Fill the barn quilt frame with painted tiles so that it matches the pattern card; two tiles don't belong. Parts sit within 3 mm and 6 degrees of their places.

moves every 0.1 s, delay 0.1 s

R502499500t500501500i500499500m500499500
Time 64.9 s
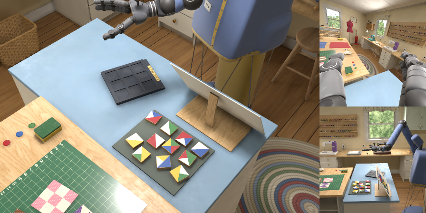C549 R443692526404508474473488595152t500408677i515590678m485590678e523609625

R507499499499500499500t500509500i500491500m500491500
R515499498496500499500t500512500i500488500m500488500
R529498497493500496500t500511499i500489499m500489499
R543498495490501491500t500508499i500490499m500490499
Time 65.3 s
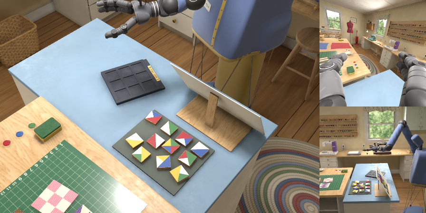C549 R447692526404509473473492596138t500419677i515579679m485579679e524609625

R552498494489501485500t500506500i500489500m500489500
R556498493488501480500t500506500i500488500m500488500e515488518
R554498494488501477500t500506500i500488500m500488500e517485524
R554497494490501474500t500507500i500488500m500488500e500488526
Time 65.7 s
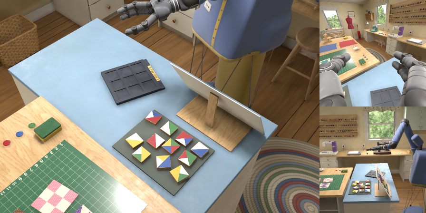C549 R469692523408526472475515596116t500427677i515566678m485566678e530605630

R550498493491502472500t500508500i500488500m500488500
R544499493492502471500t500509500i500495500m500495500
R542499494493502472500t500509500i500495500m500495500
R542498495494503472500t500509500
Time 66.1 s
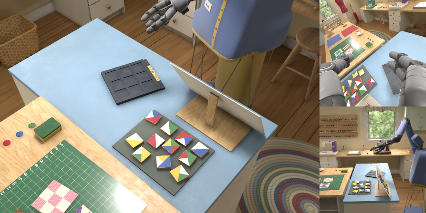C549 R490692520423556469488536593095t500437677i515554678m485554678e526602640

R543499495495504471500t500498500i500498500m500498500
R542499494495504471500t500505500i500493500m500493500e463509507
R542500493495505471500t500502500i500499500m500499500
R543501494496506471500t500505500i500501500m500501500
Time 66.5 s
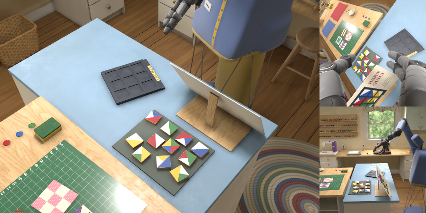C549 R509693518449579467511544589085t500442677i515550678m485550678e513604644

R545502493497506472500t500503500i500499500m500499500
R548503493497507472500i500502500m500502500
R552504492497509473500
R555506492497510475500
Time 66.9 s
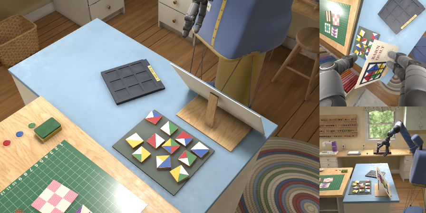C549 R529694515480592466537539584082t500446677i515551678m485551678e497611642

R556508493497511480500i500501500m500501500e481520480
R550510493498511487500
R539512495499508493500
R525514496499505497500
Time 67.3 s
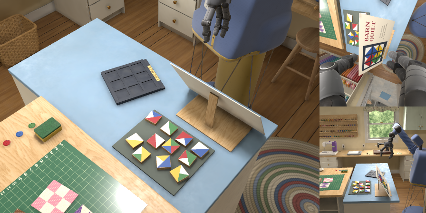C549 R551698512497593464559531575083t500446677i515552678m485552678e491618634

R511511498
R504507500500501499500
hold
hold
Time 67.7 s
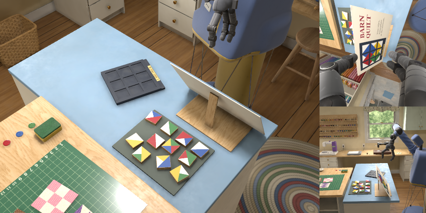C549 R556702511497593464562530572083t500446677i515552678m485552678e492620629

hold
hold
R501500500
hold
hold
R502499500
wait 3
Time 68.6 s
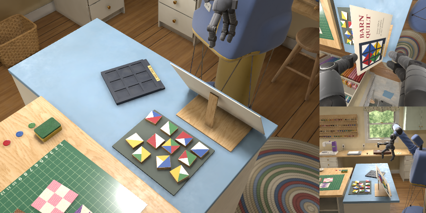C549 R556702511497593464562530572083t500446677i515552678m485552678e491620629

B499504505
B498516518
B495531535
B492543551
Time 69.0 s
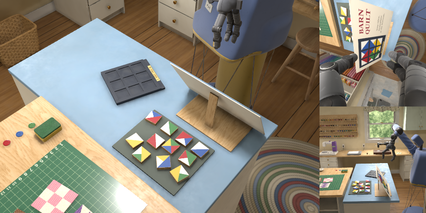C549 R563701507499593463560530574083t500446677i515552678m485552678e494620624

B491551561
B490555564
B490554562
B491547555
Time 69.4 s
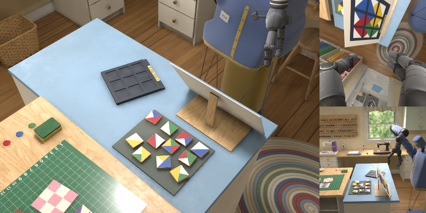C549 R606702485505593465545530584083t500446677i515552678m485552678e515620591

B494536542
B497521525
hold
hold
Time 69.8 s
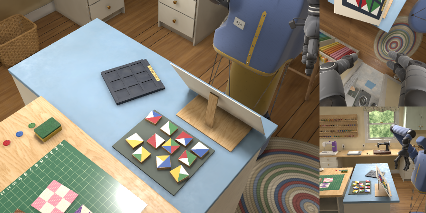C549 R633702477508593465536530588083t500446677i515552678m485552678e533620570

hold
hold
hold
hold
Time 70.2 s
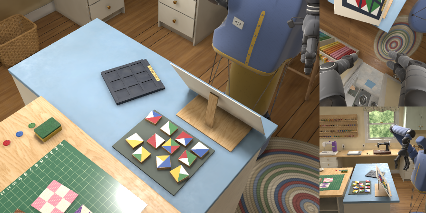C549 R632702478509593465536530588083t500446677i515552678m485552678e534620569

R501499501
hold
hold
hold
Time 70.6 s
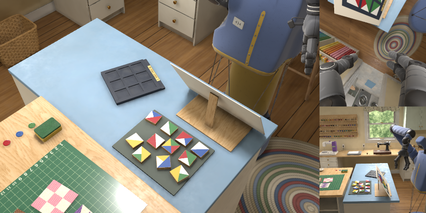C549 R632702478509593465536530588083t500446677i515552678m485552678e533620569

R501490500t500507500i500492500m500492500
R497481500500502499500t500502500i500498500m500498500
R483475499501508497500t500511498i500491499m500491499
R467474496502514495500t500505500i500495500m500495500e486491521
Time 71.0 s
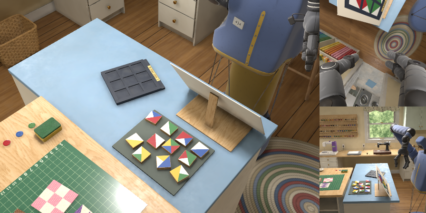C549 R630697477509593465539529587075t500450677i515548678m485548678e533619571

R453480493502520493500t500505500i500495500m500495500e481491526
R445487491502525492500t500506500i500495500m500495500e473499519
R442496489502527493500t500516497i500488498m500488498e474503513
R443501486502527494500t500504500i500497500m500497500e483498515
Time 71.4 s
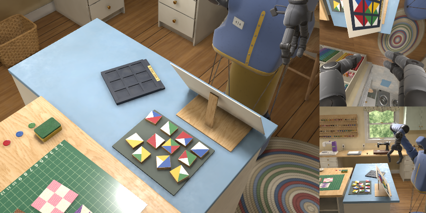C549 R609690474508594465567521571060t500459676i515541678m485541678e524617580

R445504485502527495500t500495501i500503501m500503501e484501511
R446505484501527495500e480508503
R446509482500527495500e481509502
R445513480499527495500e486505505
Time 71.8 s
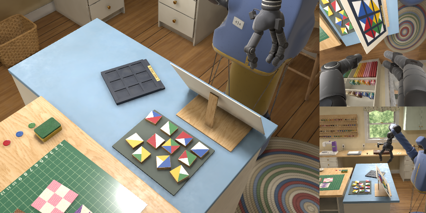C549 R583692467503594466592511539060t500458677i515541678m485541678e516619584

R448515479499527494500e485508501
R450517478499526494500e481515493
R452522476499525495500e481520486
R452527475501525495500e487520482
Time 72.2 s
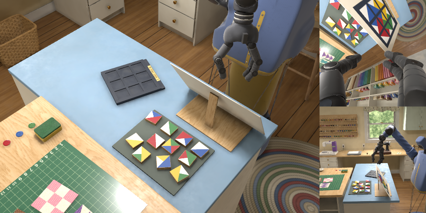C549 R560700458498594466600502500062t500457677i515541678m485541678e508623585

R456530475507524495500e506512477
R460533475513522494500e525506469
R466537475515520495500e533511459
R467543477515519496500e534518453
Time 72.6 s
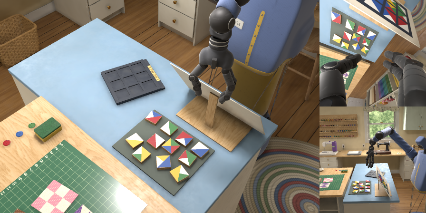C549 R540714448498598480594495466062t500457677i515541678m485541678e510628575

R471549480513516497500e526524455
R475553483509514499500e513531458
R482559487506511500500e497537467
R487562491503508500500e486539473
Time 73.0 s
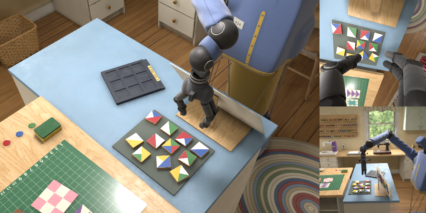C549 R528737440500600498583499444062t500457677i515541678m485541678e520638557

R492563494501505500500e479538480
R496562497499503501500e476538484
R499556498499501501500e477538486
R501547500
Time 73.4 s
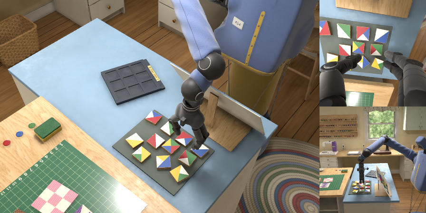C549 R524764437500600500579500439062t500457677i515541678m485541678e512653548

R502534500
R502522500
R502511501
R502505501
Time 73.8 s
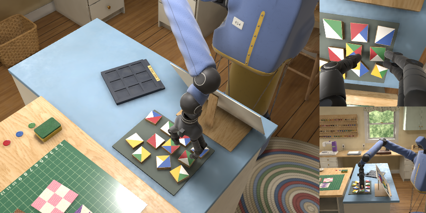C549 R524778437500600500579500439062t500457677i515541678m485541678e506663545

R501501500
hold
hold
hold
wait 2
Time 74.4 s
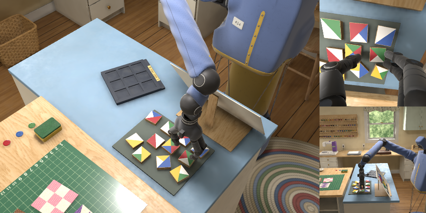C549 R524779437500600500579500439062t500457677i515541678m485541678e506664544

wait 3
R502498500
hold
R502498500
hold
hold
R504504497
R506509493500499500500
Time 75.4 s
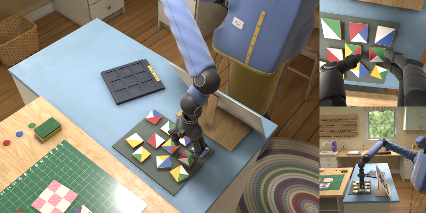C549 R524779437500600500579500439062t500457677i515541678m485541678e506664544

R508512491
R508511492500499500500
R505510496
R502508499
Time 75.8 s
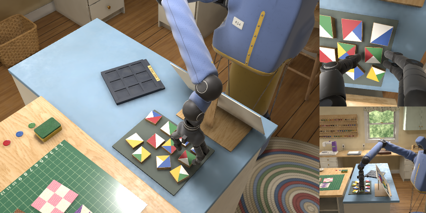C549 R527784434500600500580500440062t500457677i515541678m485541678e508668541

R501508501
R501508501t500504500i500496500m500496500
R501507501t500505500i500495500m500495500e501505497
R501504500t500505500i500495500m500495500
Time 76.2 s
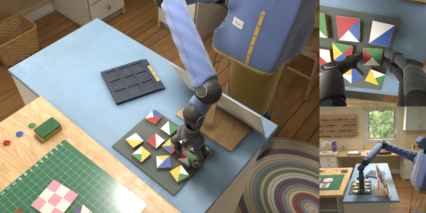C549 R527788433500600500580500440060t500458677i515541678m485541678e507671540

Rt500505500i500495500m500495500
Rt500503499i500498499m500498499
Rt500506499i500496499m500496499
Rt500508498i500495498m500495498
Ri500495499m500495499
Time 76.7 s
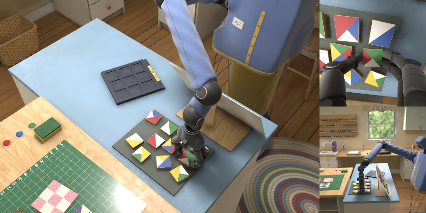C549 R527789433500600500580500440052t500462677i515536678m485537678e508670540

Rt500508498i500494499m500494499
R501498501
R501491501
R499481502499499500500
R492471510498496501500
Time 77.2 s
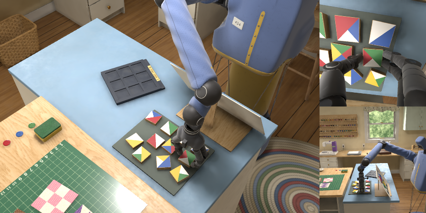C549 R527788433500600500580500440051t500462676i515536678m485536678e508670540

R484466519496493502500e483474527
R477472527491491503500e470468543
R474481533486489505500e458471554
R472487538484488507500e452478561
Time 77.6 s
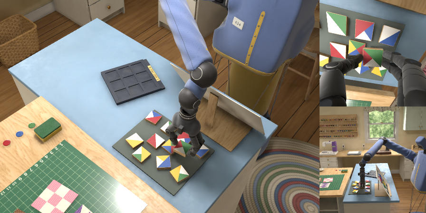C549 R520776440497600492585498448051t500462676i515536678m485536678e500658553

R471490540483487509500e454483563
R469493543488486509500e461486559
R468493547495485508500e471487552
R467494549500485508500e477488548
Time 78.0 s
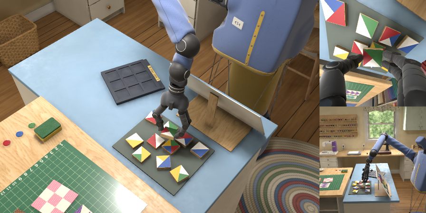C549 R507772457489594469594500466051t500462676i515536678m485536678e482649579

R468496551503485508500e481490546
R470498552505485507500e484492543
R470499553506485507500e486493543
R472499553506485507500e488493543
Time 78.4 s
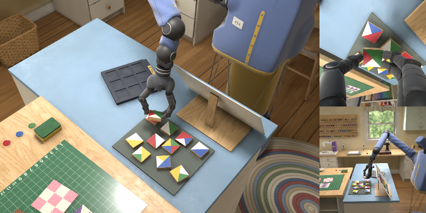C549 R492770479485593467599511488051t500462676i515536678m485536678e474643601

R474500554506485507500
R477501553510486504500e480510539
R478503551515486499500e471527531
R480506547518486495500e466539523
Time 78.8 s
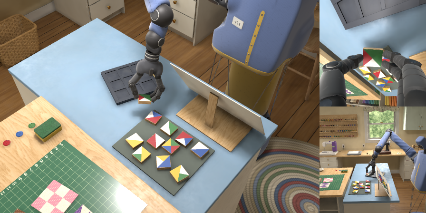C549 R481771502484595473597520512051t500462676i515536678m485536678e467642621

R482507545520487492500e470539514
R485510542517488492500e481527510
R489513537512490494500
R494515527507493497500
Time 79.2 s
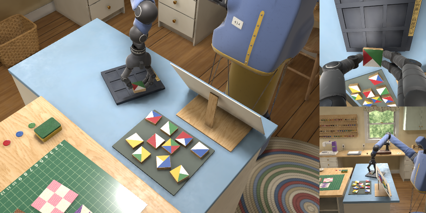C549 R472775523497600494593505535051t500462676i515536678m485536678e455656631

R498516514503496499500
R499512505
R500506501
R501501500
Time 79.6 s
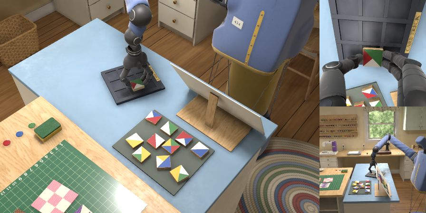C549 R470781531500600499591500542051t500462676i515536678m485536678e453660634

hold
hold
hold
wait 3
R500500498
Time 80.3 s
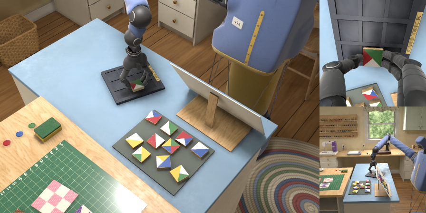C549 R470782531500600500591500542051t500462676i515536678m485536678e452660634

R499501497
R499503498500500497500
R499505500499500495500
R499505501498500495500
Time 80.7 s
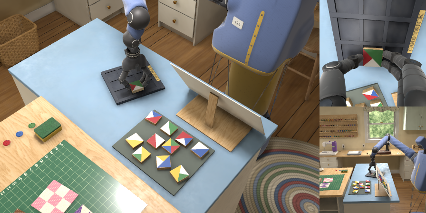C549 R469784530503600499591497542051t500462676i515536678m485536678e452662633

R500504501498500496500
R501502500
R501501500
R500500500
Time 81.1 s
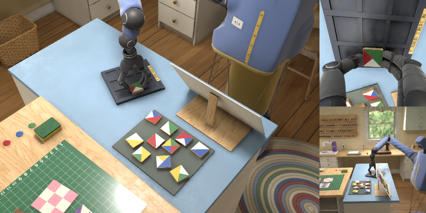C549 R469786530508600497591494542051t500462676i515536678m485536678e450665636

R499500501501500502500
R501502501502500504500
R504502499502500506500e506492485
R504501499502500505500
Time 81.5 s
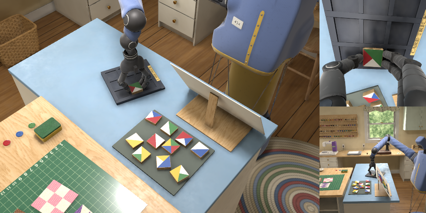C549 R469787530504600499591497542051t500463676i515536678m485536678e450665634

hold
hold
hold
Rt500504500i500497500m500497500
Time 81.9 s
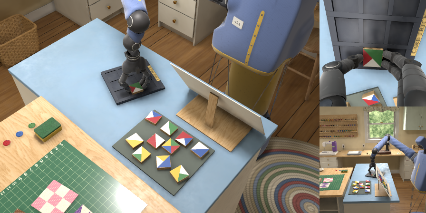C549 R469787530501600501591499542051t500462676i515536678m485536678e452662631

Rt500499500i500499500m500499500
Rt500499500i500502500m500501500
Rt500498500i500503500m500503500
hold
Rt500499500
R501495500t500498500i500504500m500504500
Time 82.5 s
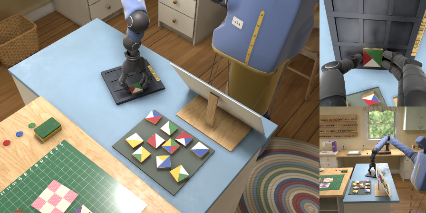C549 R469787530501600501591499542056t500460676i515538678m485538678e452662631

R501487500m500504500
R502476494498499501500t500498500
R503467485496498503500
R504469476493498507500
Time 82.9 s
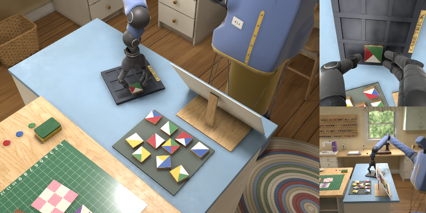C549 R469780528500600498590501543061t500458676i515541678m485541678e453660632

R505477469488497511500e507489499
R505486464484497513500e504494498
R505490460484496512500e502498493
R505492453488495509500e503501480
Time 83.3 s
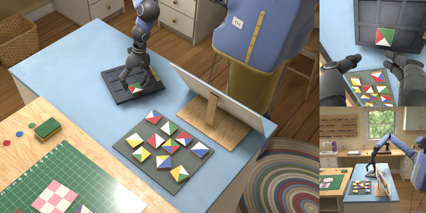C549 R470772514485597481587522544062t500457676i515542678m485542678e456655631

R504494445493495505500e506502466
R505497440496495502500e508504456
R505499439498494501500e510506453
R504501441501494499500e513508450
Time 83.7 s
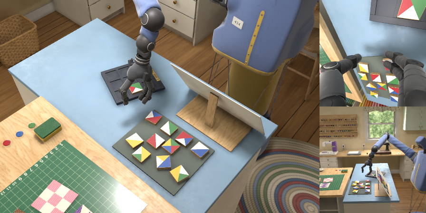C549 R471770490481594471582531549062t500457676i515542678m485542678e459654617

R503502445506495496500e517509444
R502504452511496494500e523510437
R502505459515497492500e529513432
R502508465516497492500e526526433
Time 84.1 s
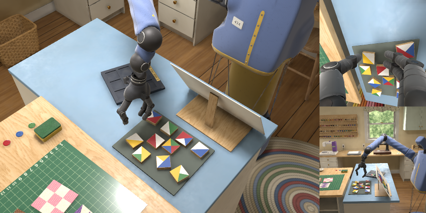C549 R472772468490598483580518558062t500457676i515542678m485542678e468657592

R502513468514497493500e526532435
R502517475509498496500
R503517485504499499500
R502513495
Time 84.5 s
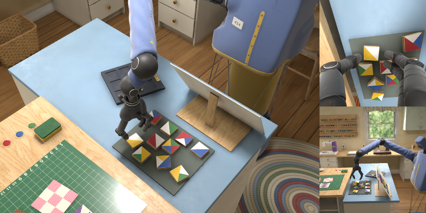C549 R472778456500600500578500562062t500457676i515542678m485542678e479666566

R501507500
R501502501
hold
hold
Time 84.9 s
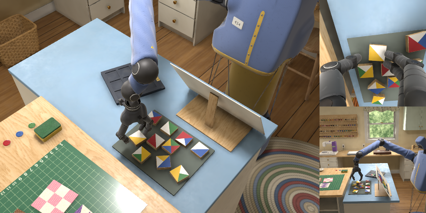C549 R473782455500600500578500562062t500457676i515542678m485542678e480669564

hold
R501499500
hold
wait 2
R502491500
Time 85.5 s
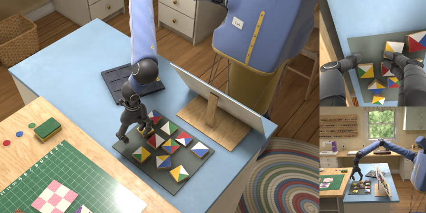C549 R472782455500600500578500562062t500457676i515542678m485542678e479669564

R502487501
R502494501
R501505501
R501508500
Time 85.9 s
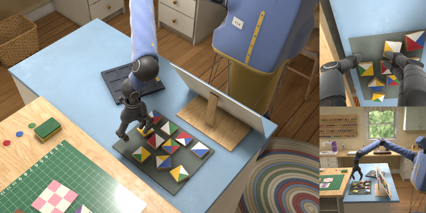C549 R473779455499600500578500562062t500457676i515542678m485542678e480668564

R501504500
hold
hold
hold
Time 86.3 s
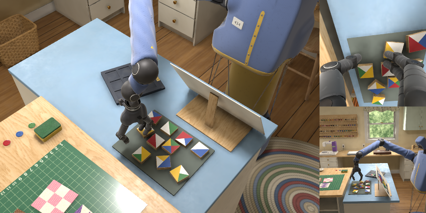C549 R472782455500600500578500562062t500457676i515542678m485542678e479669564

R501499500
hold
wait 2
R505491500
R510484500498498500500
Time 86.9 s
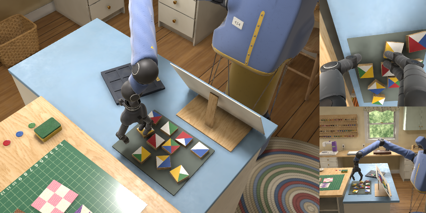C549 R472782455500600500578500562062t500457676i515542678m485542678e479669564

R524484500496495502500
R537490501495493503500
R542498499499492501500
R538504498503492498500e514500484
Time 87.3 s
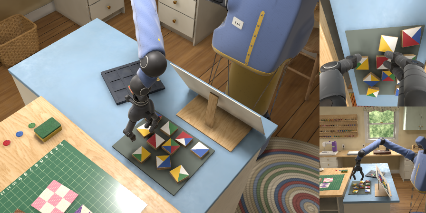C549 R482777455497600495574505567062t500457676i515542678m485542678e479665567

R527510497505494498500
R515511499503497498500
R506508501
R502504501
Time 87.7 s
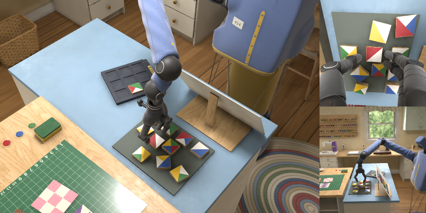C549 R493781454499600499568501573062t500457676i515542678m485542678e484665562

R502501500
hold
hold
hold
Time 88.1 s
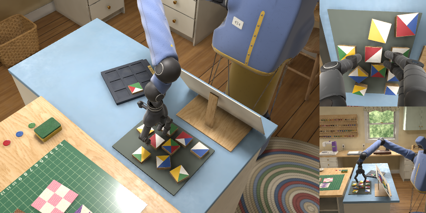C549 R494782454500600499568500573062t500457676i515542678m485542678e483666562

hold
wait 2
R501505500
R502511500501499500500
R501513500
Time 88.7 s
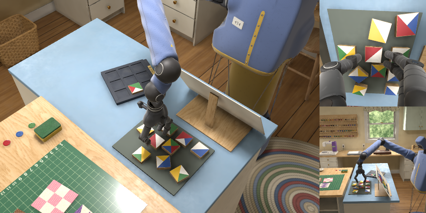C549 R494783454500600499568500573062t500457676i515542678m485542678e483667562

R501512500500500501500t500504500i500496500m500496500
R501509501t500505500i500495500
R502505501t500505500m500496500
Rt500505500i500495500m500496500
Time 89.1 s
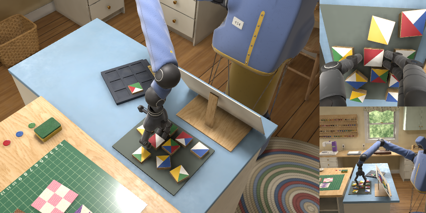C549 R493789454500600500568500574057t500460676i515539678m485539678e482670560

Rt500499500i500501500m500496500
R501499500t500501500i500499500m500499500
Rt500505499i500497500m500498500
Rt500509498i500494499m500496499
Rm500495499
R501498500t500508498i500493499m500494499
R501490501
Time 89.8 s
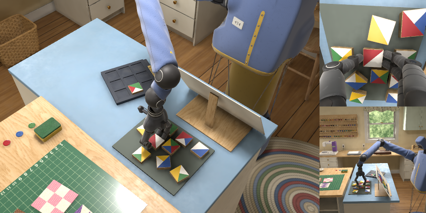C549 R493789454500600500568500574052t500463676i515537678m485537678e482670560

R500480502500502500500
R497470510497508501500
R492465519494514502500e483482532
R487471526489519503500e474481548
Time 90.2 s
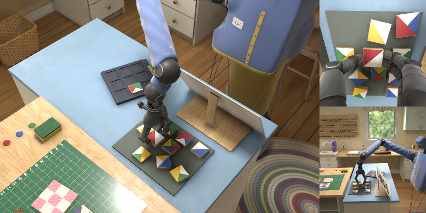C549 R493782456499600499571502570052t500463676i515537678m485537678e481667564

R487481529484521504500e466490556
R486489532481524504500e460500561
R483490535480527503500
R481493538485529499500
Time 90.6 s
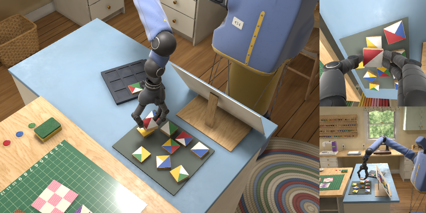C549 R486773467490597478589519542052t500463676i515537678m485537678e467661588

R479494540491531494500
R477496541495533491500e479509541
R477497542496533491500e483508539
R477498543496533492500e486505539
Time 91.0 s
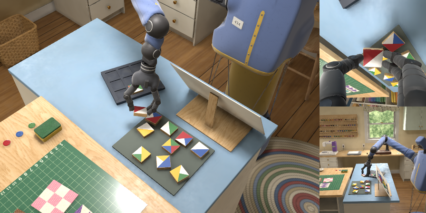C549 R476771484482594469598517495052t500463676i515537678m485537678e456664610

R477499542496533492500e489502538
R477501539499532490500e490505530
R477503538504531488500e491509522
R478505535510530486500e494509510
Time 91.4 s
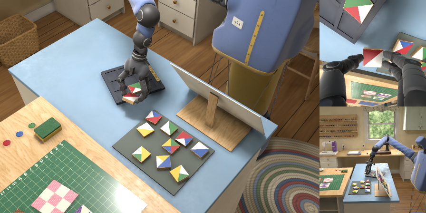C549 R466771503481594473585502448052t500463676i515537678m485537678e451665626

R480506532514528484500e502498498
R482509528514525486500e504494493
R484512525511522490500e499503496
R489516519507516494500e494512498
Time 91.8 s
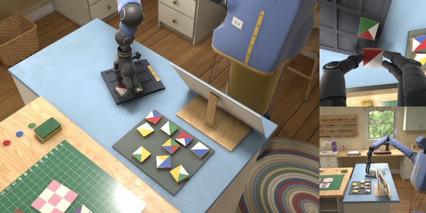C549 R457775517495600493557497418052t500463676i515537678m485537678e450665629

R494517510503509498500e494512499
R499513504
R502506501
R502501500500500500500
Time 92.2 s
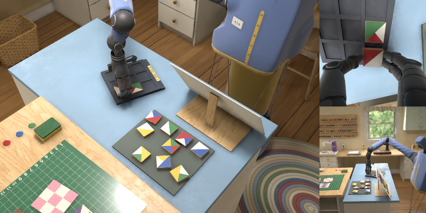C549 R453782523500600500542500409052t500463676i515537678m485537678e448669629

hold
hold
hold
hold
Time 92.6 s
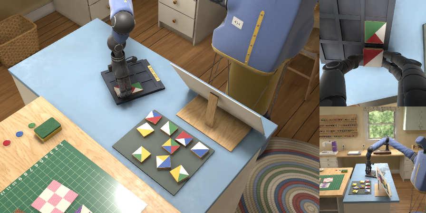C549 R453783523500600500542500409052t500463676i515537678m485537678e448670629

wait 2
R502502499497500501500
R503505499494500502500
R503505501494500502500
R502504501496501501500
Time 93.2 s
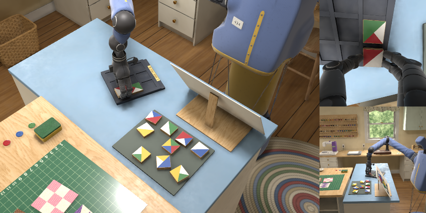C549 R454784523498600495542496409052t500463676i515537678m485537678e447671632

R502503501
hold
R501499502
R502499503501500500500
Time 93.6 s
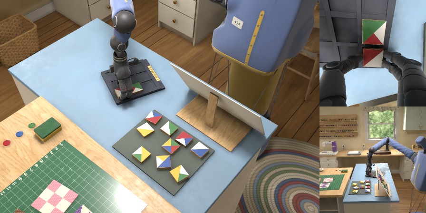C549 R454786523498600493542494409052t500463676i515537678m485537678e446673634

R501501501504500499500
R500502498506500498500
R501502497505500498500
hold
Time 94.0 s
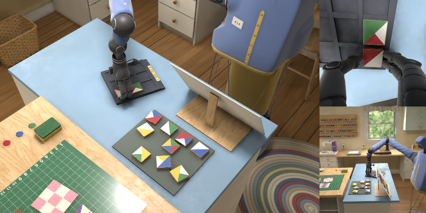C549 R454787523500600498542498409052t500463676i515537678m485537678e446673631

hold
Rt500506499i500496499m500496499
Rt500502500i500498500m500499500
Rt500499500i500501500m500501500
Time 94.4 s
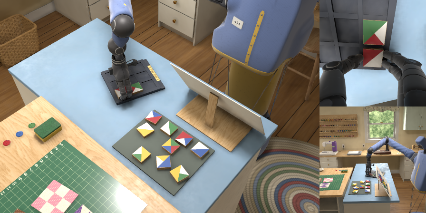C549 R454787523501600499541499409052t500463676i515537678m485537678e447673629

Rt500498500i500502500m500502500
Rt500498500i500503500m500503500
hold
R501497500t500498500i500504500m500503500
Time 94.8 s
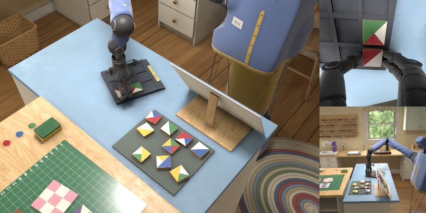C549 R454787523501600499542499409056t500460677i515538678m485539678e447673629

R502490500m500503500
R503481498500499501500t500498500m500502500e504490501
R507470492497499503500e507485500
R512465484494498506500e508484501
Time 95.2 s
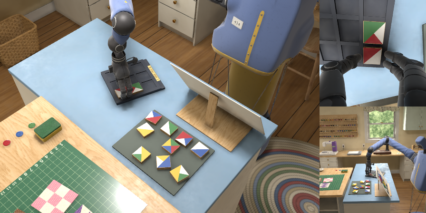C549 R454782522500600498542499409061t500458676i515541678m485541678e448671629

R515472479489497510500t500499500e505489505
R517482475485496513500e502494507
R521488468485496512500e502497497
R525491460488495509500e504498483
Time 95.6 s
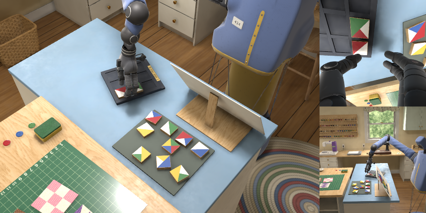C549 R460772512485597482547491412062t500457676i515541678m485541678e451664631

R529494451492494505500e508498467
R530497447497493501500e511499456
R529501448502494498500e514500449
R527504452506494496500e517503444
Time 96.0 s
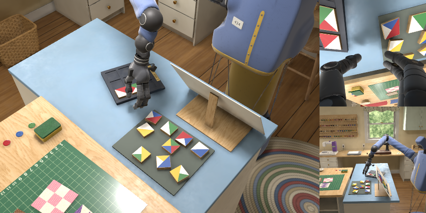C549 R471770490482594473555487418062t500457676i515541678m485542678e455662617

R521505461512495493500e521504441
R515506469517496490500e526506437
R513510473516497490500e527510440
R513516476512498493500
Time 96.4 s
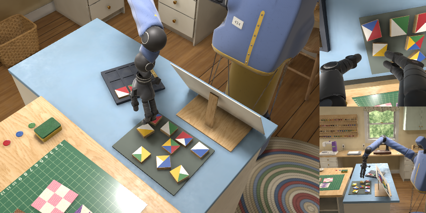C549 R480773475495599491560496420062t500457676i515541678m485542678e465662591

R509517485507499497500
R505516494
R502510499500499500500
R502505500
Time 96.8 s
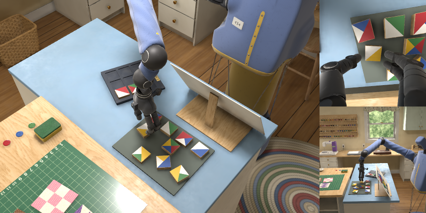C549 R483781469500600500561500421062t500457676i515541678m485542678e471667576

hold
hold
hold
hold
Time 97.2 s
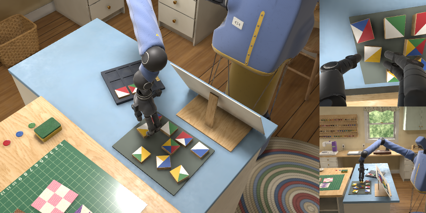C549 R483782469500600500561500421062t500457676i515541678m485542678e471668575

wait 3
R501505501
R501512501500501500500
R501514501
R501512500t500504500i500496500m500496500
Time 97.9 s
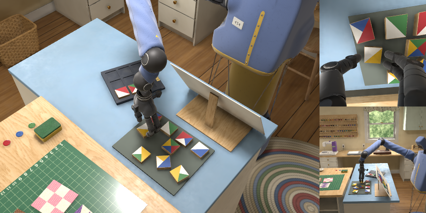C549 R483785469500600500561500421062t500457676i515541678m485542678e470670575

R501508501t500505500
R502505501t500505500i500496500m500496500
Rt500505500i500496500m500496500
Rt500501500i500496500m500496500
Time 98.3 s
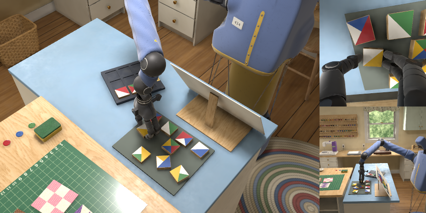C549 R483789469500600500561500421055t500461677i515538678m485538678e469673575

Rt500502500i500499500m500499500
Rt500505499i500498500m500498500
R501499500t500508498i500496499m500496499
Rt500509498i500495499m500495499
R501497500i500494499m500494499
R501490500e504494499
R501481503i500494499m500494499
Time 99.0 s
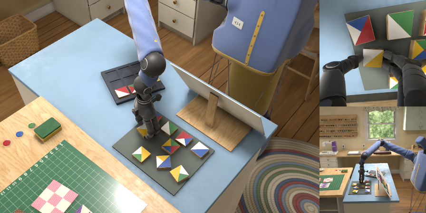C549 R483789469500600500561500421052t500463676i515537678m485537678e469673575

R501470513498501502500
R499466525495501503500e489480535
R496470537490502505500e481477555
R496480544485503508500e474484567
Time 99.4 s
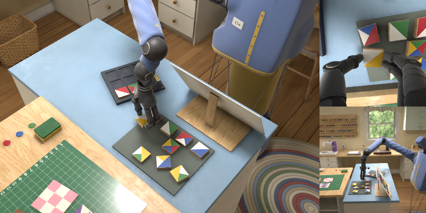C549 R482777476497600494560497420052t500463676i515537678m485537678e468665584

R497487549483503509500e471493573
R497491552485503509500e474499571
R496493556491503506500e480502564
R495494559498503502500e484503558
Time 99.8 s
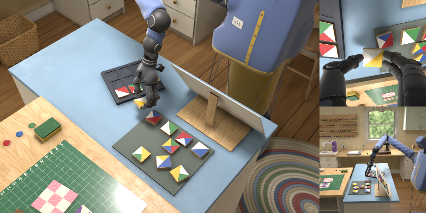C549 R479772498483595473557487419052t500463676i515537678m485537678e457659614

R493495560501504500500e488503554
R493498561503505500500e490505552
R493499561503504500500e492507552
R493500561504504500500e493509552
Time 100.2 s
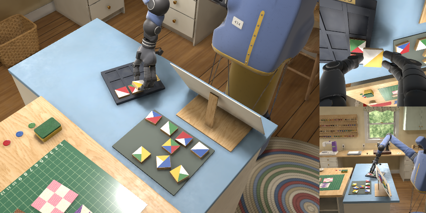C549 R476771524480594473552487416052t500463676i515537678m485537678e452660639

R493501559507504497500e494510547
R493503557510504494500e497510541
R492505552514504490500e500504533
R493507547516504487500e499506523
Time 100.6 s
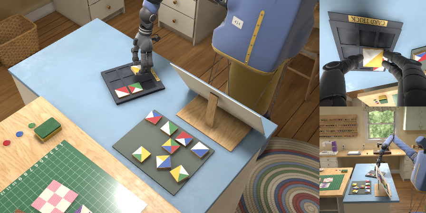C549 R473772550484597483547492412052t500463676i515537678m485537678e450664661

R494510541514504488500e496511519
R495515537510503491500e495516519
R496516525506502495500e495514513
R499515512
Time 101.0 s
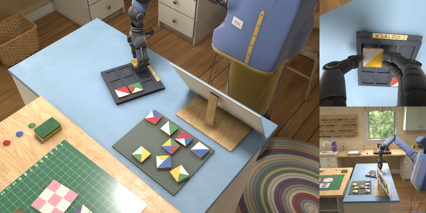C549 R471778567499600499543499409052t500463676i515537678m485537678e449668671

R501510503
R501505500
R501501500
hold
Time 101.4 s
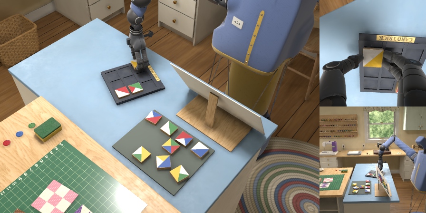C549 R470782569500600500542500409052t500463676i515537678m485537678e448671671

hold
hold
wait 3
R501502500497500501500
R501506500494500501500
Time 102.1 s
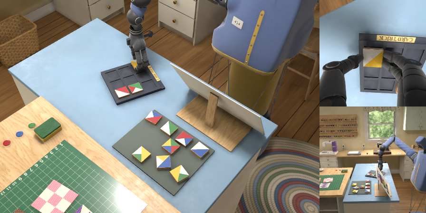C549 R470782569500600500542500409052t500463676i515537678m485537678e448671671

R501506501494500501500
R501504501496500502500
R502502500
R502501500499500500500
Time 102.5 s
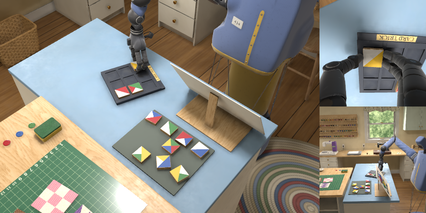C549 R470785569498600493542495409052t500463676i515537678m485537678e447675677

R502500502
R502500503501500500500
R502501501504500499500
R501502498506500498500
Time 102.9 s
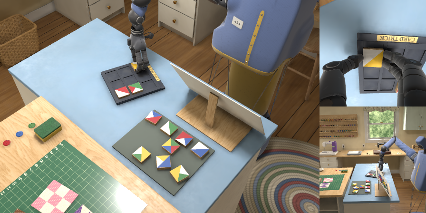C549 R470786569498600493542494409052t500463676i515537678m485537678e447676678

R501501497505500498500
R501500499
hold
hold
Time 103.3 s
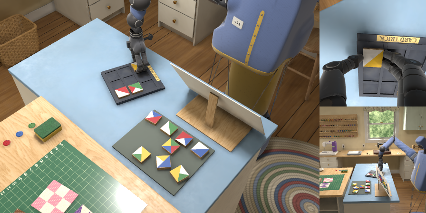C549 R470787569501600499542499409052t500463676i515537678m485537678e447674672

Rt500506499i500495499m500495499
Rt500502500i500498500m500498500
Rt500499500i500501500m500501500
Rt500498500i500502500m500502500
Rt500498500i500503500m500503500
Rt500498500i500502500m500502500
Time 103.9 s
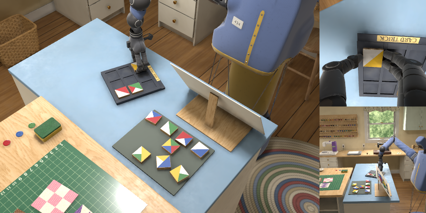C549 R470787569501600499542499409054t500462676i515538678m485538678e447674672

R501498500t500497500i500503500m500503500
R501491499t500496500i500503500m500503500e503494502
R501481496500499501500i500502500m500502500e504490501
R502473484499499502500e505486491
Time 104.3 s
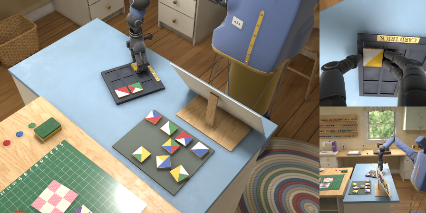C549 R470786569501600499542499409060t500459676i515541678m485541678e447673672

R501471469498498503500e505482479
R503476454495497505500e505482469
R505483446492496508500e505484464
R507488443491496509500e505487462
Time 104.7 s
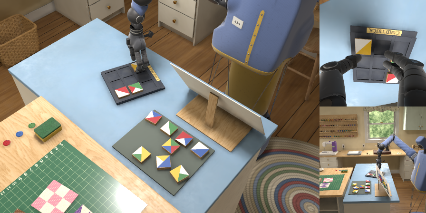C549 R470775556496600495545498411062t500457676i515541678m485542678e450665663

R509490442491496508500e505490460
R512493441496496503500e505492451
R514494440502496497500e508492441
R516495439506496493500e513493433
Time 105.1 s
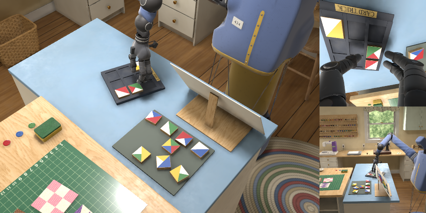C549 R473771531487598486550494414062t500457676i515541678m485542678e453658642

R519496440509496492500e517496428
R523497443508495494500e520498430
R526497444505495497500e522500435
R530497446502496499500e524501441
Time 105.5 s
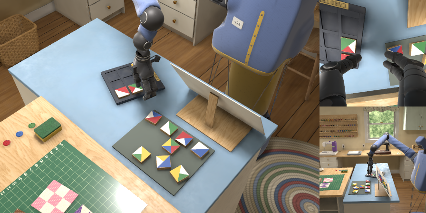C549 R481770505499600498556499417062t500457676i515541678m485542678e461655611

R534499448500496500500e525503446
R537500449499495500500e526504449
R539501451499495500500e527505452
R542501454498496501500e527505456
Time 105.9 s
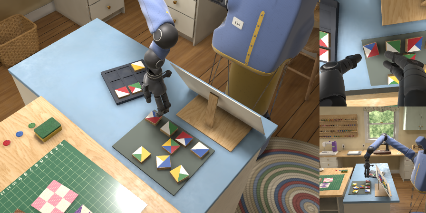C549 R494770482500600500561500421062t500457676i515541678m485542678e473655586

R545502456497496501500e527506459
R548503458496496501500e527508461
R549504460496496501500e528509463
R550505463498496501500e531510462
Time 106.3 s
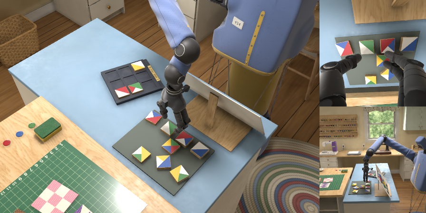C549 R513771462499600498566499425062t500457676i515541678m485542678e486656567

R550508467500496500500e535512459
R546512472502496499500e534514462
R538514478502497499500e530515467
R524515487
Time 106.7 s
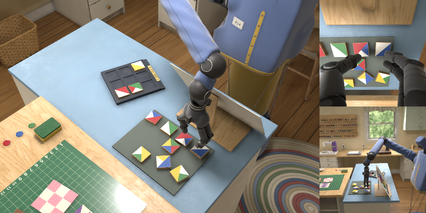C549 R534775447499600499570500429062t500457676i515541678m485542678e501660551

R512514494500499500500
R504509498
R502504500
R501501501
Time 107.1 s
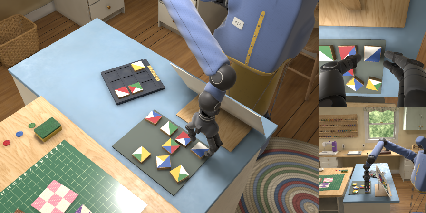C549 R540782443500600500572500430062t500457676i515541678m485542678e506664544

hold
hold
hold
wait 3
R500490500
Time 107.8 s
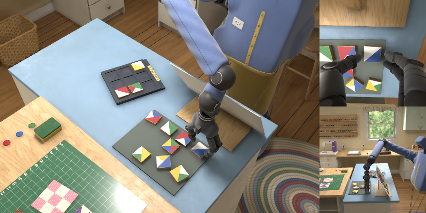C549 R540782443500600500572500430062t500457676i515541678m485542678e505665545

R498482499499498500500
R490478497493493502500
R481481495487487504500
R471486492484482506500e475486529
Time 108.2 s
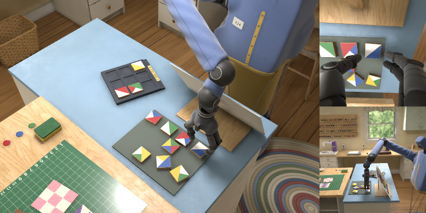C549 R538776442499600496575498434062t500457676i515541678m485542678e504661548

R465492489485478507500e476490527
R459496485492473508500e486495516
R454499482499471508500e498499502
R456503481508473505500e514504485
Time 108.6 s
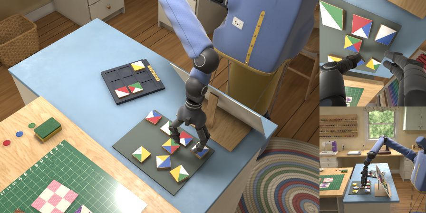C549 R523773437494597476592496462062t500457676i515541678m485542678e495656558

R462505484514477502500e528512469
R470508486516482500500e531525460
R478510489515487498500e527537458
R487514494510491498500e516535468
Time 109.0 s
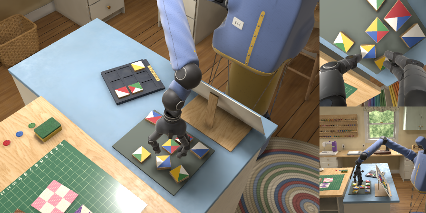C549 R506775431498600491600502496062t500457676i515541678m485542678e504660548

R494515498504495500500e506524482
R498511501
R501505501
hold
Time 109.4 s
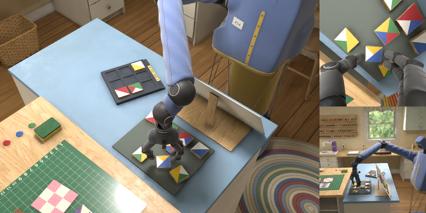C549 R501781429500600500600500506062t500457676i515541678m485542678e507669540

hold
hold
hold
hold
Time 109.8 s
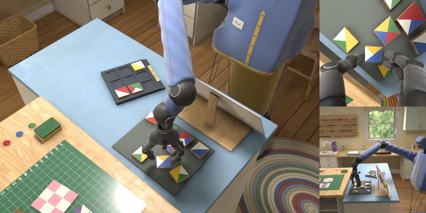C549 R502782429500600500600500505062t500457676i515541678m485542678e507670540

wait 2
R502505500
R503512500
R502515501
R502512501t500504500i500496500m500496500
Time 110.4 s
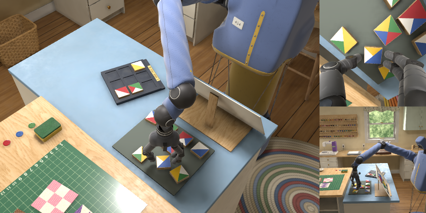C549 R502786429500600500600500505062t500457676i515541678m485542678e507671540

R502508501m500495500
R501504500t500505500i500495500
R501501500t500504500i500495500m500495500
Rt500500501i500500501m500500501
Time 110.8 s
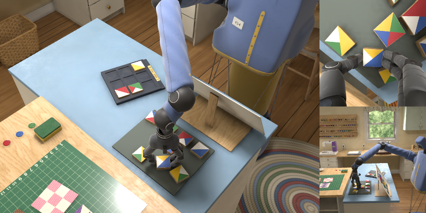C549 R502789429500600500600500505054t500461676i515538678m485538678e506674539

Rt500502500i500498500m500498500
Rt500506499i500496499m500496499
Rt500508498i500494499m500494499
Ri500495499
R501498501t500508498i500493499m500493499
R501491501
R501481503
R497472513499503500500i500494499
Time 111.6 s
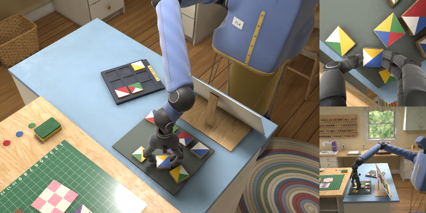C549 R502788429500600500600500505052t500463676i515536678m485537678e505673539

R492468525497506501500e478476529
R488474534493508502500e466472543
R489483537490509503500e457477551
R489489539488510503500e453485555
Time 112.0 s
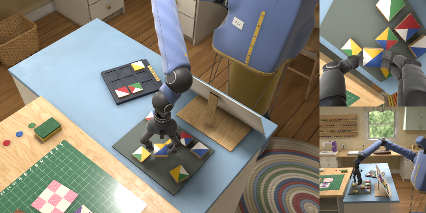C549 R498777438497600494600502498052t500463676i515536678m485537678e497662553

R488490540486510503500
R487492543486510503500
R486493548487511503500
R484494553490513501500e465497558
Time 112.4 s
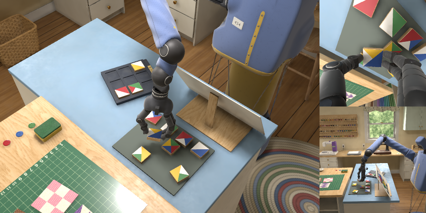C549 R492773455490596476598506482052t500463676i515536678m485537678e477656578

R482495555494514499500e472497554
R482495555498514497500e477499549
R482497555501513497500e479502546
R480497556501514497500e481503547
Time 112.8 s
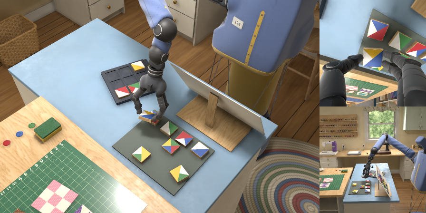C549 R485771478484593468592503462052t500463676i515536678m485537678e464654603

R480498556501514497500e483504547
R480498557501515497500e484505548
R481500556501514498500e486506548
R480501556501514498500e487508548
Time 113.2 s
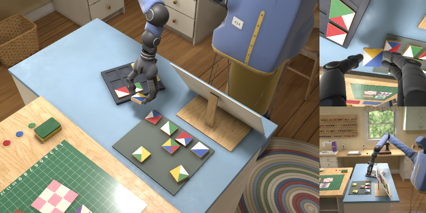C549 R476770503481594471582499443052t500463676i515536678m485537678e457655625

R480501555502515497500e489509547
R480501555504515495500e491510545
R480502553508514492500e493511538
R480503551512514489500e494511530
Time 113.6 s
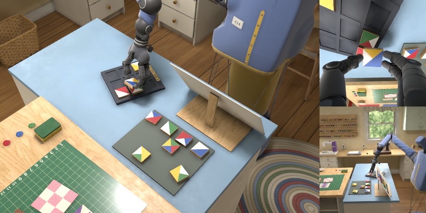C549 R467771527481595476568496427052t500463676i515536678m485537678e453659646

R480505550513514488500e494512525
R481507549513513488500e494513523
R483510544510512490500e494514522
R486513537507510493500
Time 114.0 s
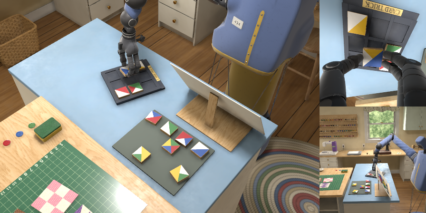C549 R459774549494600493552497414052t500463676i515536678m485537678e450664660

R491514525504506497500
R496514513502503499500
R500509504
R501505500501501501500
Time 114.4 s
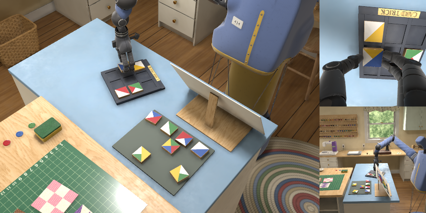C549 R454781561501600499543499410052t500463676i515536678m485537678e448670667

R501501500
hold
hold
hold
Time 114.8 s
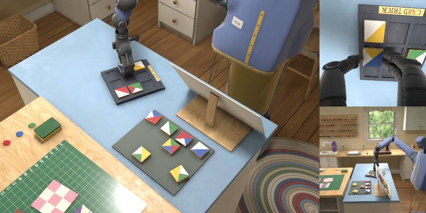C549 R454782561500600500542500409052t500463676i515536678m485537678e448670667

hold
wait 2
R502503500497500501500
R502506500494500501500
R502506501494500501500
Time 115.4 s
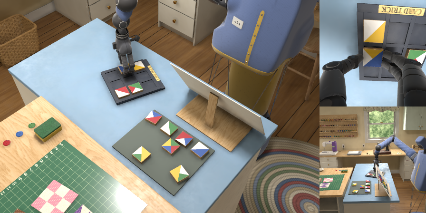C549 R454784561499600497542498409052t500463676i515536678m485537678e447671668

R502504500496500501500
R502502500
R502501500
R502500502
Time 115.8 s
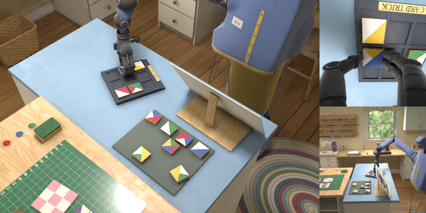C549 R455786561498600493542494409052t500463676i515536678m485537678e447675672

R502500503501500500500
R501501501504500499500e500496489
R501501498506500498500e501491480
R501501497
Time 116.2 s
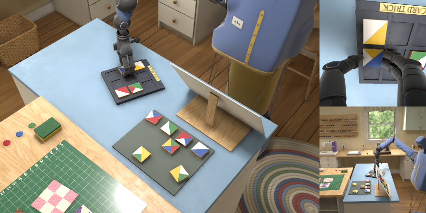C549 R455787562499600496542497409052t500463676i515536678m485537678e447674671

R501500499502499500500
hold
R501500501500500500500
Rt500506499i500496499m500495499
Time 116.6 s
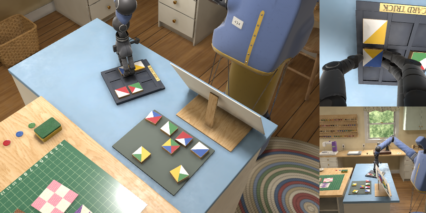C549 R455787561500600499543499409052t500462676i515536678m485536678e447672666

Rt500502500i500498500m500498500
Rt500499500i500501500m500501500
Rt500498500i500502500m500502500
Rt500498500i500503500m500503500
Rt500498500
R502498500t500497500i500504500m500504500
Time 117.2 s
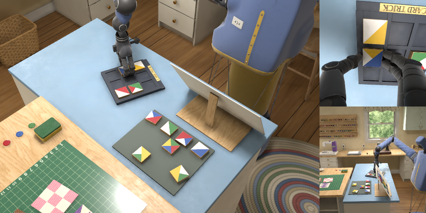C549 R455787561500600499542499409055t500460676i515537678m485538678e447672667

R502491499t500497500i500504500m500504500
R502482496500499500500
R506473484499494502500
R511470470498489504500e507480478
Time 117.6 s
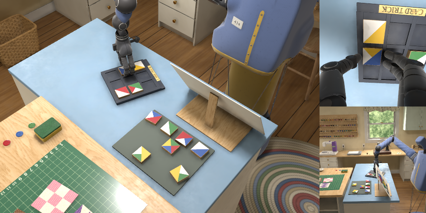C549 R455784561501600499543499410061t500458676i515541678m485541678e447671667

R516475456495484507500e508478470
R519483449493480510500e507482469
R521489448491479513500e506487470
R523491448490479513500e505490471
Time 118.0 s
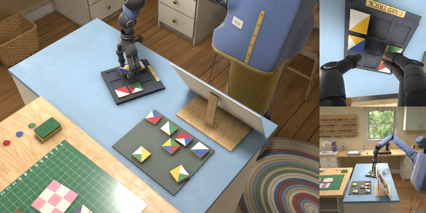C549 R460774543492599492562499422062t500457676i515542678m485542678e451661654

R526493447492478511500e505492467
R528494447495478508500e507493461
R529496446499477504500e510493455
R531496446502477502500e512493450
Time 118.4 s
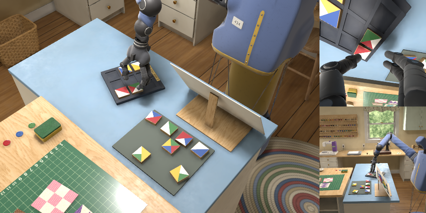C549 R470771520481596478583504445062t500457676i515542678m485542678e455656637

R533497447503477502500e514494449
R535497448502477503500e516496450
R536498451502477503500e517497453
R538498452501476503500e519498453
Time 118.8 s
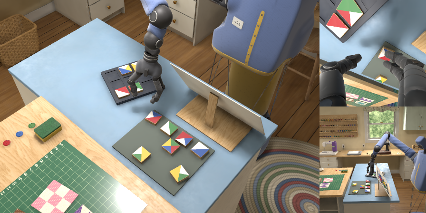C549 R483770497485596477597509476062t500457676i515542678m485542678e462651614

R540500453501477504500e521498455
R542501454501477504500e523500455
R544501456502477503500e526500455
R546501458504477502500e529500453
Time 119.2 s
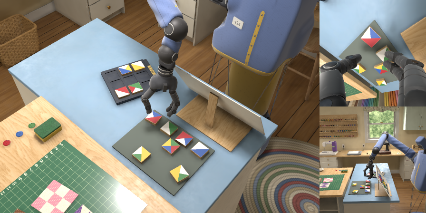C549 R500771476489596475598514511062t500457676i515542678m485542678e473649593

R546503459507478501500e535502448
R546504460511479499500e542505444
R547506462513479499500e540519440
R547507464513479499500e535534438
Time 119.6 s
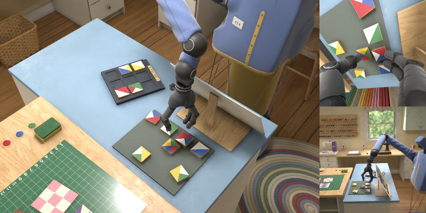C549 R519772458495599484589512545062t500457676i515542678m485542678e489649571

R542511470511482498500e534532446
R536514477508485499500e535521458
R524515487503491500500e523514474
R513514494500496500500
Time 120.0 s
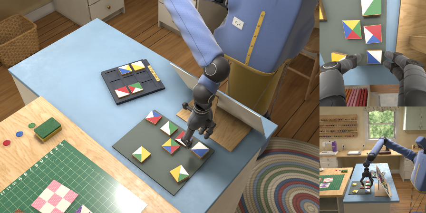C549 R537777445500600500573500568062t500457676i515542678m485542678e504660548

R504510498
R501505500
R501501500500500500500
hold
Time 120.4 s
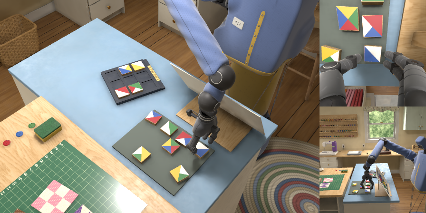C549 R540782443500600500570500571062t500457676i515542678m485542678e506663545

hold
hold
hold
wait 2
R500504501
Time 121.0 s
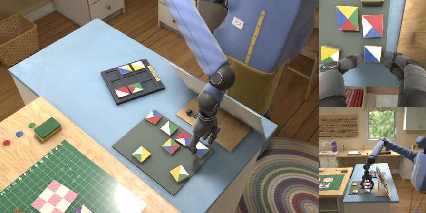C549 R540782443500600500570500571062t500457676i515542678m485542678e506663545

R499510502
R499512501
R500511500t500504500i500496500m500496500
R502508501m500495500
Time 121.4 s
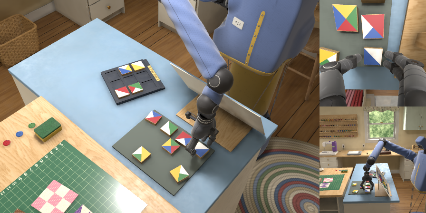C549 R539786444500600500570500571062t500457676i515542678m485542678e505665544

R502505501t500505500i500495500
R501502500t500505500i500496500m500495500
Ri500495500m500496500
Rt500501500i500499500m500498500
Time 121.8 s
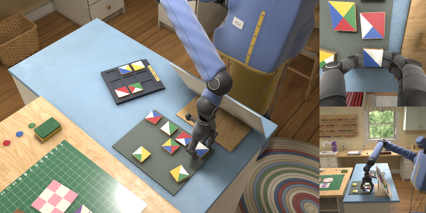C549 R540789444500600500570500571052t500462677i515537678m485537678e505667544

Rt500504499i500497499m500496499
Rt500507498i500495499m500494499
hold
R501498501t500508499i500494499m500493499
R501490501
R498481502499499501500
R489473510498496501500t500507499i500494499m500493499
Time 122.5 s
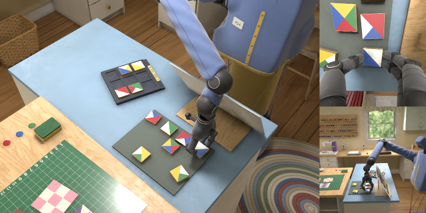C549 R539786444500600500570500571044t500467676i515534677m485533677e505666544

R478469519497493501500t500496501i500501501m500502501
R466473528493490502500e468476543
R467483528492490503500e466481543
R483493516e480493523
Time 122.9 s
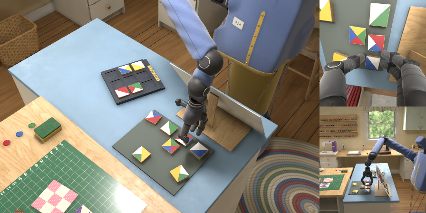C549 R528775453498600492562508578044t500466676i515533678m485533678e497656557

R497498503499499500500
hold
hold
hold
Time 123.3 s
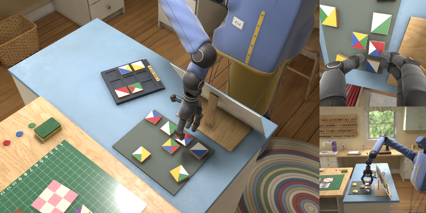C549 R526775454497599489559510580046t500465676i515533678m485533678e492654563

R505494498500501500500t500498500i500502500m500502500
R511491492500503500500t500492500i500509500m500508500
R521495482501506499500i500508500
R529502475503509498500
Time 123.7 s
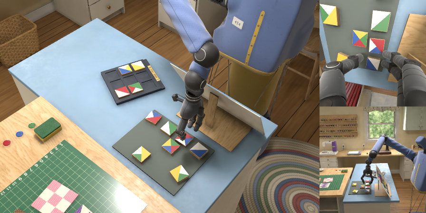C549 R528772452498599489562510578055t500461676i515538678m485538678e493654562

R528512475507509498500
R521517481508507499500
R512518489505504499500
R505515496
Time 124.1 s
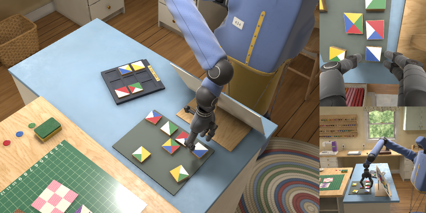C549 R538778443500600499571501571061t500458676i515541678m485541678e505660548

R502510501500500500500
R501504502e502503497
hold
R501499500
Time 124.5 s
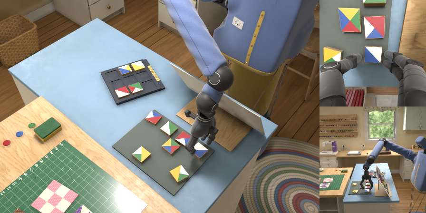C549 R539782443500600500571500570061t500458676i515541678m485541678e506663545

hold
hold
hold
R502499500
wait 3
R501504501
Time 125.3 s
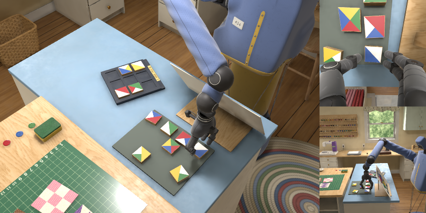C549 R539782443500600500571500570061t500458676i515541678m485541678e506663545

R502509502500501500500
R502511502
R501511501t500504500i500496500m500496500
R501508500t500505500i500495500m500495500
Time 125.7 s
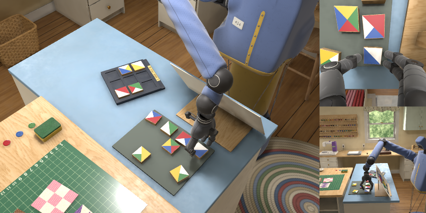C549 R539786443500600500572500570061t500458676i515541678m485541678e505665544

R501505500t500505500m500495500
Rt500505500i500495500m500495500
Rt500502500i500499500m500498500
Rt500505499i500497499m500496499
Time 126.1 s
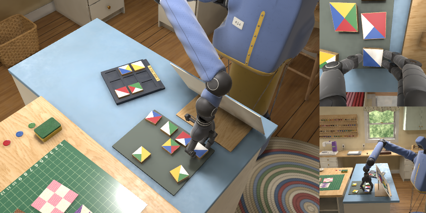C549 R539789443500600500572500570053t500462677i515537678m485537678e505667544

Rt500508498i500495499m500494499
hold
Rt500508498i500494499m500493498
R501498501
R501491501m500493499
R499481502500499500500
R490472509499496501500
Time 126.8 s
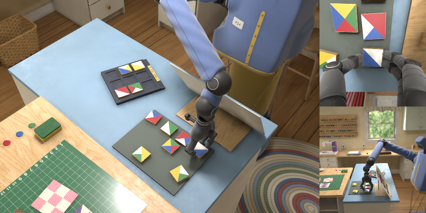C549 R539787443500600500572500570049t500464676i515535678m485535678e504666544

R478469519497493501500t500496502i500501501m500502501
R466473530492490502500e466474544
R467483529491490503500i500502501e464481544
R483492516t500499500e481494522
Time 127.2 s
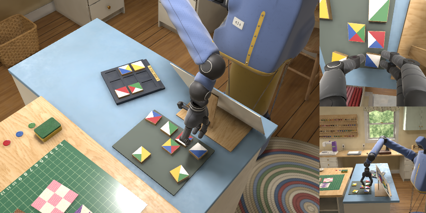C549 R529776450498600494564506576044t500466676i515532678m485532678e496656557

hold
hold
hold
hold
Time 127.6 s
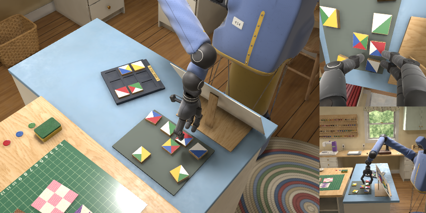C549 R525774454497599489561510579045t500465676i515533678m485533678e492654563

R505494498500501500500t500498500i500502500m500502500
R511491492500503500500t500492500i500509500m500508500
R521495483501507499500i500508500m500508500
R528502476503509498500
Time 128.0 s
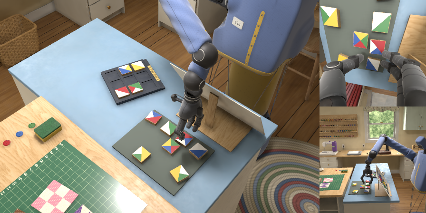C549 R527773453497599489562510578051t500463676i515536678m485536678e494654562

R527512475506509498500
R522518481508507498500
R513519490506504499500
R505515497
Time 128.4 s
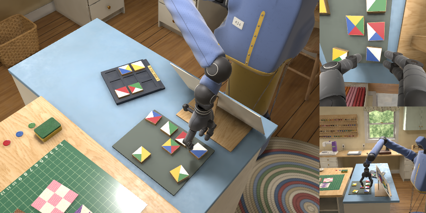C549 R537777443500600498572501570061t500458676i515541678m485541678e505661548

R501509500
R501503501
hold
R501500500
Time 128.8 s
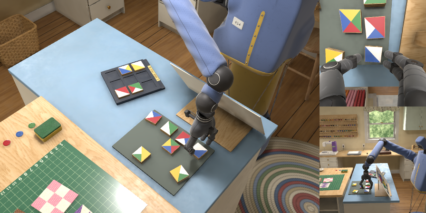C549 R538782442500600500572500569061t500458676i515541678m485541678e506664544

hold
R501499500
Re502500499
hold
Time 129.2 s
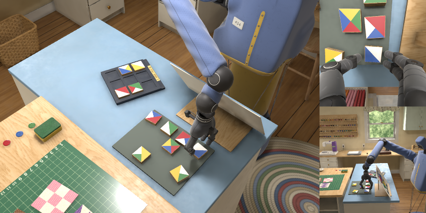C549 R538782442500600500572500569061t500458676i515541678m485541678e506664544

hold
hold
R501505501
R502511502
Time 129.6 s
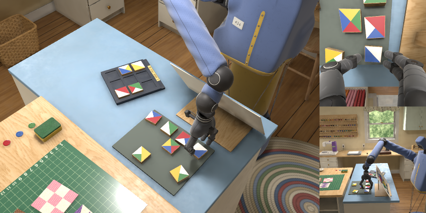C549 R538782442500600500572500569061t500458676i515541678m485541678e506664545

R502513501
R502512500t500504500i500496500m500496500
R502509500t500505500i500495500m500495500
R501505501i500495500m500495500
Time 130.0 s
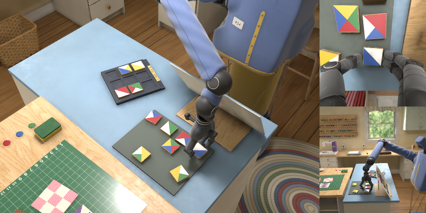C549 R538788442500600500572500569060t500458676i515540678m485541678e505667543

Rt500505500i500495500m500495500
Rt500502500i500499500m500499500
R501499500t500505499i500497499m500497499
Rt500508498i500495499m500495499
hold
Rt500508499i500494499m500493499
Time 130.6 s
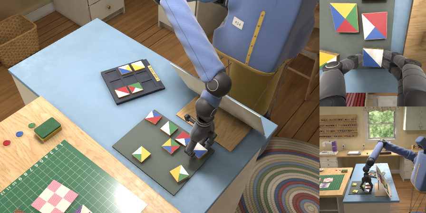C549 R538789443500600500572500569052t500462676i515537678m485537678e505668543

R501498500
R501490501
R499481502t500508498
R489472510498497500500
R478469519496493501500e481477529
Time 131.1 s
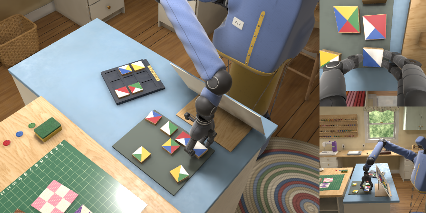C549 R538785443500600500572500569052t500462677i515537678m485536678e505665544

R466473530493489503500e467474544
R460481536489487504500e456478555
R456487540488486505500
R456490541489486507500
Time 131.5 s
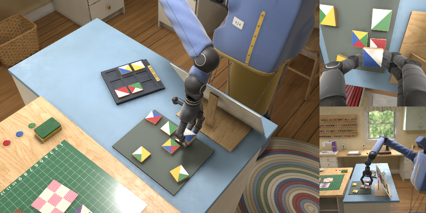C549 R524775454496599488561511578052t500462676i515537678m485536678e491654563

R456493542492486507500e464489557
R457494542496486507500e471490553
R457494543500486507500e476493548
R457496544502486507500e480494546
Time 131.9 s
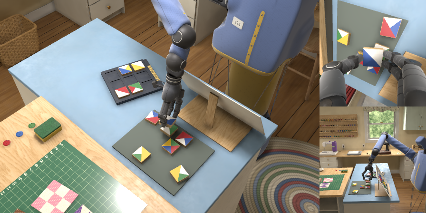C549 R504772472490596474542527587052t500462676i515537678m485536678e476648589

R458497545504486506500e483495544
R459497545504486506500e485496543
R459498545504487506500e485498544
R461498546503487507500e486499546
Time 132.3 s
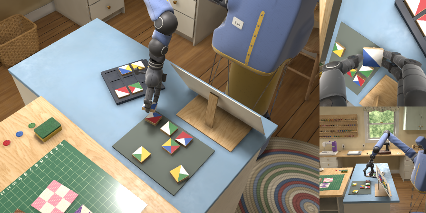C549 R485771491487596475519527594052t500462676i515537678m485536678e468646610

R462499548503486508500e487501547
R462500549503486508500e488502548
R462501549505487507500e489504546
R464502549508487504500e489508542
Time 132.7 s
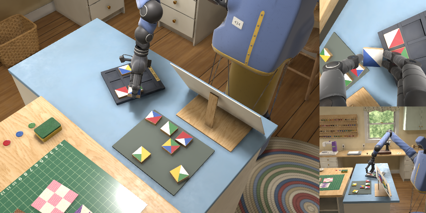C549 R468771512482595475496525597052t500462676i515537678m485536678e463645632

R466502546512487499500e478527538
R466503546515487495500e468547532
R466506546515487492500e473544525
R469508545514487490500e486525518
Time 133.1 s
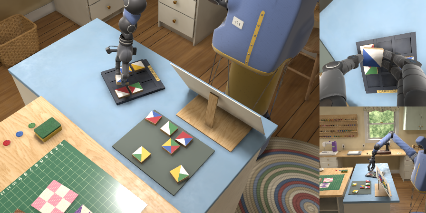C549 R452773533487598486476511596052t500462676i515537678m485536678e454656649

R474509541511488492500e493513515
R480512534507491495500e495510514
R487514522504494498500
R494514510
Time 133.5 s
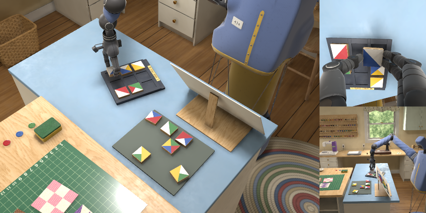C549 R441778551500600499460501592052t500462676i515537678m485536678e450664659

R499510503
R501504501
R502500500
hold
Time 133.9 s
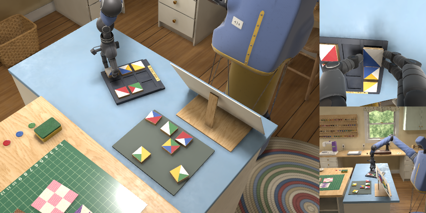C549 R439783554500600500458500591052t500462676i515537678m485536678e449666659

hold
hold
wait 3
R501501499501499503500
R500504499502499506500
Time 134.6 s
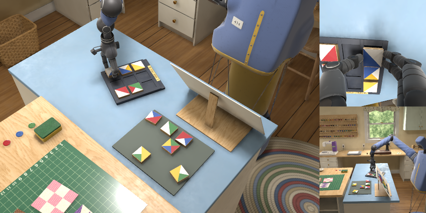C549 R439783554500600500458500591052t500462676i515537678m485536678e449666659

R501505499502500505500
R502504499501500504500
R502502500
R502501500
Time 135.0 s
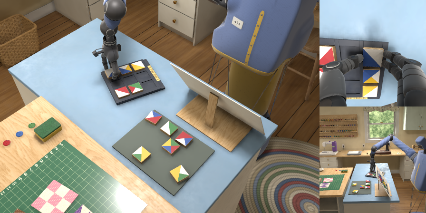C549 R438786554493600503457495590052t500462676i515537678m485536678e449665655

R503500500
R504500499500500499500
R502500500499500496500
R499501501498500494500
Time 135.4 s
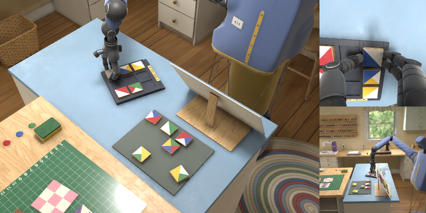C549 R439786554493600503457495590052t500462676i515537678m485536678e449666655

R499500501498500495500
hold
hold
R502499500t500506499i500495499m500495499
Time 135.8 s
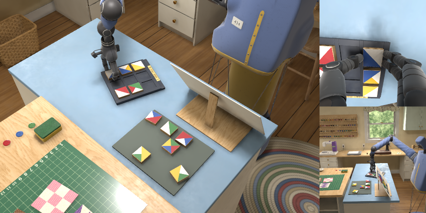C549 R439787554500600501457499590052t500463676i515537678m485537678e448668657

Rt500502500i500498500m500498500
Rt500499500i500501500m500501500
Rt500498500i500502500m500502500
Rt500498500i500503500m500503500
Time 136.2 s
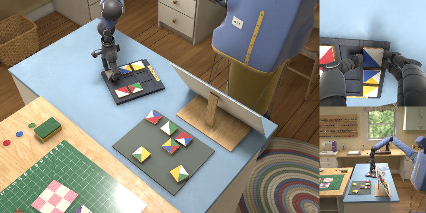C549 R439787554500600501457499590053t500461677i515537678m485537678e448668657

hold
R501497500t500497500i500503500m500504500
R501491500m500504500
R503482498500502500500
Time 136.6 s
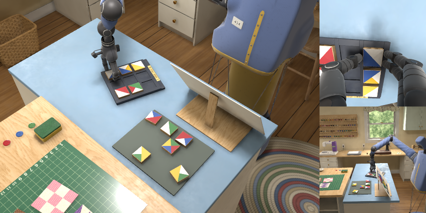C549 R439787554500600501457499590058t500459677i515540678m485539678e448668657

R509472492498509502500m500501500e505489499
R515468485496517504500e506487499
R520473479492524507500e504493502
R523482475488529509500e501499503
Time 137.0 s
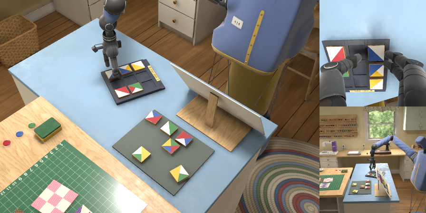C549 R442777550497600498469501595062t500457677i515541678m485542678e450664658

R524489474484530509500e499502504
R525491473482530507500e499502500
R526493473484531502500e499501491
R527494471486532497500e499500482
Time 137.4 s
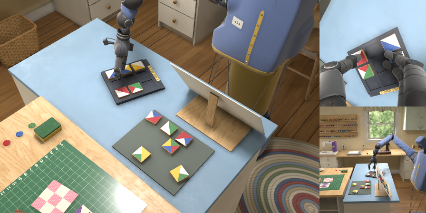C549 R451771539480596482512520597062t500457677i515541678m485542678e451662657

R526496469488532493500e499500476
R526497469489532490500e500501473
R525497469490532489500e500501473
R526498470490532490500e500502471
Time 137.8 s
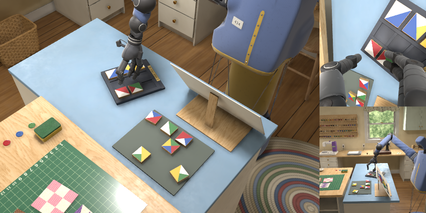C549 R461770525478594476557533575062t500457677i515541678m485542678e451661646

R526499469490532490500e501503470
R526500470491532489500e501505470
R526500469492533488500e502506468
R525501470495532487500e503506465
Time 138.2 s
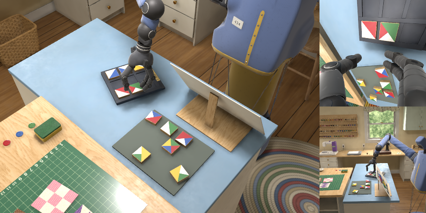C549 R472770512480594473589529534062t500457677i515541678m485542678e453660632

R524502469500532486500e507505457
R523503470506531485500e510506451
R522505470510530485500e514508444
R522507471512529487500e521502442
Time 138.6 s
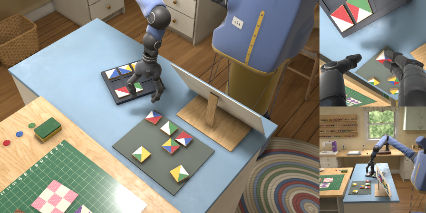C549 R482772499488598482599510488062t500457677i515541678m485542678e456662613

R520511475510527491500e523498448
R517513479507523495500e517504459
R511515487504515497500e507511474
R506516494501507499500
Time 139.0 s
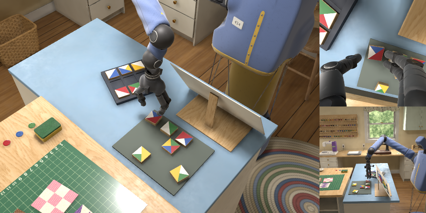C549 R490776488499600499587500450062t500457677i515541678m485542678e465662592

R502510499
R502504500
R502501500
R502500500500500500500
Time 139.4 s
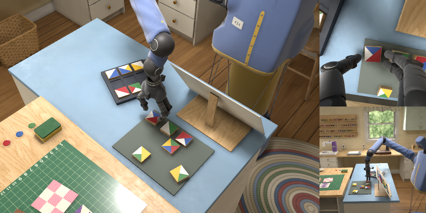C549 R491782486500600500583500445062t500457677i515541678m485542678e465665589

hold
hold
hold
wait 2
R501505500
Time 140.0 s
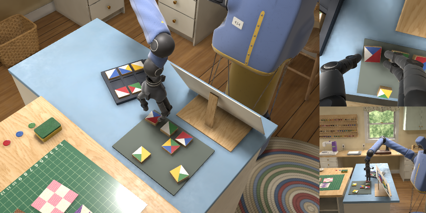C549 R492782486500600500583500445062t500457677i515541678m485542678e464665588

R501511500
R500513500
R501511500t500504500i500496500m500496500
R502508500t500505500i500495500m500495500
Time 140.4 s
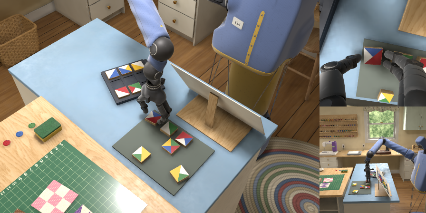C549 R491787486500600500583500445062t500457677i515541678m485542678e464668588

R502505501t500505500i500495500m500495500
Rt500505500i500495500m500495500
R501500500t500502500i500499500m500499500
Rt500504499i500497499m500497499
R501499500t500507498i500495499m500495499
Rt500508498i500494499
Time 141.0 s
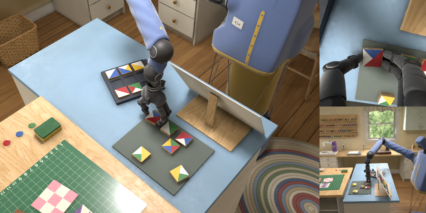C549 R491789486500600500583500445052t500463676i515537678m485537678e463669587

Rt500508498i500493499m500494499
R501497500
R501491500
R500482502
R496470507498496501500e501483516
R491464514495492503500
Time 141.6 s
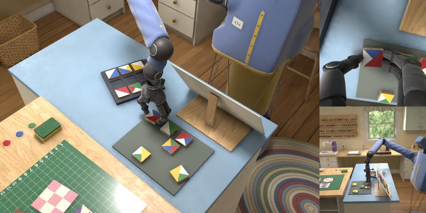C549 R491786486500600500583500445052t500463676i515537678m485537678e463668588

R485469521490489507500
R481479526486487511500
R478487530485485513500
R476490532487483514500e482498561
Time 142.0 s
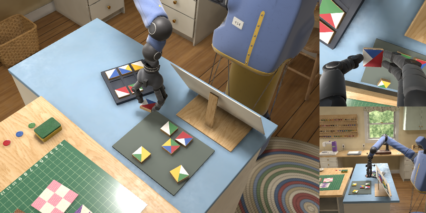C549 R484774494491599486591502458052t500463676i515537678m485537678e459660607

R472492536495481512500e487498555
R468493540503479510500e491500548
R465497541507479509500e491504545
R464499541508479508500e492506542
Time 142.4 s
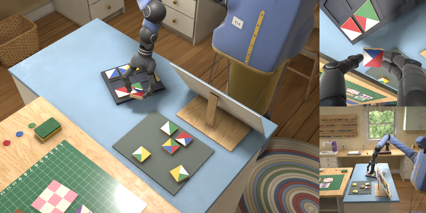C549 R472770509480594472598516485052t500463676i515537678m485537678e454659631

R466501539511479504500e494506535
R469503535514481500500e496505522
R472505528516483494500e498503506
R476507524517486490500
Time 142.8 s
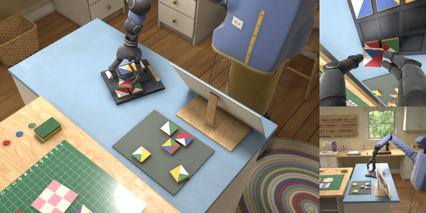C549 R456771527483596480596521519052t500463676i515537678m485537678e451661646

R480511521515488490500
R483515519511489492500
R489516512506493495500
R496515506
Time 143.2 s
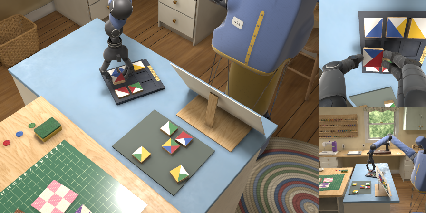C549 R447777537499600498592502540052t500463676i515537678m485537678e450663645

R500510501501499501500
R501504500
hold
hold
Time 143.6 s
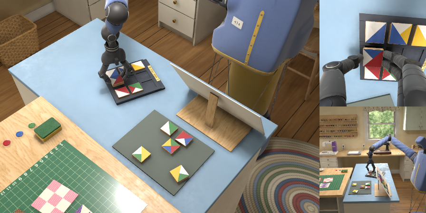C549 R446782538500600500590500543052t500463676i515537678m485537678e449665644

hold
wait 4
R502503501499501497500
R503507501498501494500
R502508501498500494500e495510505
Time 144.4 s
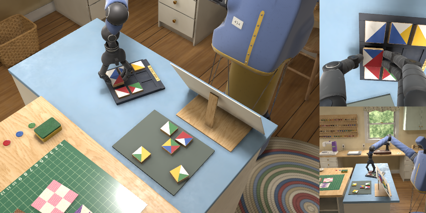C549 R446783538501600500591499542052t500463676i515537678m485537678e449666644

R501505500499500496500e497506502
R501502500
R501501501
R500500501
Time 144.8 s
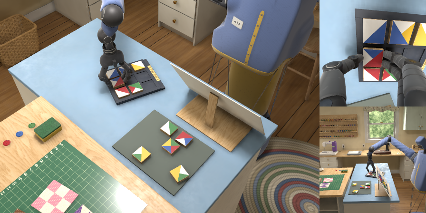C549 R446786538508600498590494542052t500463676i515537678m485537678e447669646

R499499501500500501500
R501500500501500504500
R503501499502500507500
R503501499
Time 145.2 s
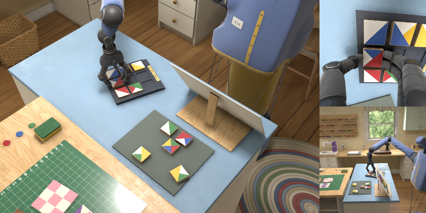C549 R445787539505600498591496542052t500463676i515537678m485537678e447669645

hold
R501499501
hold
Rt500506499i500495499m500495499
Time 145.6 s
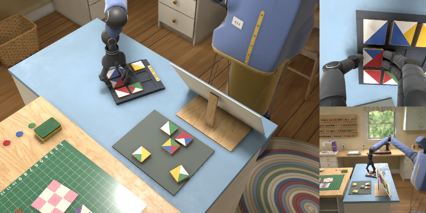C549 R446787538501600500591499542052t500463676i515537678m485537678e448667643

Rt500502500i500498500m500498500
Rt500499500i500501500m500501500
Rt500498500i500502500m500502500
Rt500498500i500503500m500503500
hold
R501498500t500497500i500504500m500503500
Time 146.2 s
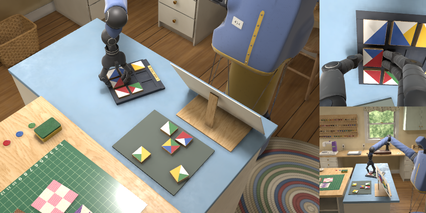C549 R446787538501600500591499542055t500461676i515538678m485539678e448667643

R502491500t500497500m500503500
R504481497500498501500t500497500m500502500
R511471488499492503500i500501500
R518468478497486505500e511481489
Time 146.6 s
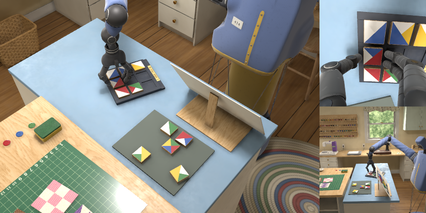C549 R446784538501600500590499543061t500458676i515542678m485541678e449666644

R526473469493481509500e511481491
R531482464489477513500e506489494
R532488462488475515500e498504493
R532492461489474515500e496509488
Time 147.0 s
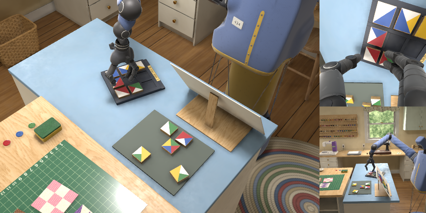C549 R455773525489599489575516565062t500457676i515542678m485542678e453658639

R533495458493473512500e503501476
R536495454498472508500e509494464
R536496452502472506500e512493458
R536496452503471506500e514494457
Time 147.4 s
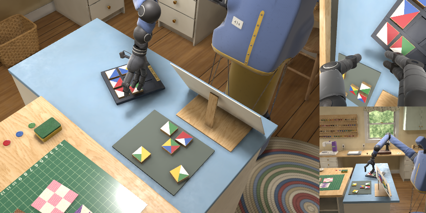C549 R469770507480594473540533586062t500457676i515542678m485542678e455657628

R535498453502471506500e515496457
R535499454502472506500e516496457
R535500454502472507500e518498456
R535501453503472506500e521499454
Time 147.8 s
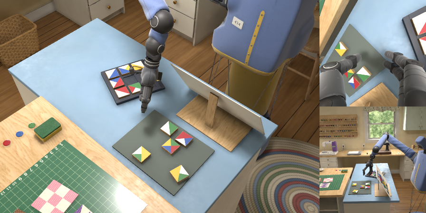C549 R483770486483594470498530595062t500457676i515542678m485542678e463653608

R534503453508472503500e527500448
R531503455514474500500e532504440
R529505456518475497500e531520432
R528506459519476496500e530533429
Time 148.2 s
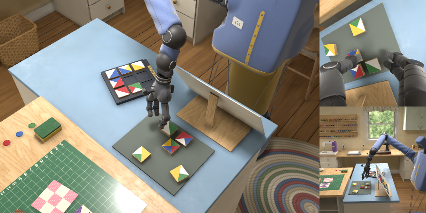C549 R497772466490597477458517589062t500457676i515542678m485542678e476652585

R526512464516478496500e534530434
R523514469511482498500e536521447
R515515481505489499500e525514466
R508515492501494500500e509512484
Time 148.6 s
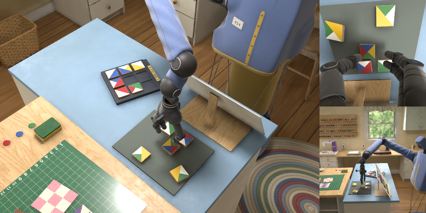C549 R508777450500600499431501573062t500457676i515542678m485542678e490662558

R502510498
R501506500
hold
hold
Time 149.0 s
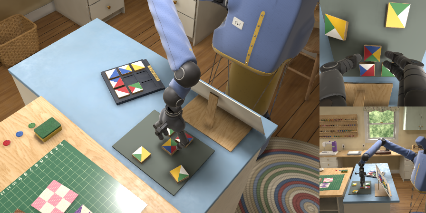C549 R510782448500600500428500569062t500457676i515542678m485542678e492665554

hold
hold
hold
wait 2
R501505500
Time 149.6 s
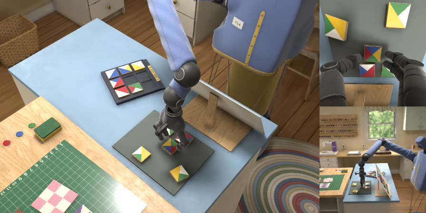C549 R510782448500600500428500569062t500457676i515542678m485542678e492665554

R501511499
R501514499
R501512499t500504500i500496500m500496500
R501508500t500505500i500495500m500495500
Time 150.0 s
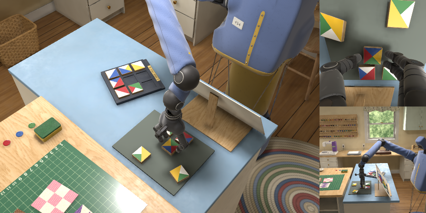C549 R510786448500600500428500569062t500457676i515542678m485542678e491668553

R501504501m500495500
R502501501t500505500i500495500m500495500
Rt500501500i500499500m500499500
Rt500504500i500498500m500498500
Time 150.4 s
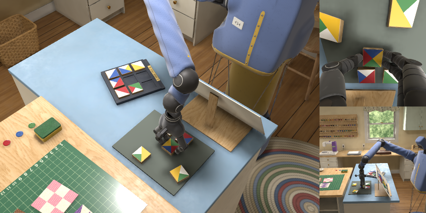C549 R510789448500600500428500569054t500461676i515537678m485537678e491669553

Rt500506499i500496499m500495499
Rt500508498i500495499m500494499
Rt500508498i500493499m500493499
R501498500
R501491501
R500481503500501500500
R496470512498506501500
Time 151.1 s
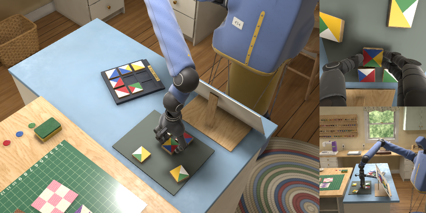C549 R510787448500600500428500569052t500463676i515537678m485537678e491669553

R491466523496512501500e482480531
R485471535491518502500e473472549
R483479542486523503500e467472561
R482485548486526502500e462484563
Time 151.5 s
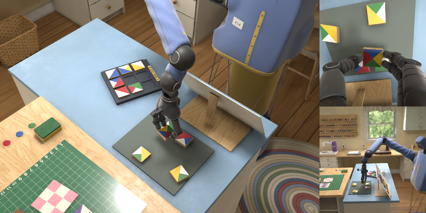C549 R504775459496599490444506583052t500463676i515536678m485537678e484659567

R481490550490527499500e462497558
R479494550495528497500e467504551
R478494550498528496500e477499546
R478496551500528495500e481497544
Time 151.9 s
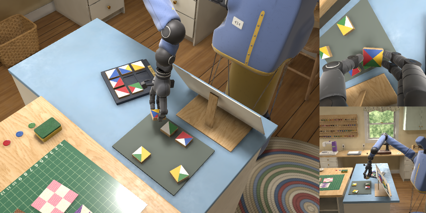C549 R495771480491597479482519596052t500463676i515536678m485537678e469654593

R478496551499528495500e480501545
R478498551498528496500e478507547
R477499551497528497500e479510549
R478500551495528498500e481511552
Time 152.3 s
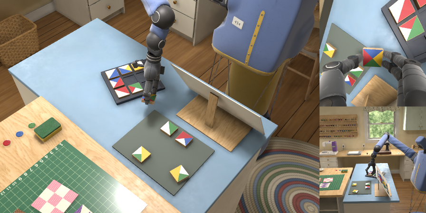C549 R485770503489597480524522594052t500463676i515536678m485537678e460654615

R479501551493528499500e482513554
R479502550498528497500e485513546
R478503548504527492500e490512536
R479506545510526488500e492512526
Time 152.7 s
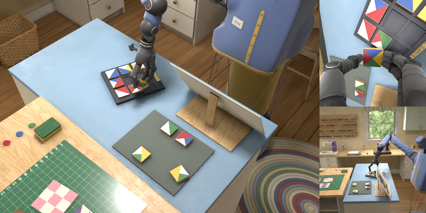C549 R475771525485597480561526575052t500463676i515536678m485537678e453659638

R479507542513525487500e492513518
R481510537511523489500e492514514
R485514532508519492500e492515514
R491516522505512496500
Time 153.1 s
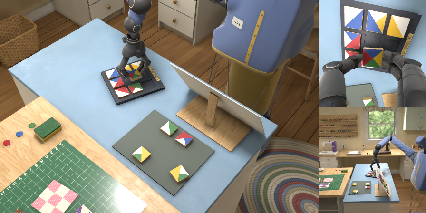C549 R466776543498600497587504550052t500463676i515536678m485537678e449664649

R496516511503506499500
R500510503
R501505500
hold
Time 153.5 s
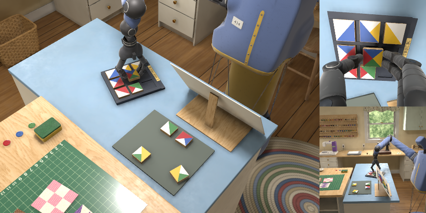C549 R465782547500600500591500542052t500463676i515536678m485537678e447669651

hold
hold
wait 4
R501502500499501498500
R501505500499501496500
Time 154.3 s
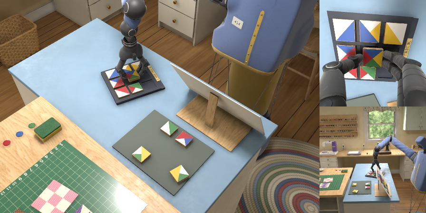C549 R464782547500600500591500542052t500463676i515536678m485537678e447669651

R501505500499500495500
R501504499
R501503500
R501501501500500500500
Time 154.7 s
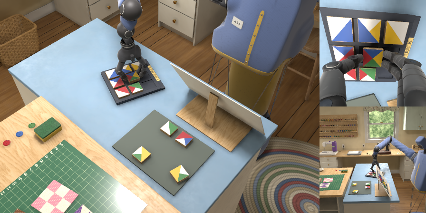C549 R464785547506600499591495542052t500463676i515536678m485537678e446672653

R501500501
R501500501501500500500
R501499500502500501500
R502499499503500501500
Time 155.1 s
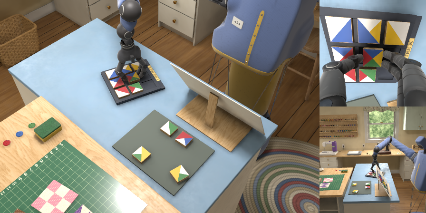C549 R464786547506600499591495542052t500463676i515536678m485537678e445673652

R502499499502500501500
R502499500
hold
hold
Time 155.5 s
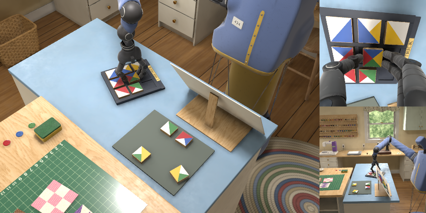C549 R464786547505600502591495542052t500463676i515536678m485537678e446672650

Rt500506499i500495499m500495499
Rt500502500i500498500m500498500
Rt500499500i500501500m500501500
Rt500498500i500502500m500502500
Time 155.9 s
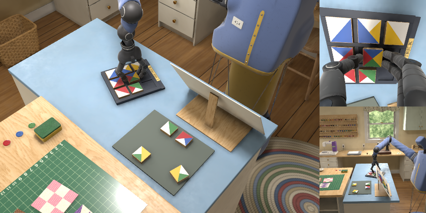C549 R464786547505600502591495542053t500462677i515537678m485537678e446672650

Rt500498500i500503500m500503500
hold
R502498500499500501500t500499500
R503497501497500507500t500499500
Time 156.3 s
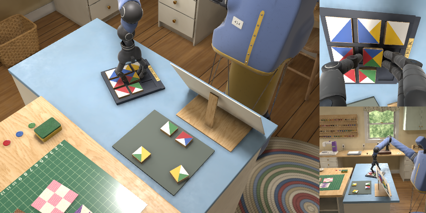C549 R464786547505600502591495542057t500460677i515539678m485539678e446672649

R505496502494500513500e503493507
R505494501493500515500e504492507
R503494500493500513500e503495505
R498497498496500508500
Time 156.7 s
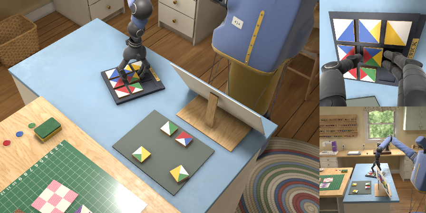C549 R465785547487599494590514541058t500459677i515540678m485540678e447669652

R494499497
R493500497
R495499497
R498498499
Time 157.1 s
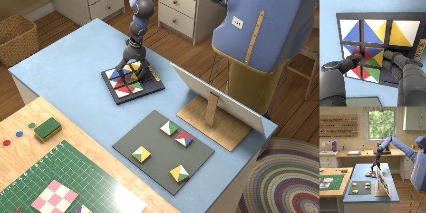C549 R462785546483598492589519541058t500459677i515540678m485540678e447668652

R500498500
R502496501
R504495501
R504496501
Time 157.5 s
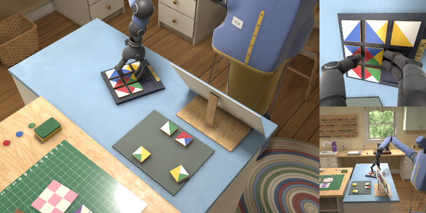C549 R462784546483598492589519541058t500459677i515540678m485540678e447668652

hold
hold
hold
R502490499500499500500t500498500i500502500m500502500
R504481497500497500500
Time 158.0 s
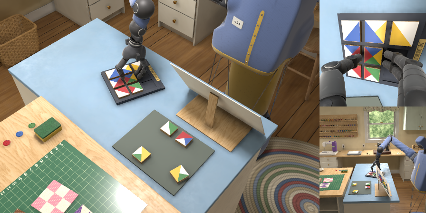C549 R462784546483598492589519541058t500459677i515540678m485540678e447668652

R509474488501491501500
R516473477501483502500e509482486
R521479467498475505500e508485484
R523485461495471507500e504493486
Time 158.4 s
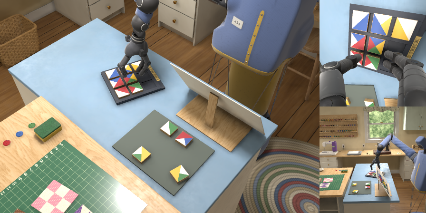C549 R467773539482598489579521557062t500457677i515541678m485541678e450662649

R522491458495469508500e502497482
R522494456497468508500e504496475
R521496454500468507500e506495467
R520496453504469506500e509493461
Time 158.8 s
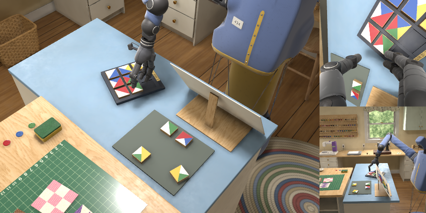C549 R476770520480595475543531585062t500457677i515541678m485541678e453658639

R520497452506469505500e511494456
R521499453506469505500e513496455
R521500454505469505500e514497456
R523501456505469505500e516497457
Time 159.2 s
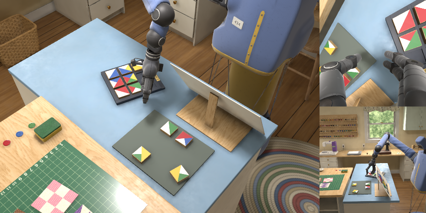C549 R484770500484596476497524597062t500457677i515541678m485541678e459654619

R526503457507469504500e519497453
R528504459510469502500e524498448
R531505462514470498500e530499443
R533508467516472496500
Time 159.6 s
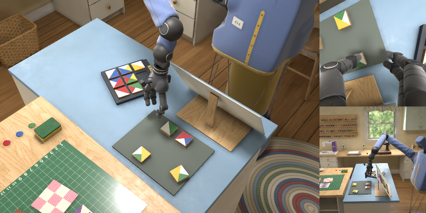C549 R495772481491598483453511587062t500457677i515541678m485541678e469651598

R532511474513476496500
R528514482509481497500
R518516491505488498500
R510516496502494499500
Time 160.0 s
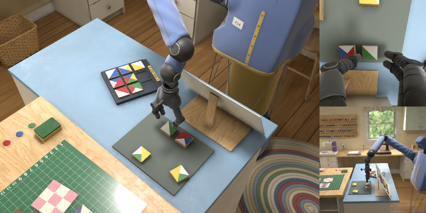C549 R507778471499600499427500568062t500457677i515541678m485541678e482652576

R504510499
R502504500
R502501500
hold
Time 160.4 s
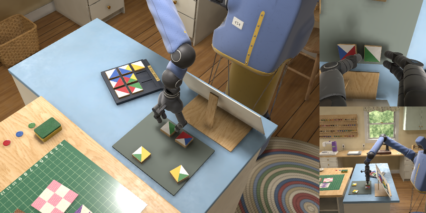C549 R509782471500600500425500566062t500457677i515541678m485541678e483655572

hold
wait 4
R500505501
R499511501
R499513500
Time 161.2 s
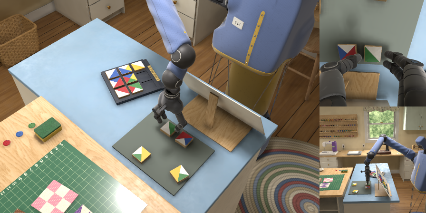C549 R509783471500600500425500566062t500457677i515541678m485541678e482656571

R500511500t500504500i500496500m500496500
R502508500t500505500i500495500m500495500
R502505501t500505500i500495500m500495500
Rt500499500i500495500m500495500
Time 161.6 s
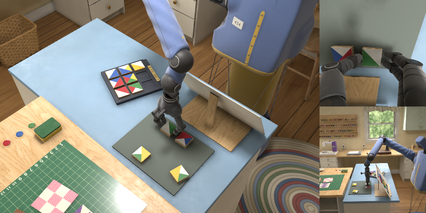C549 R508788471500600500425500566056t500460677i515539678m485539678e481659570

R501500500t500502500i500499500m500499500
Rt500506499i500498499m500497499
Rt500510498i500496499m500496499
Ri500495499m500495499
Ri500494499m500494499
R501497501
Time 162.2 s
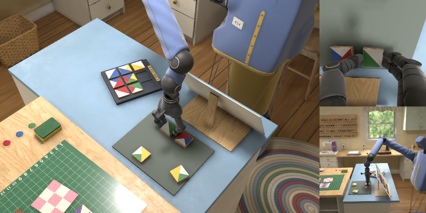C549 R508789471500600500425500566052t500462676i515537678m485537678e481660570

R500490501
R498480501500502500500e502491506
R490472503498510500500e497489513
R480468506496519501500
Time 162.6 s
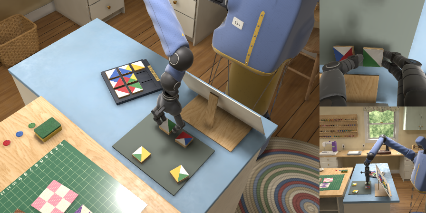C549 R507784471500600500427500568052t500462676i515537678m485537678e481657571

R472473511492527502500
R470482515488533502500
R474487518484536502500
R480490520482536502500e470507546
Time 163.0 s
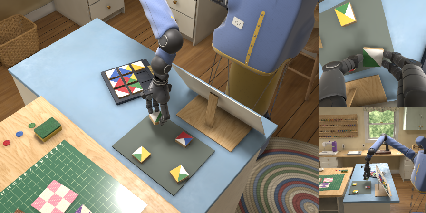C549 R494774476495599487462510592052t500462676i515537678m485537678e472655586

R486492522483536500500e475507542
R489493523486536497500e478509537
R492495525490536493500e481511530
R495497525493536491500e484510525
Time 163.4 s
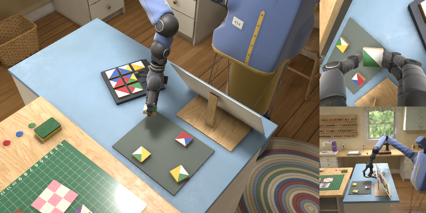C549 R488771485484594470515532594052t500462676i515537678m485537678e461658605

R498497526494537490500e488508521
R500497528495537489500e489508521
R502497528495537489500e489507522
R503499529495537489500e489508521
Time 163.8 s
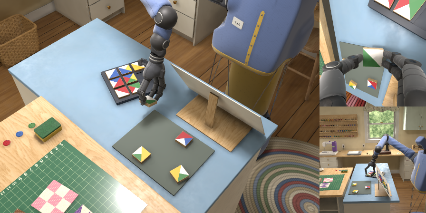C549 R486770497483594470566533568052t500462676i515537678m485537678e456661615

R504499529495536489500e490508521
R504499529495536489500e491507521
R504500528494537489500e492507521
R504501529495537489500e492509520
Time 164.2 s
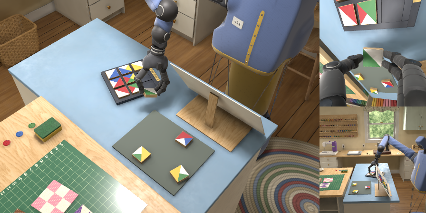C549 R487770510483594471595523519052t500462676i515537678m485537678e452663625

R503501528498536489500e493508517
R501501527500537488500e500496514
R500502525504537487500e505488510
R499502525508537486500e502495506
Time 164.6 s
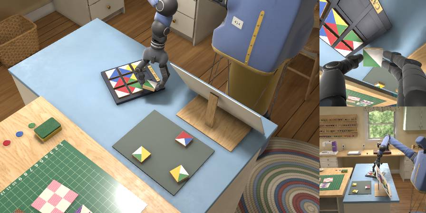C549 R488772522485596478593507465052t500462676i515537678m485537678e451664632

R497505524510537486500e500499503
R494507523510536488500e503494503
R494509520508533491500e500499504
R495512517506527494500e495509504
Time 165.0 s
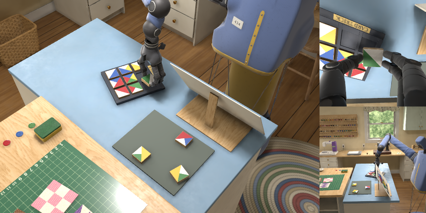C549 R486775533496600495562499422052t500462676i515537678m485537678e452660635

R497515512503518497500
R499515506502510499500
R501510502
R502505500
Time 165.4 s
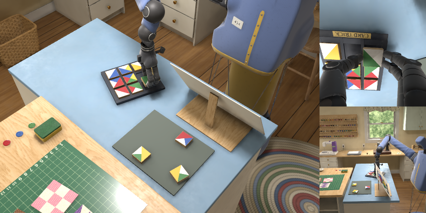C549 R484781537501600500542500409052t500462676i515537678m485537678e450664636

hold
hold
hold
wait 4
R502503501496500501500
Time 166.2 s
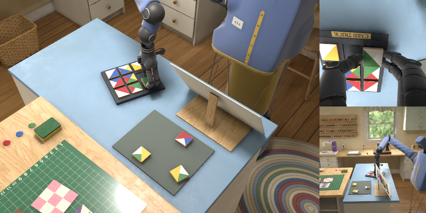C549 R485782537500600501542500409052t500462676i515537678m485537678e450665635

R502507501493500502500
R502507502494500502500
R502505501496500501500
R502503500
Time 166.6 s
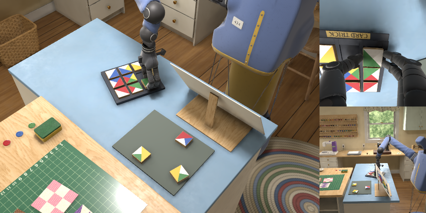C549 R485785537498600494542495409052t500462676i515537678m485537678e448668639

hold
R502500502
R502500503501500500500
R501501501504500499500
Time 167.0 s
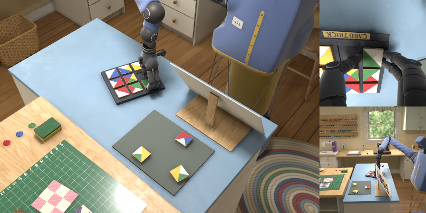C549 R485786537498600492542494409052t500462676i515537678m485537678e447669640

R501501498507500498500e503496484
R501501498
hold
hold
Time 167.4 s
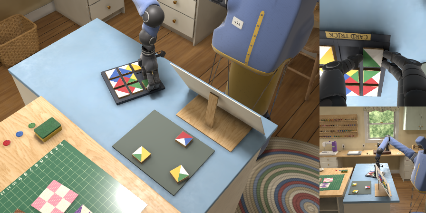C549 R485787537500600499542499409052t500462676i515536678m485536678e448668636

Rt500506499i500495499m500495499
Rt500502500i500498500m500498500
Rt500499500i500501500m500501500
Rt500498500i500502500m500502500
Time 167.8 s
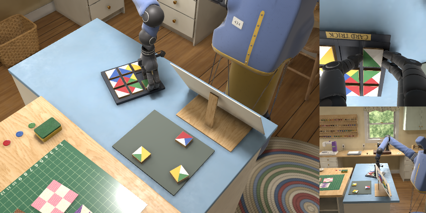C549 R485787538500600499542499409052t500462677i515537678m485536678e448668636

Rt500498500i500503500m500503500
hold
R501498499t500498500i500504500m500504500
R502491499
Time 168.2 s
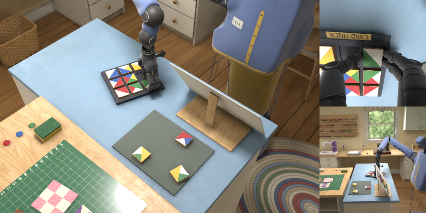C549 R485787538500600499542499409056t500459677i515538677m485538678e448668636

R501481496500499500500t500498500
R499472485499495501500
R498469471497490503500e511482486
R498475457494485507500e512483479
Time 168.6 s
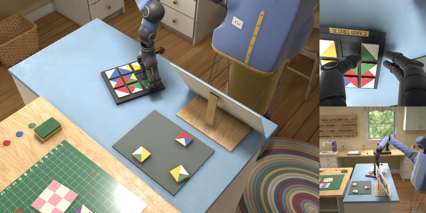C549 R484779533500600497547498412061t500458677i515541677m485541678e450665635

R498482450490481511500i500500501e509489479
R499489448487480513500e507494481
R500491447486480513500e506497481
R503493445490479511500e507499474
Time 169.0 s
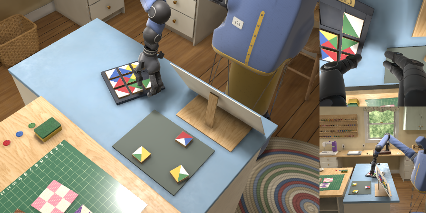C549 R482772511487597481570495428062t500457677i515542678m485541678e455658625

R505494442494478509500e509500466
R509496439497477508500e512500459
R511497440500477507500e515501456
R514497441501477507500e518502454
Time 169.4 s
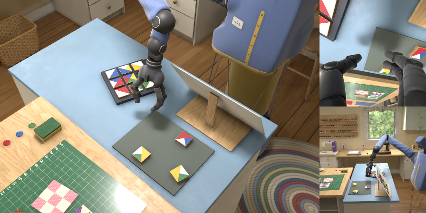C549 R484770486484594471589502455062t500457677i515541678m485541678e460656610

R516498441500477506500e519502455
R519499442500478506500e521503455
R522500443500478506500e524504454
R525501444502477506500e528505452
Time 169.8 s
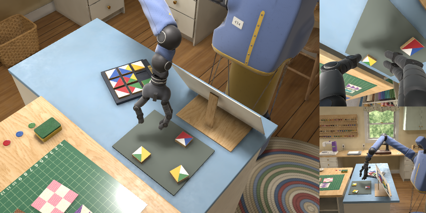C549 R491770460486594468599511487062t500457677i515541678m485541678e470656590

R527502446504478505500e531509449
R527503449509480502500e531522443
R525503454514481500500e533534438
R523504462514484499500e536535440
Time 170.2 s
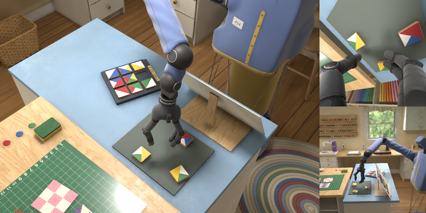C549 R502771437491596475597514520062t500457677i515541678m485541678e483659567

R521504470512488498500e542526447
R519503474511490498500
R520504475510490499500
R522510473508489500500
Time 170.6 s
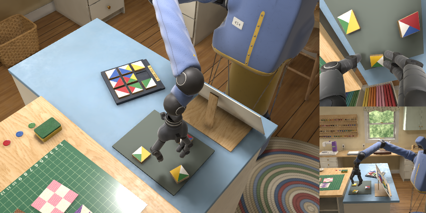C549 R510774425499600492592504540062t500457677i515541678m485541678e501670544

R521513474506489500500
R515514483503492500500
R508514492501496501500
R502509499
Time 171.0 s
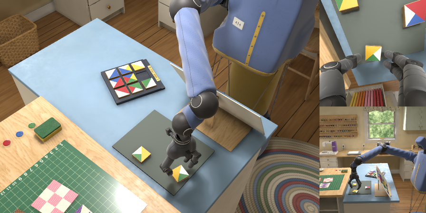C549 R517780416500600500585500553062t500457677i515541678m485541678e522678528

R501504501
R500501501
hold
hold
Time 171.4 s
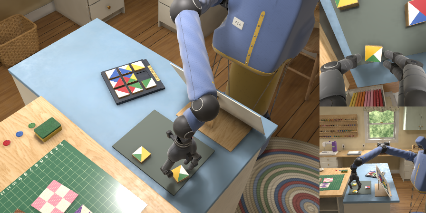C549 R517782415500600500585500553062t500457677i515541678m485541678e523680527

hold
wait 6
R501499502
hold
hold
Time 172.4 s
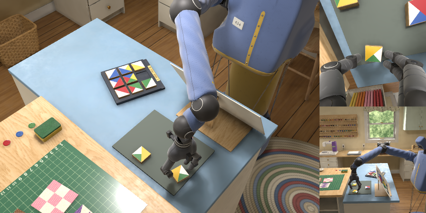C549 R517782415500600500585500553062t500457677i515541678m485541678e523680527

R501500501
R502505502
R502511503
R501514503
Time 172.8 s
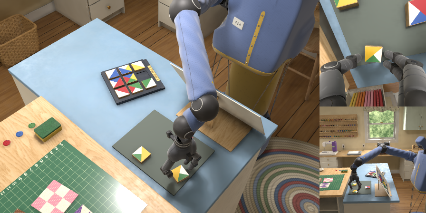C549 R517783416500600500585500553062t500457677i515541678m485541678e522680528

R501512501t500504500i500495500m500496501
R501508501t500505500
R501504501t500505500i500494500m500495500
R501501501t500505500i500495500m500495500
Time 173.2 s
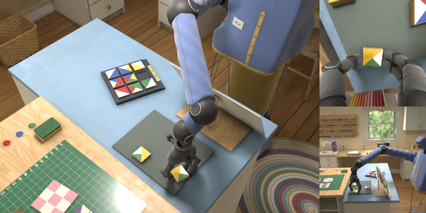C549 R518789416500600500585500553056t500460677i515538678m485539678e520683527

Rt500503499i500498499m500498499
R501500501t500505499i500496499m500496499
Rt500508498i500494498m500495498
Rm500495499
Rt500508498i500493499m500494499
R501498501
R501491501
R500482504
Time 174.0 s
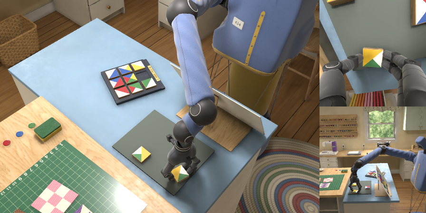C549 R517789416499600500585501553052t500462676i515536678m485536678e520683527

R495472514499500500500
R489467524497500500500e471470527
R485474532494501501500e457467539
R485484535491501502500e448474546
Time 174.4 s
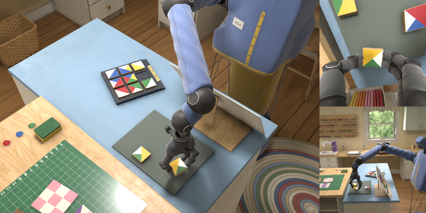C549 R515779421499600498585502553052t500462676i515536678m485536678e513674535

R485489535489501503500
R486490537488501503500
R486491540488501503500
R485493545490501503500
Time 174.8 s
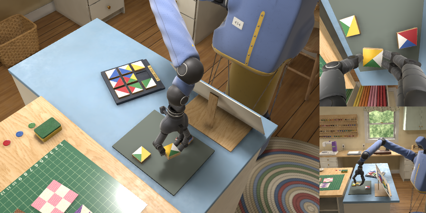C549 R508774436494598482585515550051t500462676i515536678m485536678e490664557

R482493551493501503500e461490553
R481494555498501501500e469491548
R481494556504501499500e477493541
R482497556508502498500e481495536
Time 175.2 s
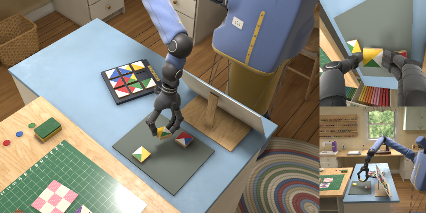C549 R500771457489595471585524546051t500462676i515536678m485536678e474658581

R483497557508502498500e482496537
R484498557506502499500e481497540
R484499558504502500500e481498544
R486499559503502500500e481499546
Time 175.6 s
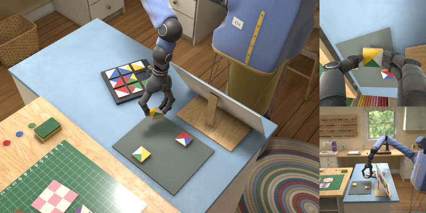C549 R492770482490597479587519546051t500462676i515536678m485536678e465656599

R487500559503502500500e482502548
R489500559e484503548
R490502559502501501500e486504549
R490502559504502500500
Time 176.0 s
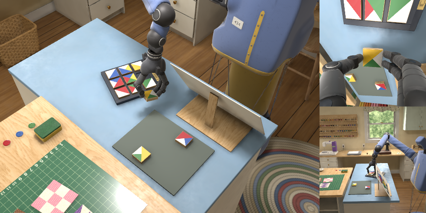C549 R487771508489598481588518544051t500462676i515536678m485536678e458655621

R491503559507502498500
R492504557509502495500
R493507557512502493500e492509536
R494510552512501493500e494508530
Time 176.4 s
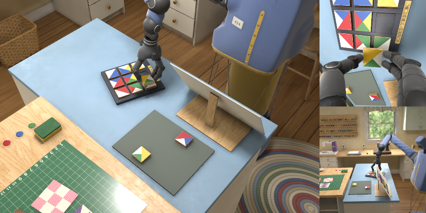C549 R483773533491599487589513543051t500462676i515536678m485536678e453659642

R497512544509501494500
R498514532
R499515518503501499500
R500512507
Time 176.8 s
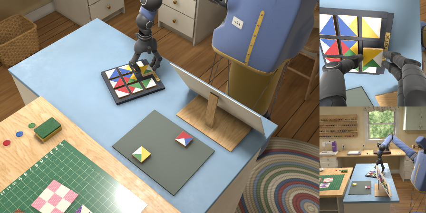C549 R481778553500600498591501542051t500462676i515536678m485536678e450664654

R501507501
hold
R502499501
hold
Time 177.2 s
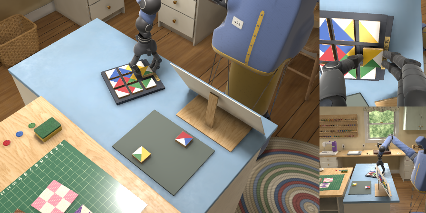C549 R480782555500600500591500542051t500462676i515536678m485536678e449666654

R501499500
hold
hold
hold
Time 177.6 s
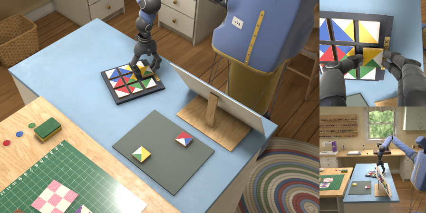C549 R480783555500600500591500542051t500462676i515536678m485536678e449666654

hold
hold
hold
R502498499
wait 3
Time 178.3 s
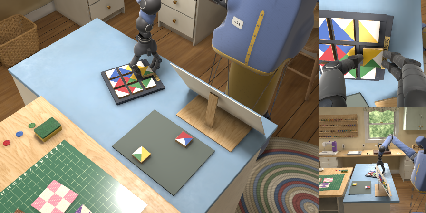C549 R481782554500600500591500542051t500462676i515536678m485536678e449666654

R500501500499500497500
R499504500499500495500
R499505500499500496500
R500505500500500497500
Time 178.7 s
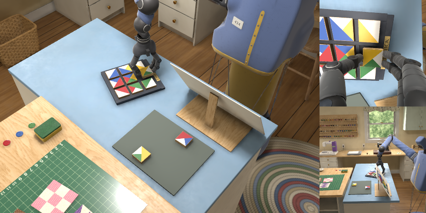C549 R480783554504600499591497542051t500462676i515536678m485536678e448668656

R501503500
R501502500
R501500501
R501499501501500501500
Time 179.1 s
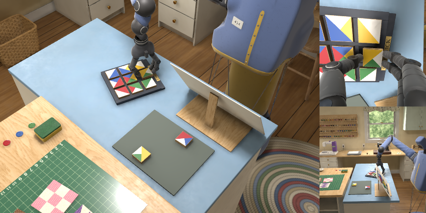C549 R480786554506600499591495542051t500462676i515536678m485536678e447670656

R502499500502500502500e502495493
R502499499503500502500e502494491
Re500498495
hold
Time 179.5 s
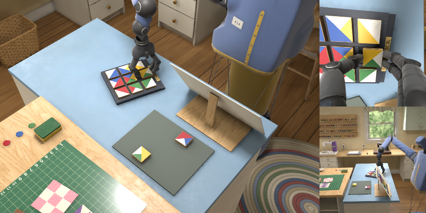C549 R480786554505600502591495542051t500462676i515536678m485536678e448668653

hold
hold
R502499500t500506499i500495499m500496500
Rt500502500i500498500m500499500
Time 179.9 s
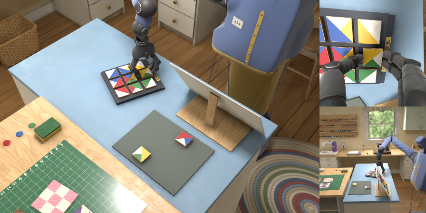C549 R480786554505600502591495542051t500462676i515536678m485536678e448668653

Rt500499500i500501500m500501500
Rt500498500i500502500m500502500
Rt500498500i500503500m500503500
Ri500502500
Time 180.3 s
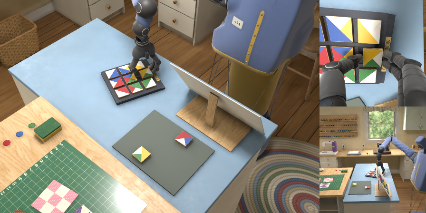C549 R480786554504600502591495542055t500461676i515537678m485538678e448668652

R502498500499500501500t500499500i500502500m500501500
R503497501497500507500t500499500
R505496501494499513500
R505494500493499515500
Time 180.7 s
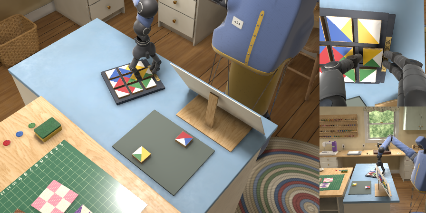C549 R480786554501600500591499542058t500459676i515540678m485540678e448667653

R503495500493500513500e505491500
R498497498496500508500
R494498497
R493499496
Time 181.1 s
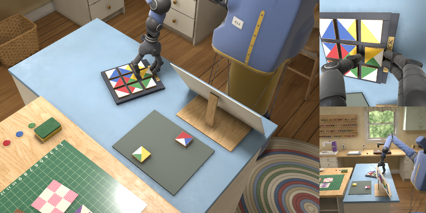C549 R480784554483598492589519542058t500459676i515540678m485540678e450663652

R495499497
R498499499
hold
R503497501
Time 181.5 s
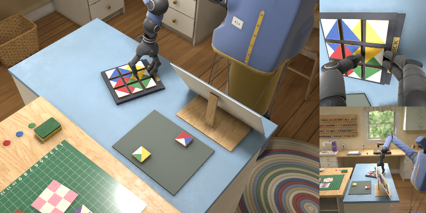C549 R477785553483598492589519542058t500459676i515540678m485540678e450664652

R504495501m500501500
R504496501
hold
hold
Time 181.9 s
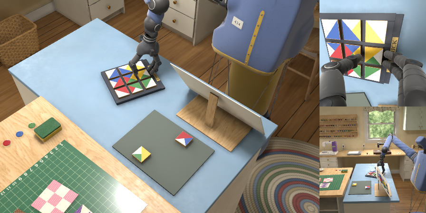C549 R478784553483598492589519542059t500459676i515540678m485540678e450663652

hold
R501491500t500491500i500508500m500508500
R501483500t500487500i500513500m500513500
R502472501
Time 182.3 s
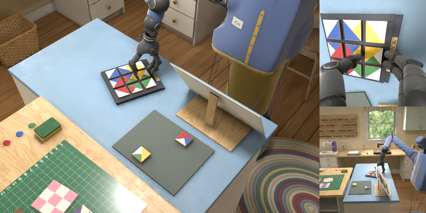C549 R478782553483598492589519542067t500454677i515544678m485544678e450663652

R502462501t500494500e509485515
R504455502499500500500e511483520
R506453504497499501500e511485525
R508460509495498502500
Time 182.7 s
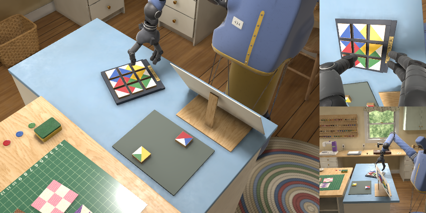C549 R479765554483598490589520542084t500446677i515552678m485553678e454656659

R510469513494497503500
R510482512494497503500
R508491509495498502500
R506497505497499501500
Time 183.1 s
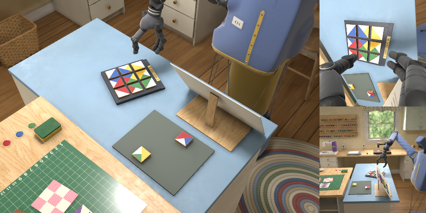C549 R482754558479596480586528543084t500446677i515553678m485553678e457654671

R504498503
hold
hold
hold
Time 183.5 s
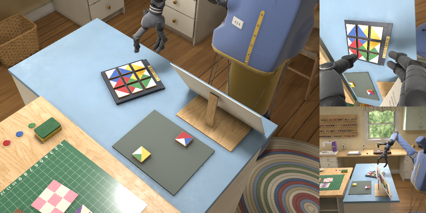C549 R483754560479595479586529543084t500446677i515553678m485553678e457656674

hold
hold
hold
hold
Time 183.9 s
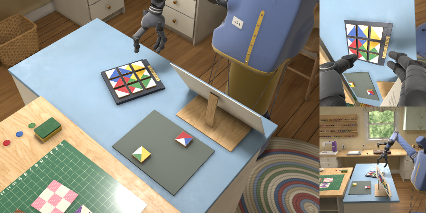C549 R483754560479595479586529543084t500446677i515553678m485553678e457656674

hold
hold
hold
hold
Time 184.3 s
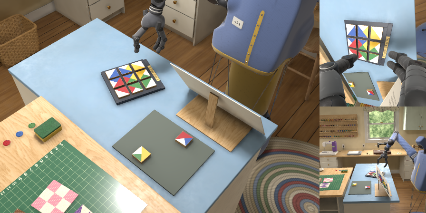C549 R483754560479595479586529543084t500446677i515553678m485553678e457656674

done
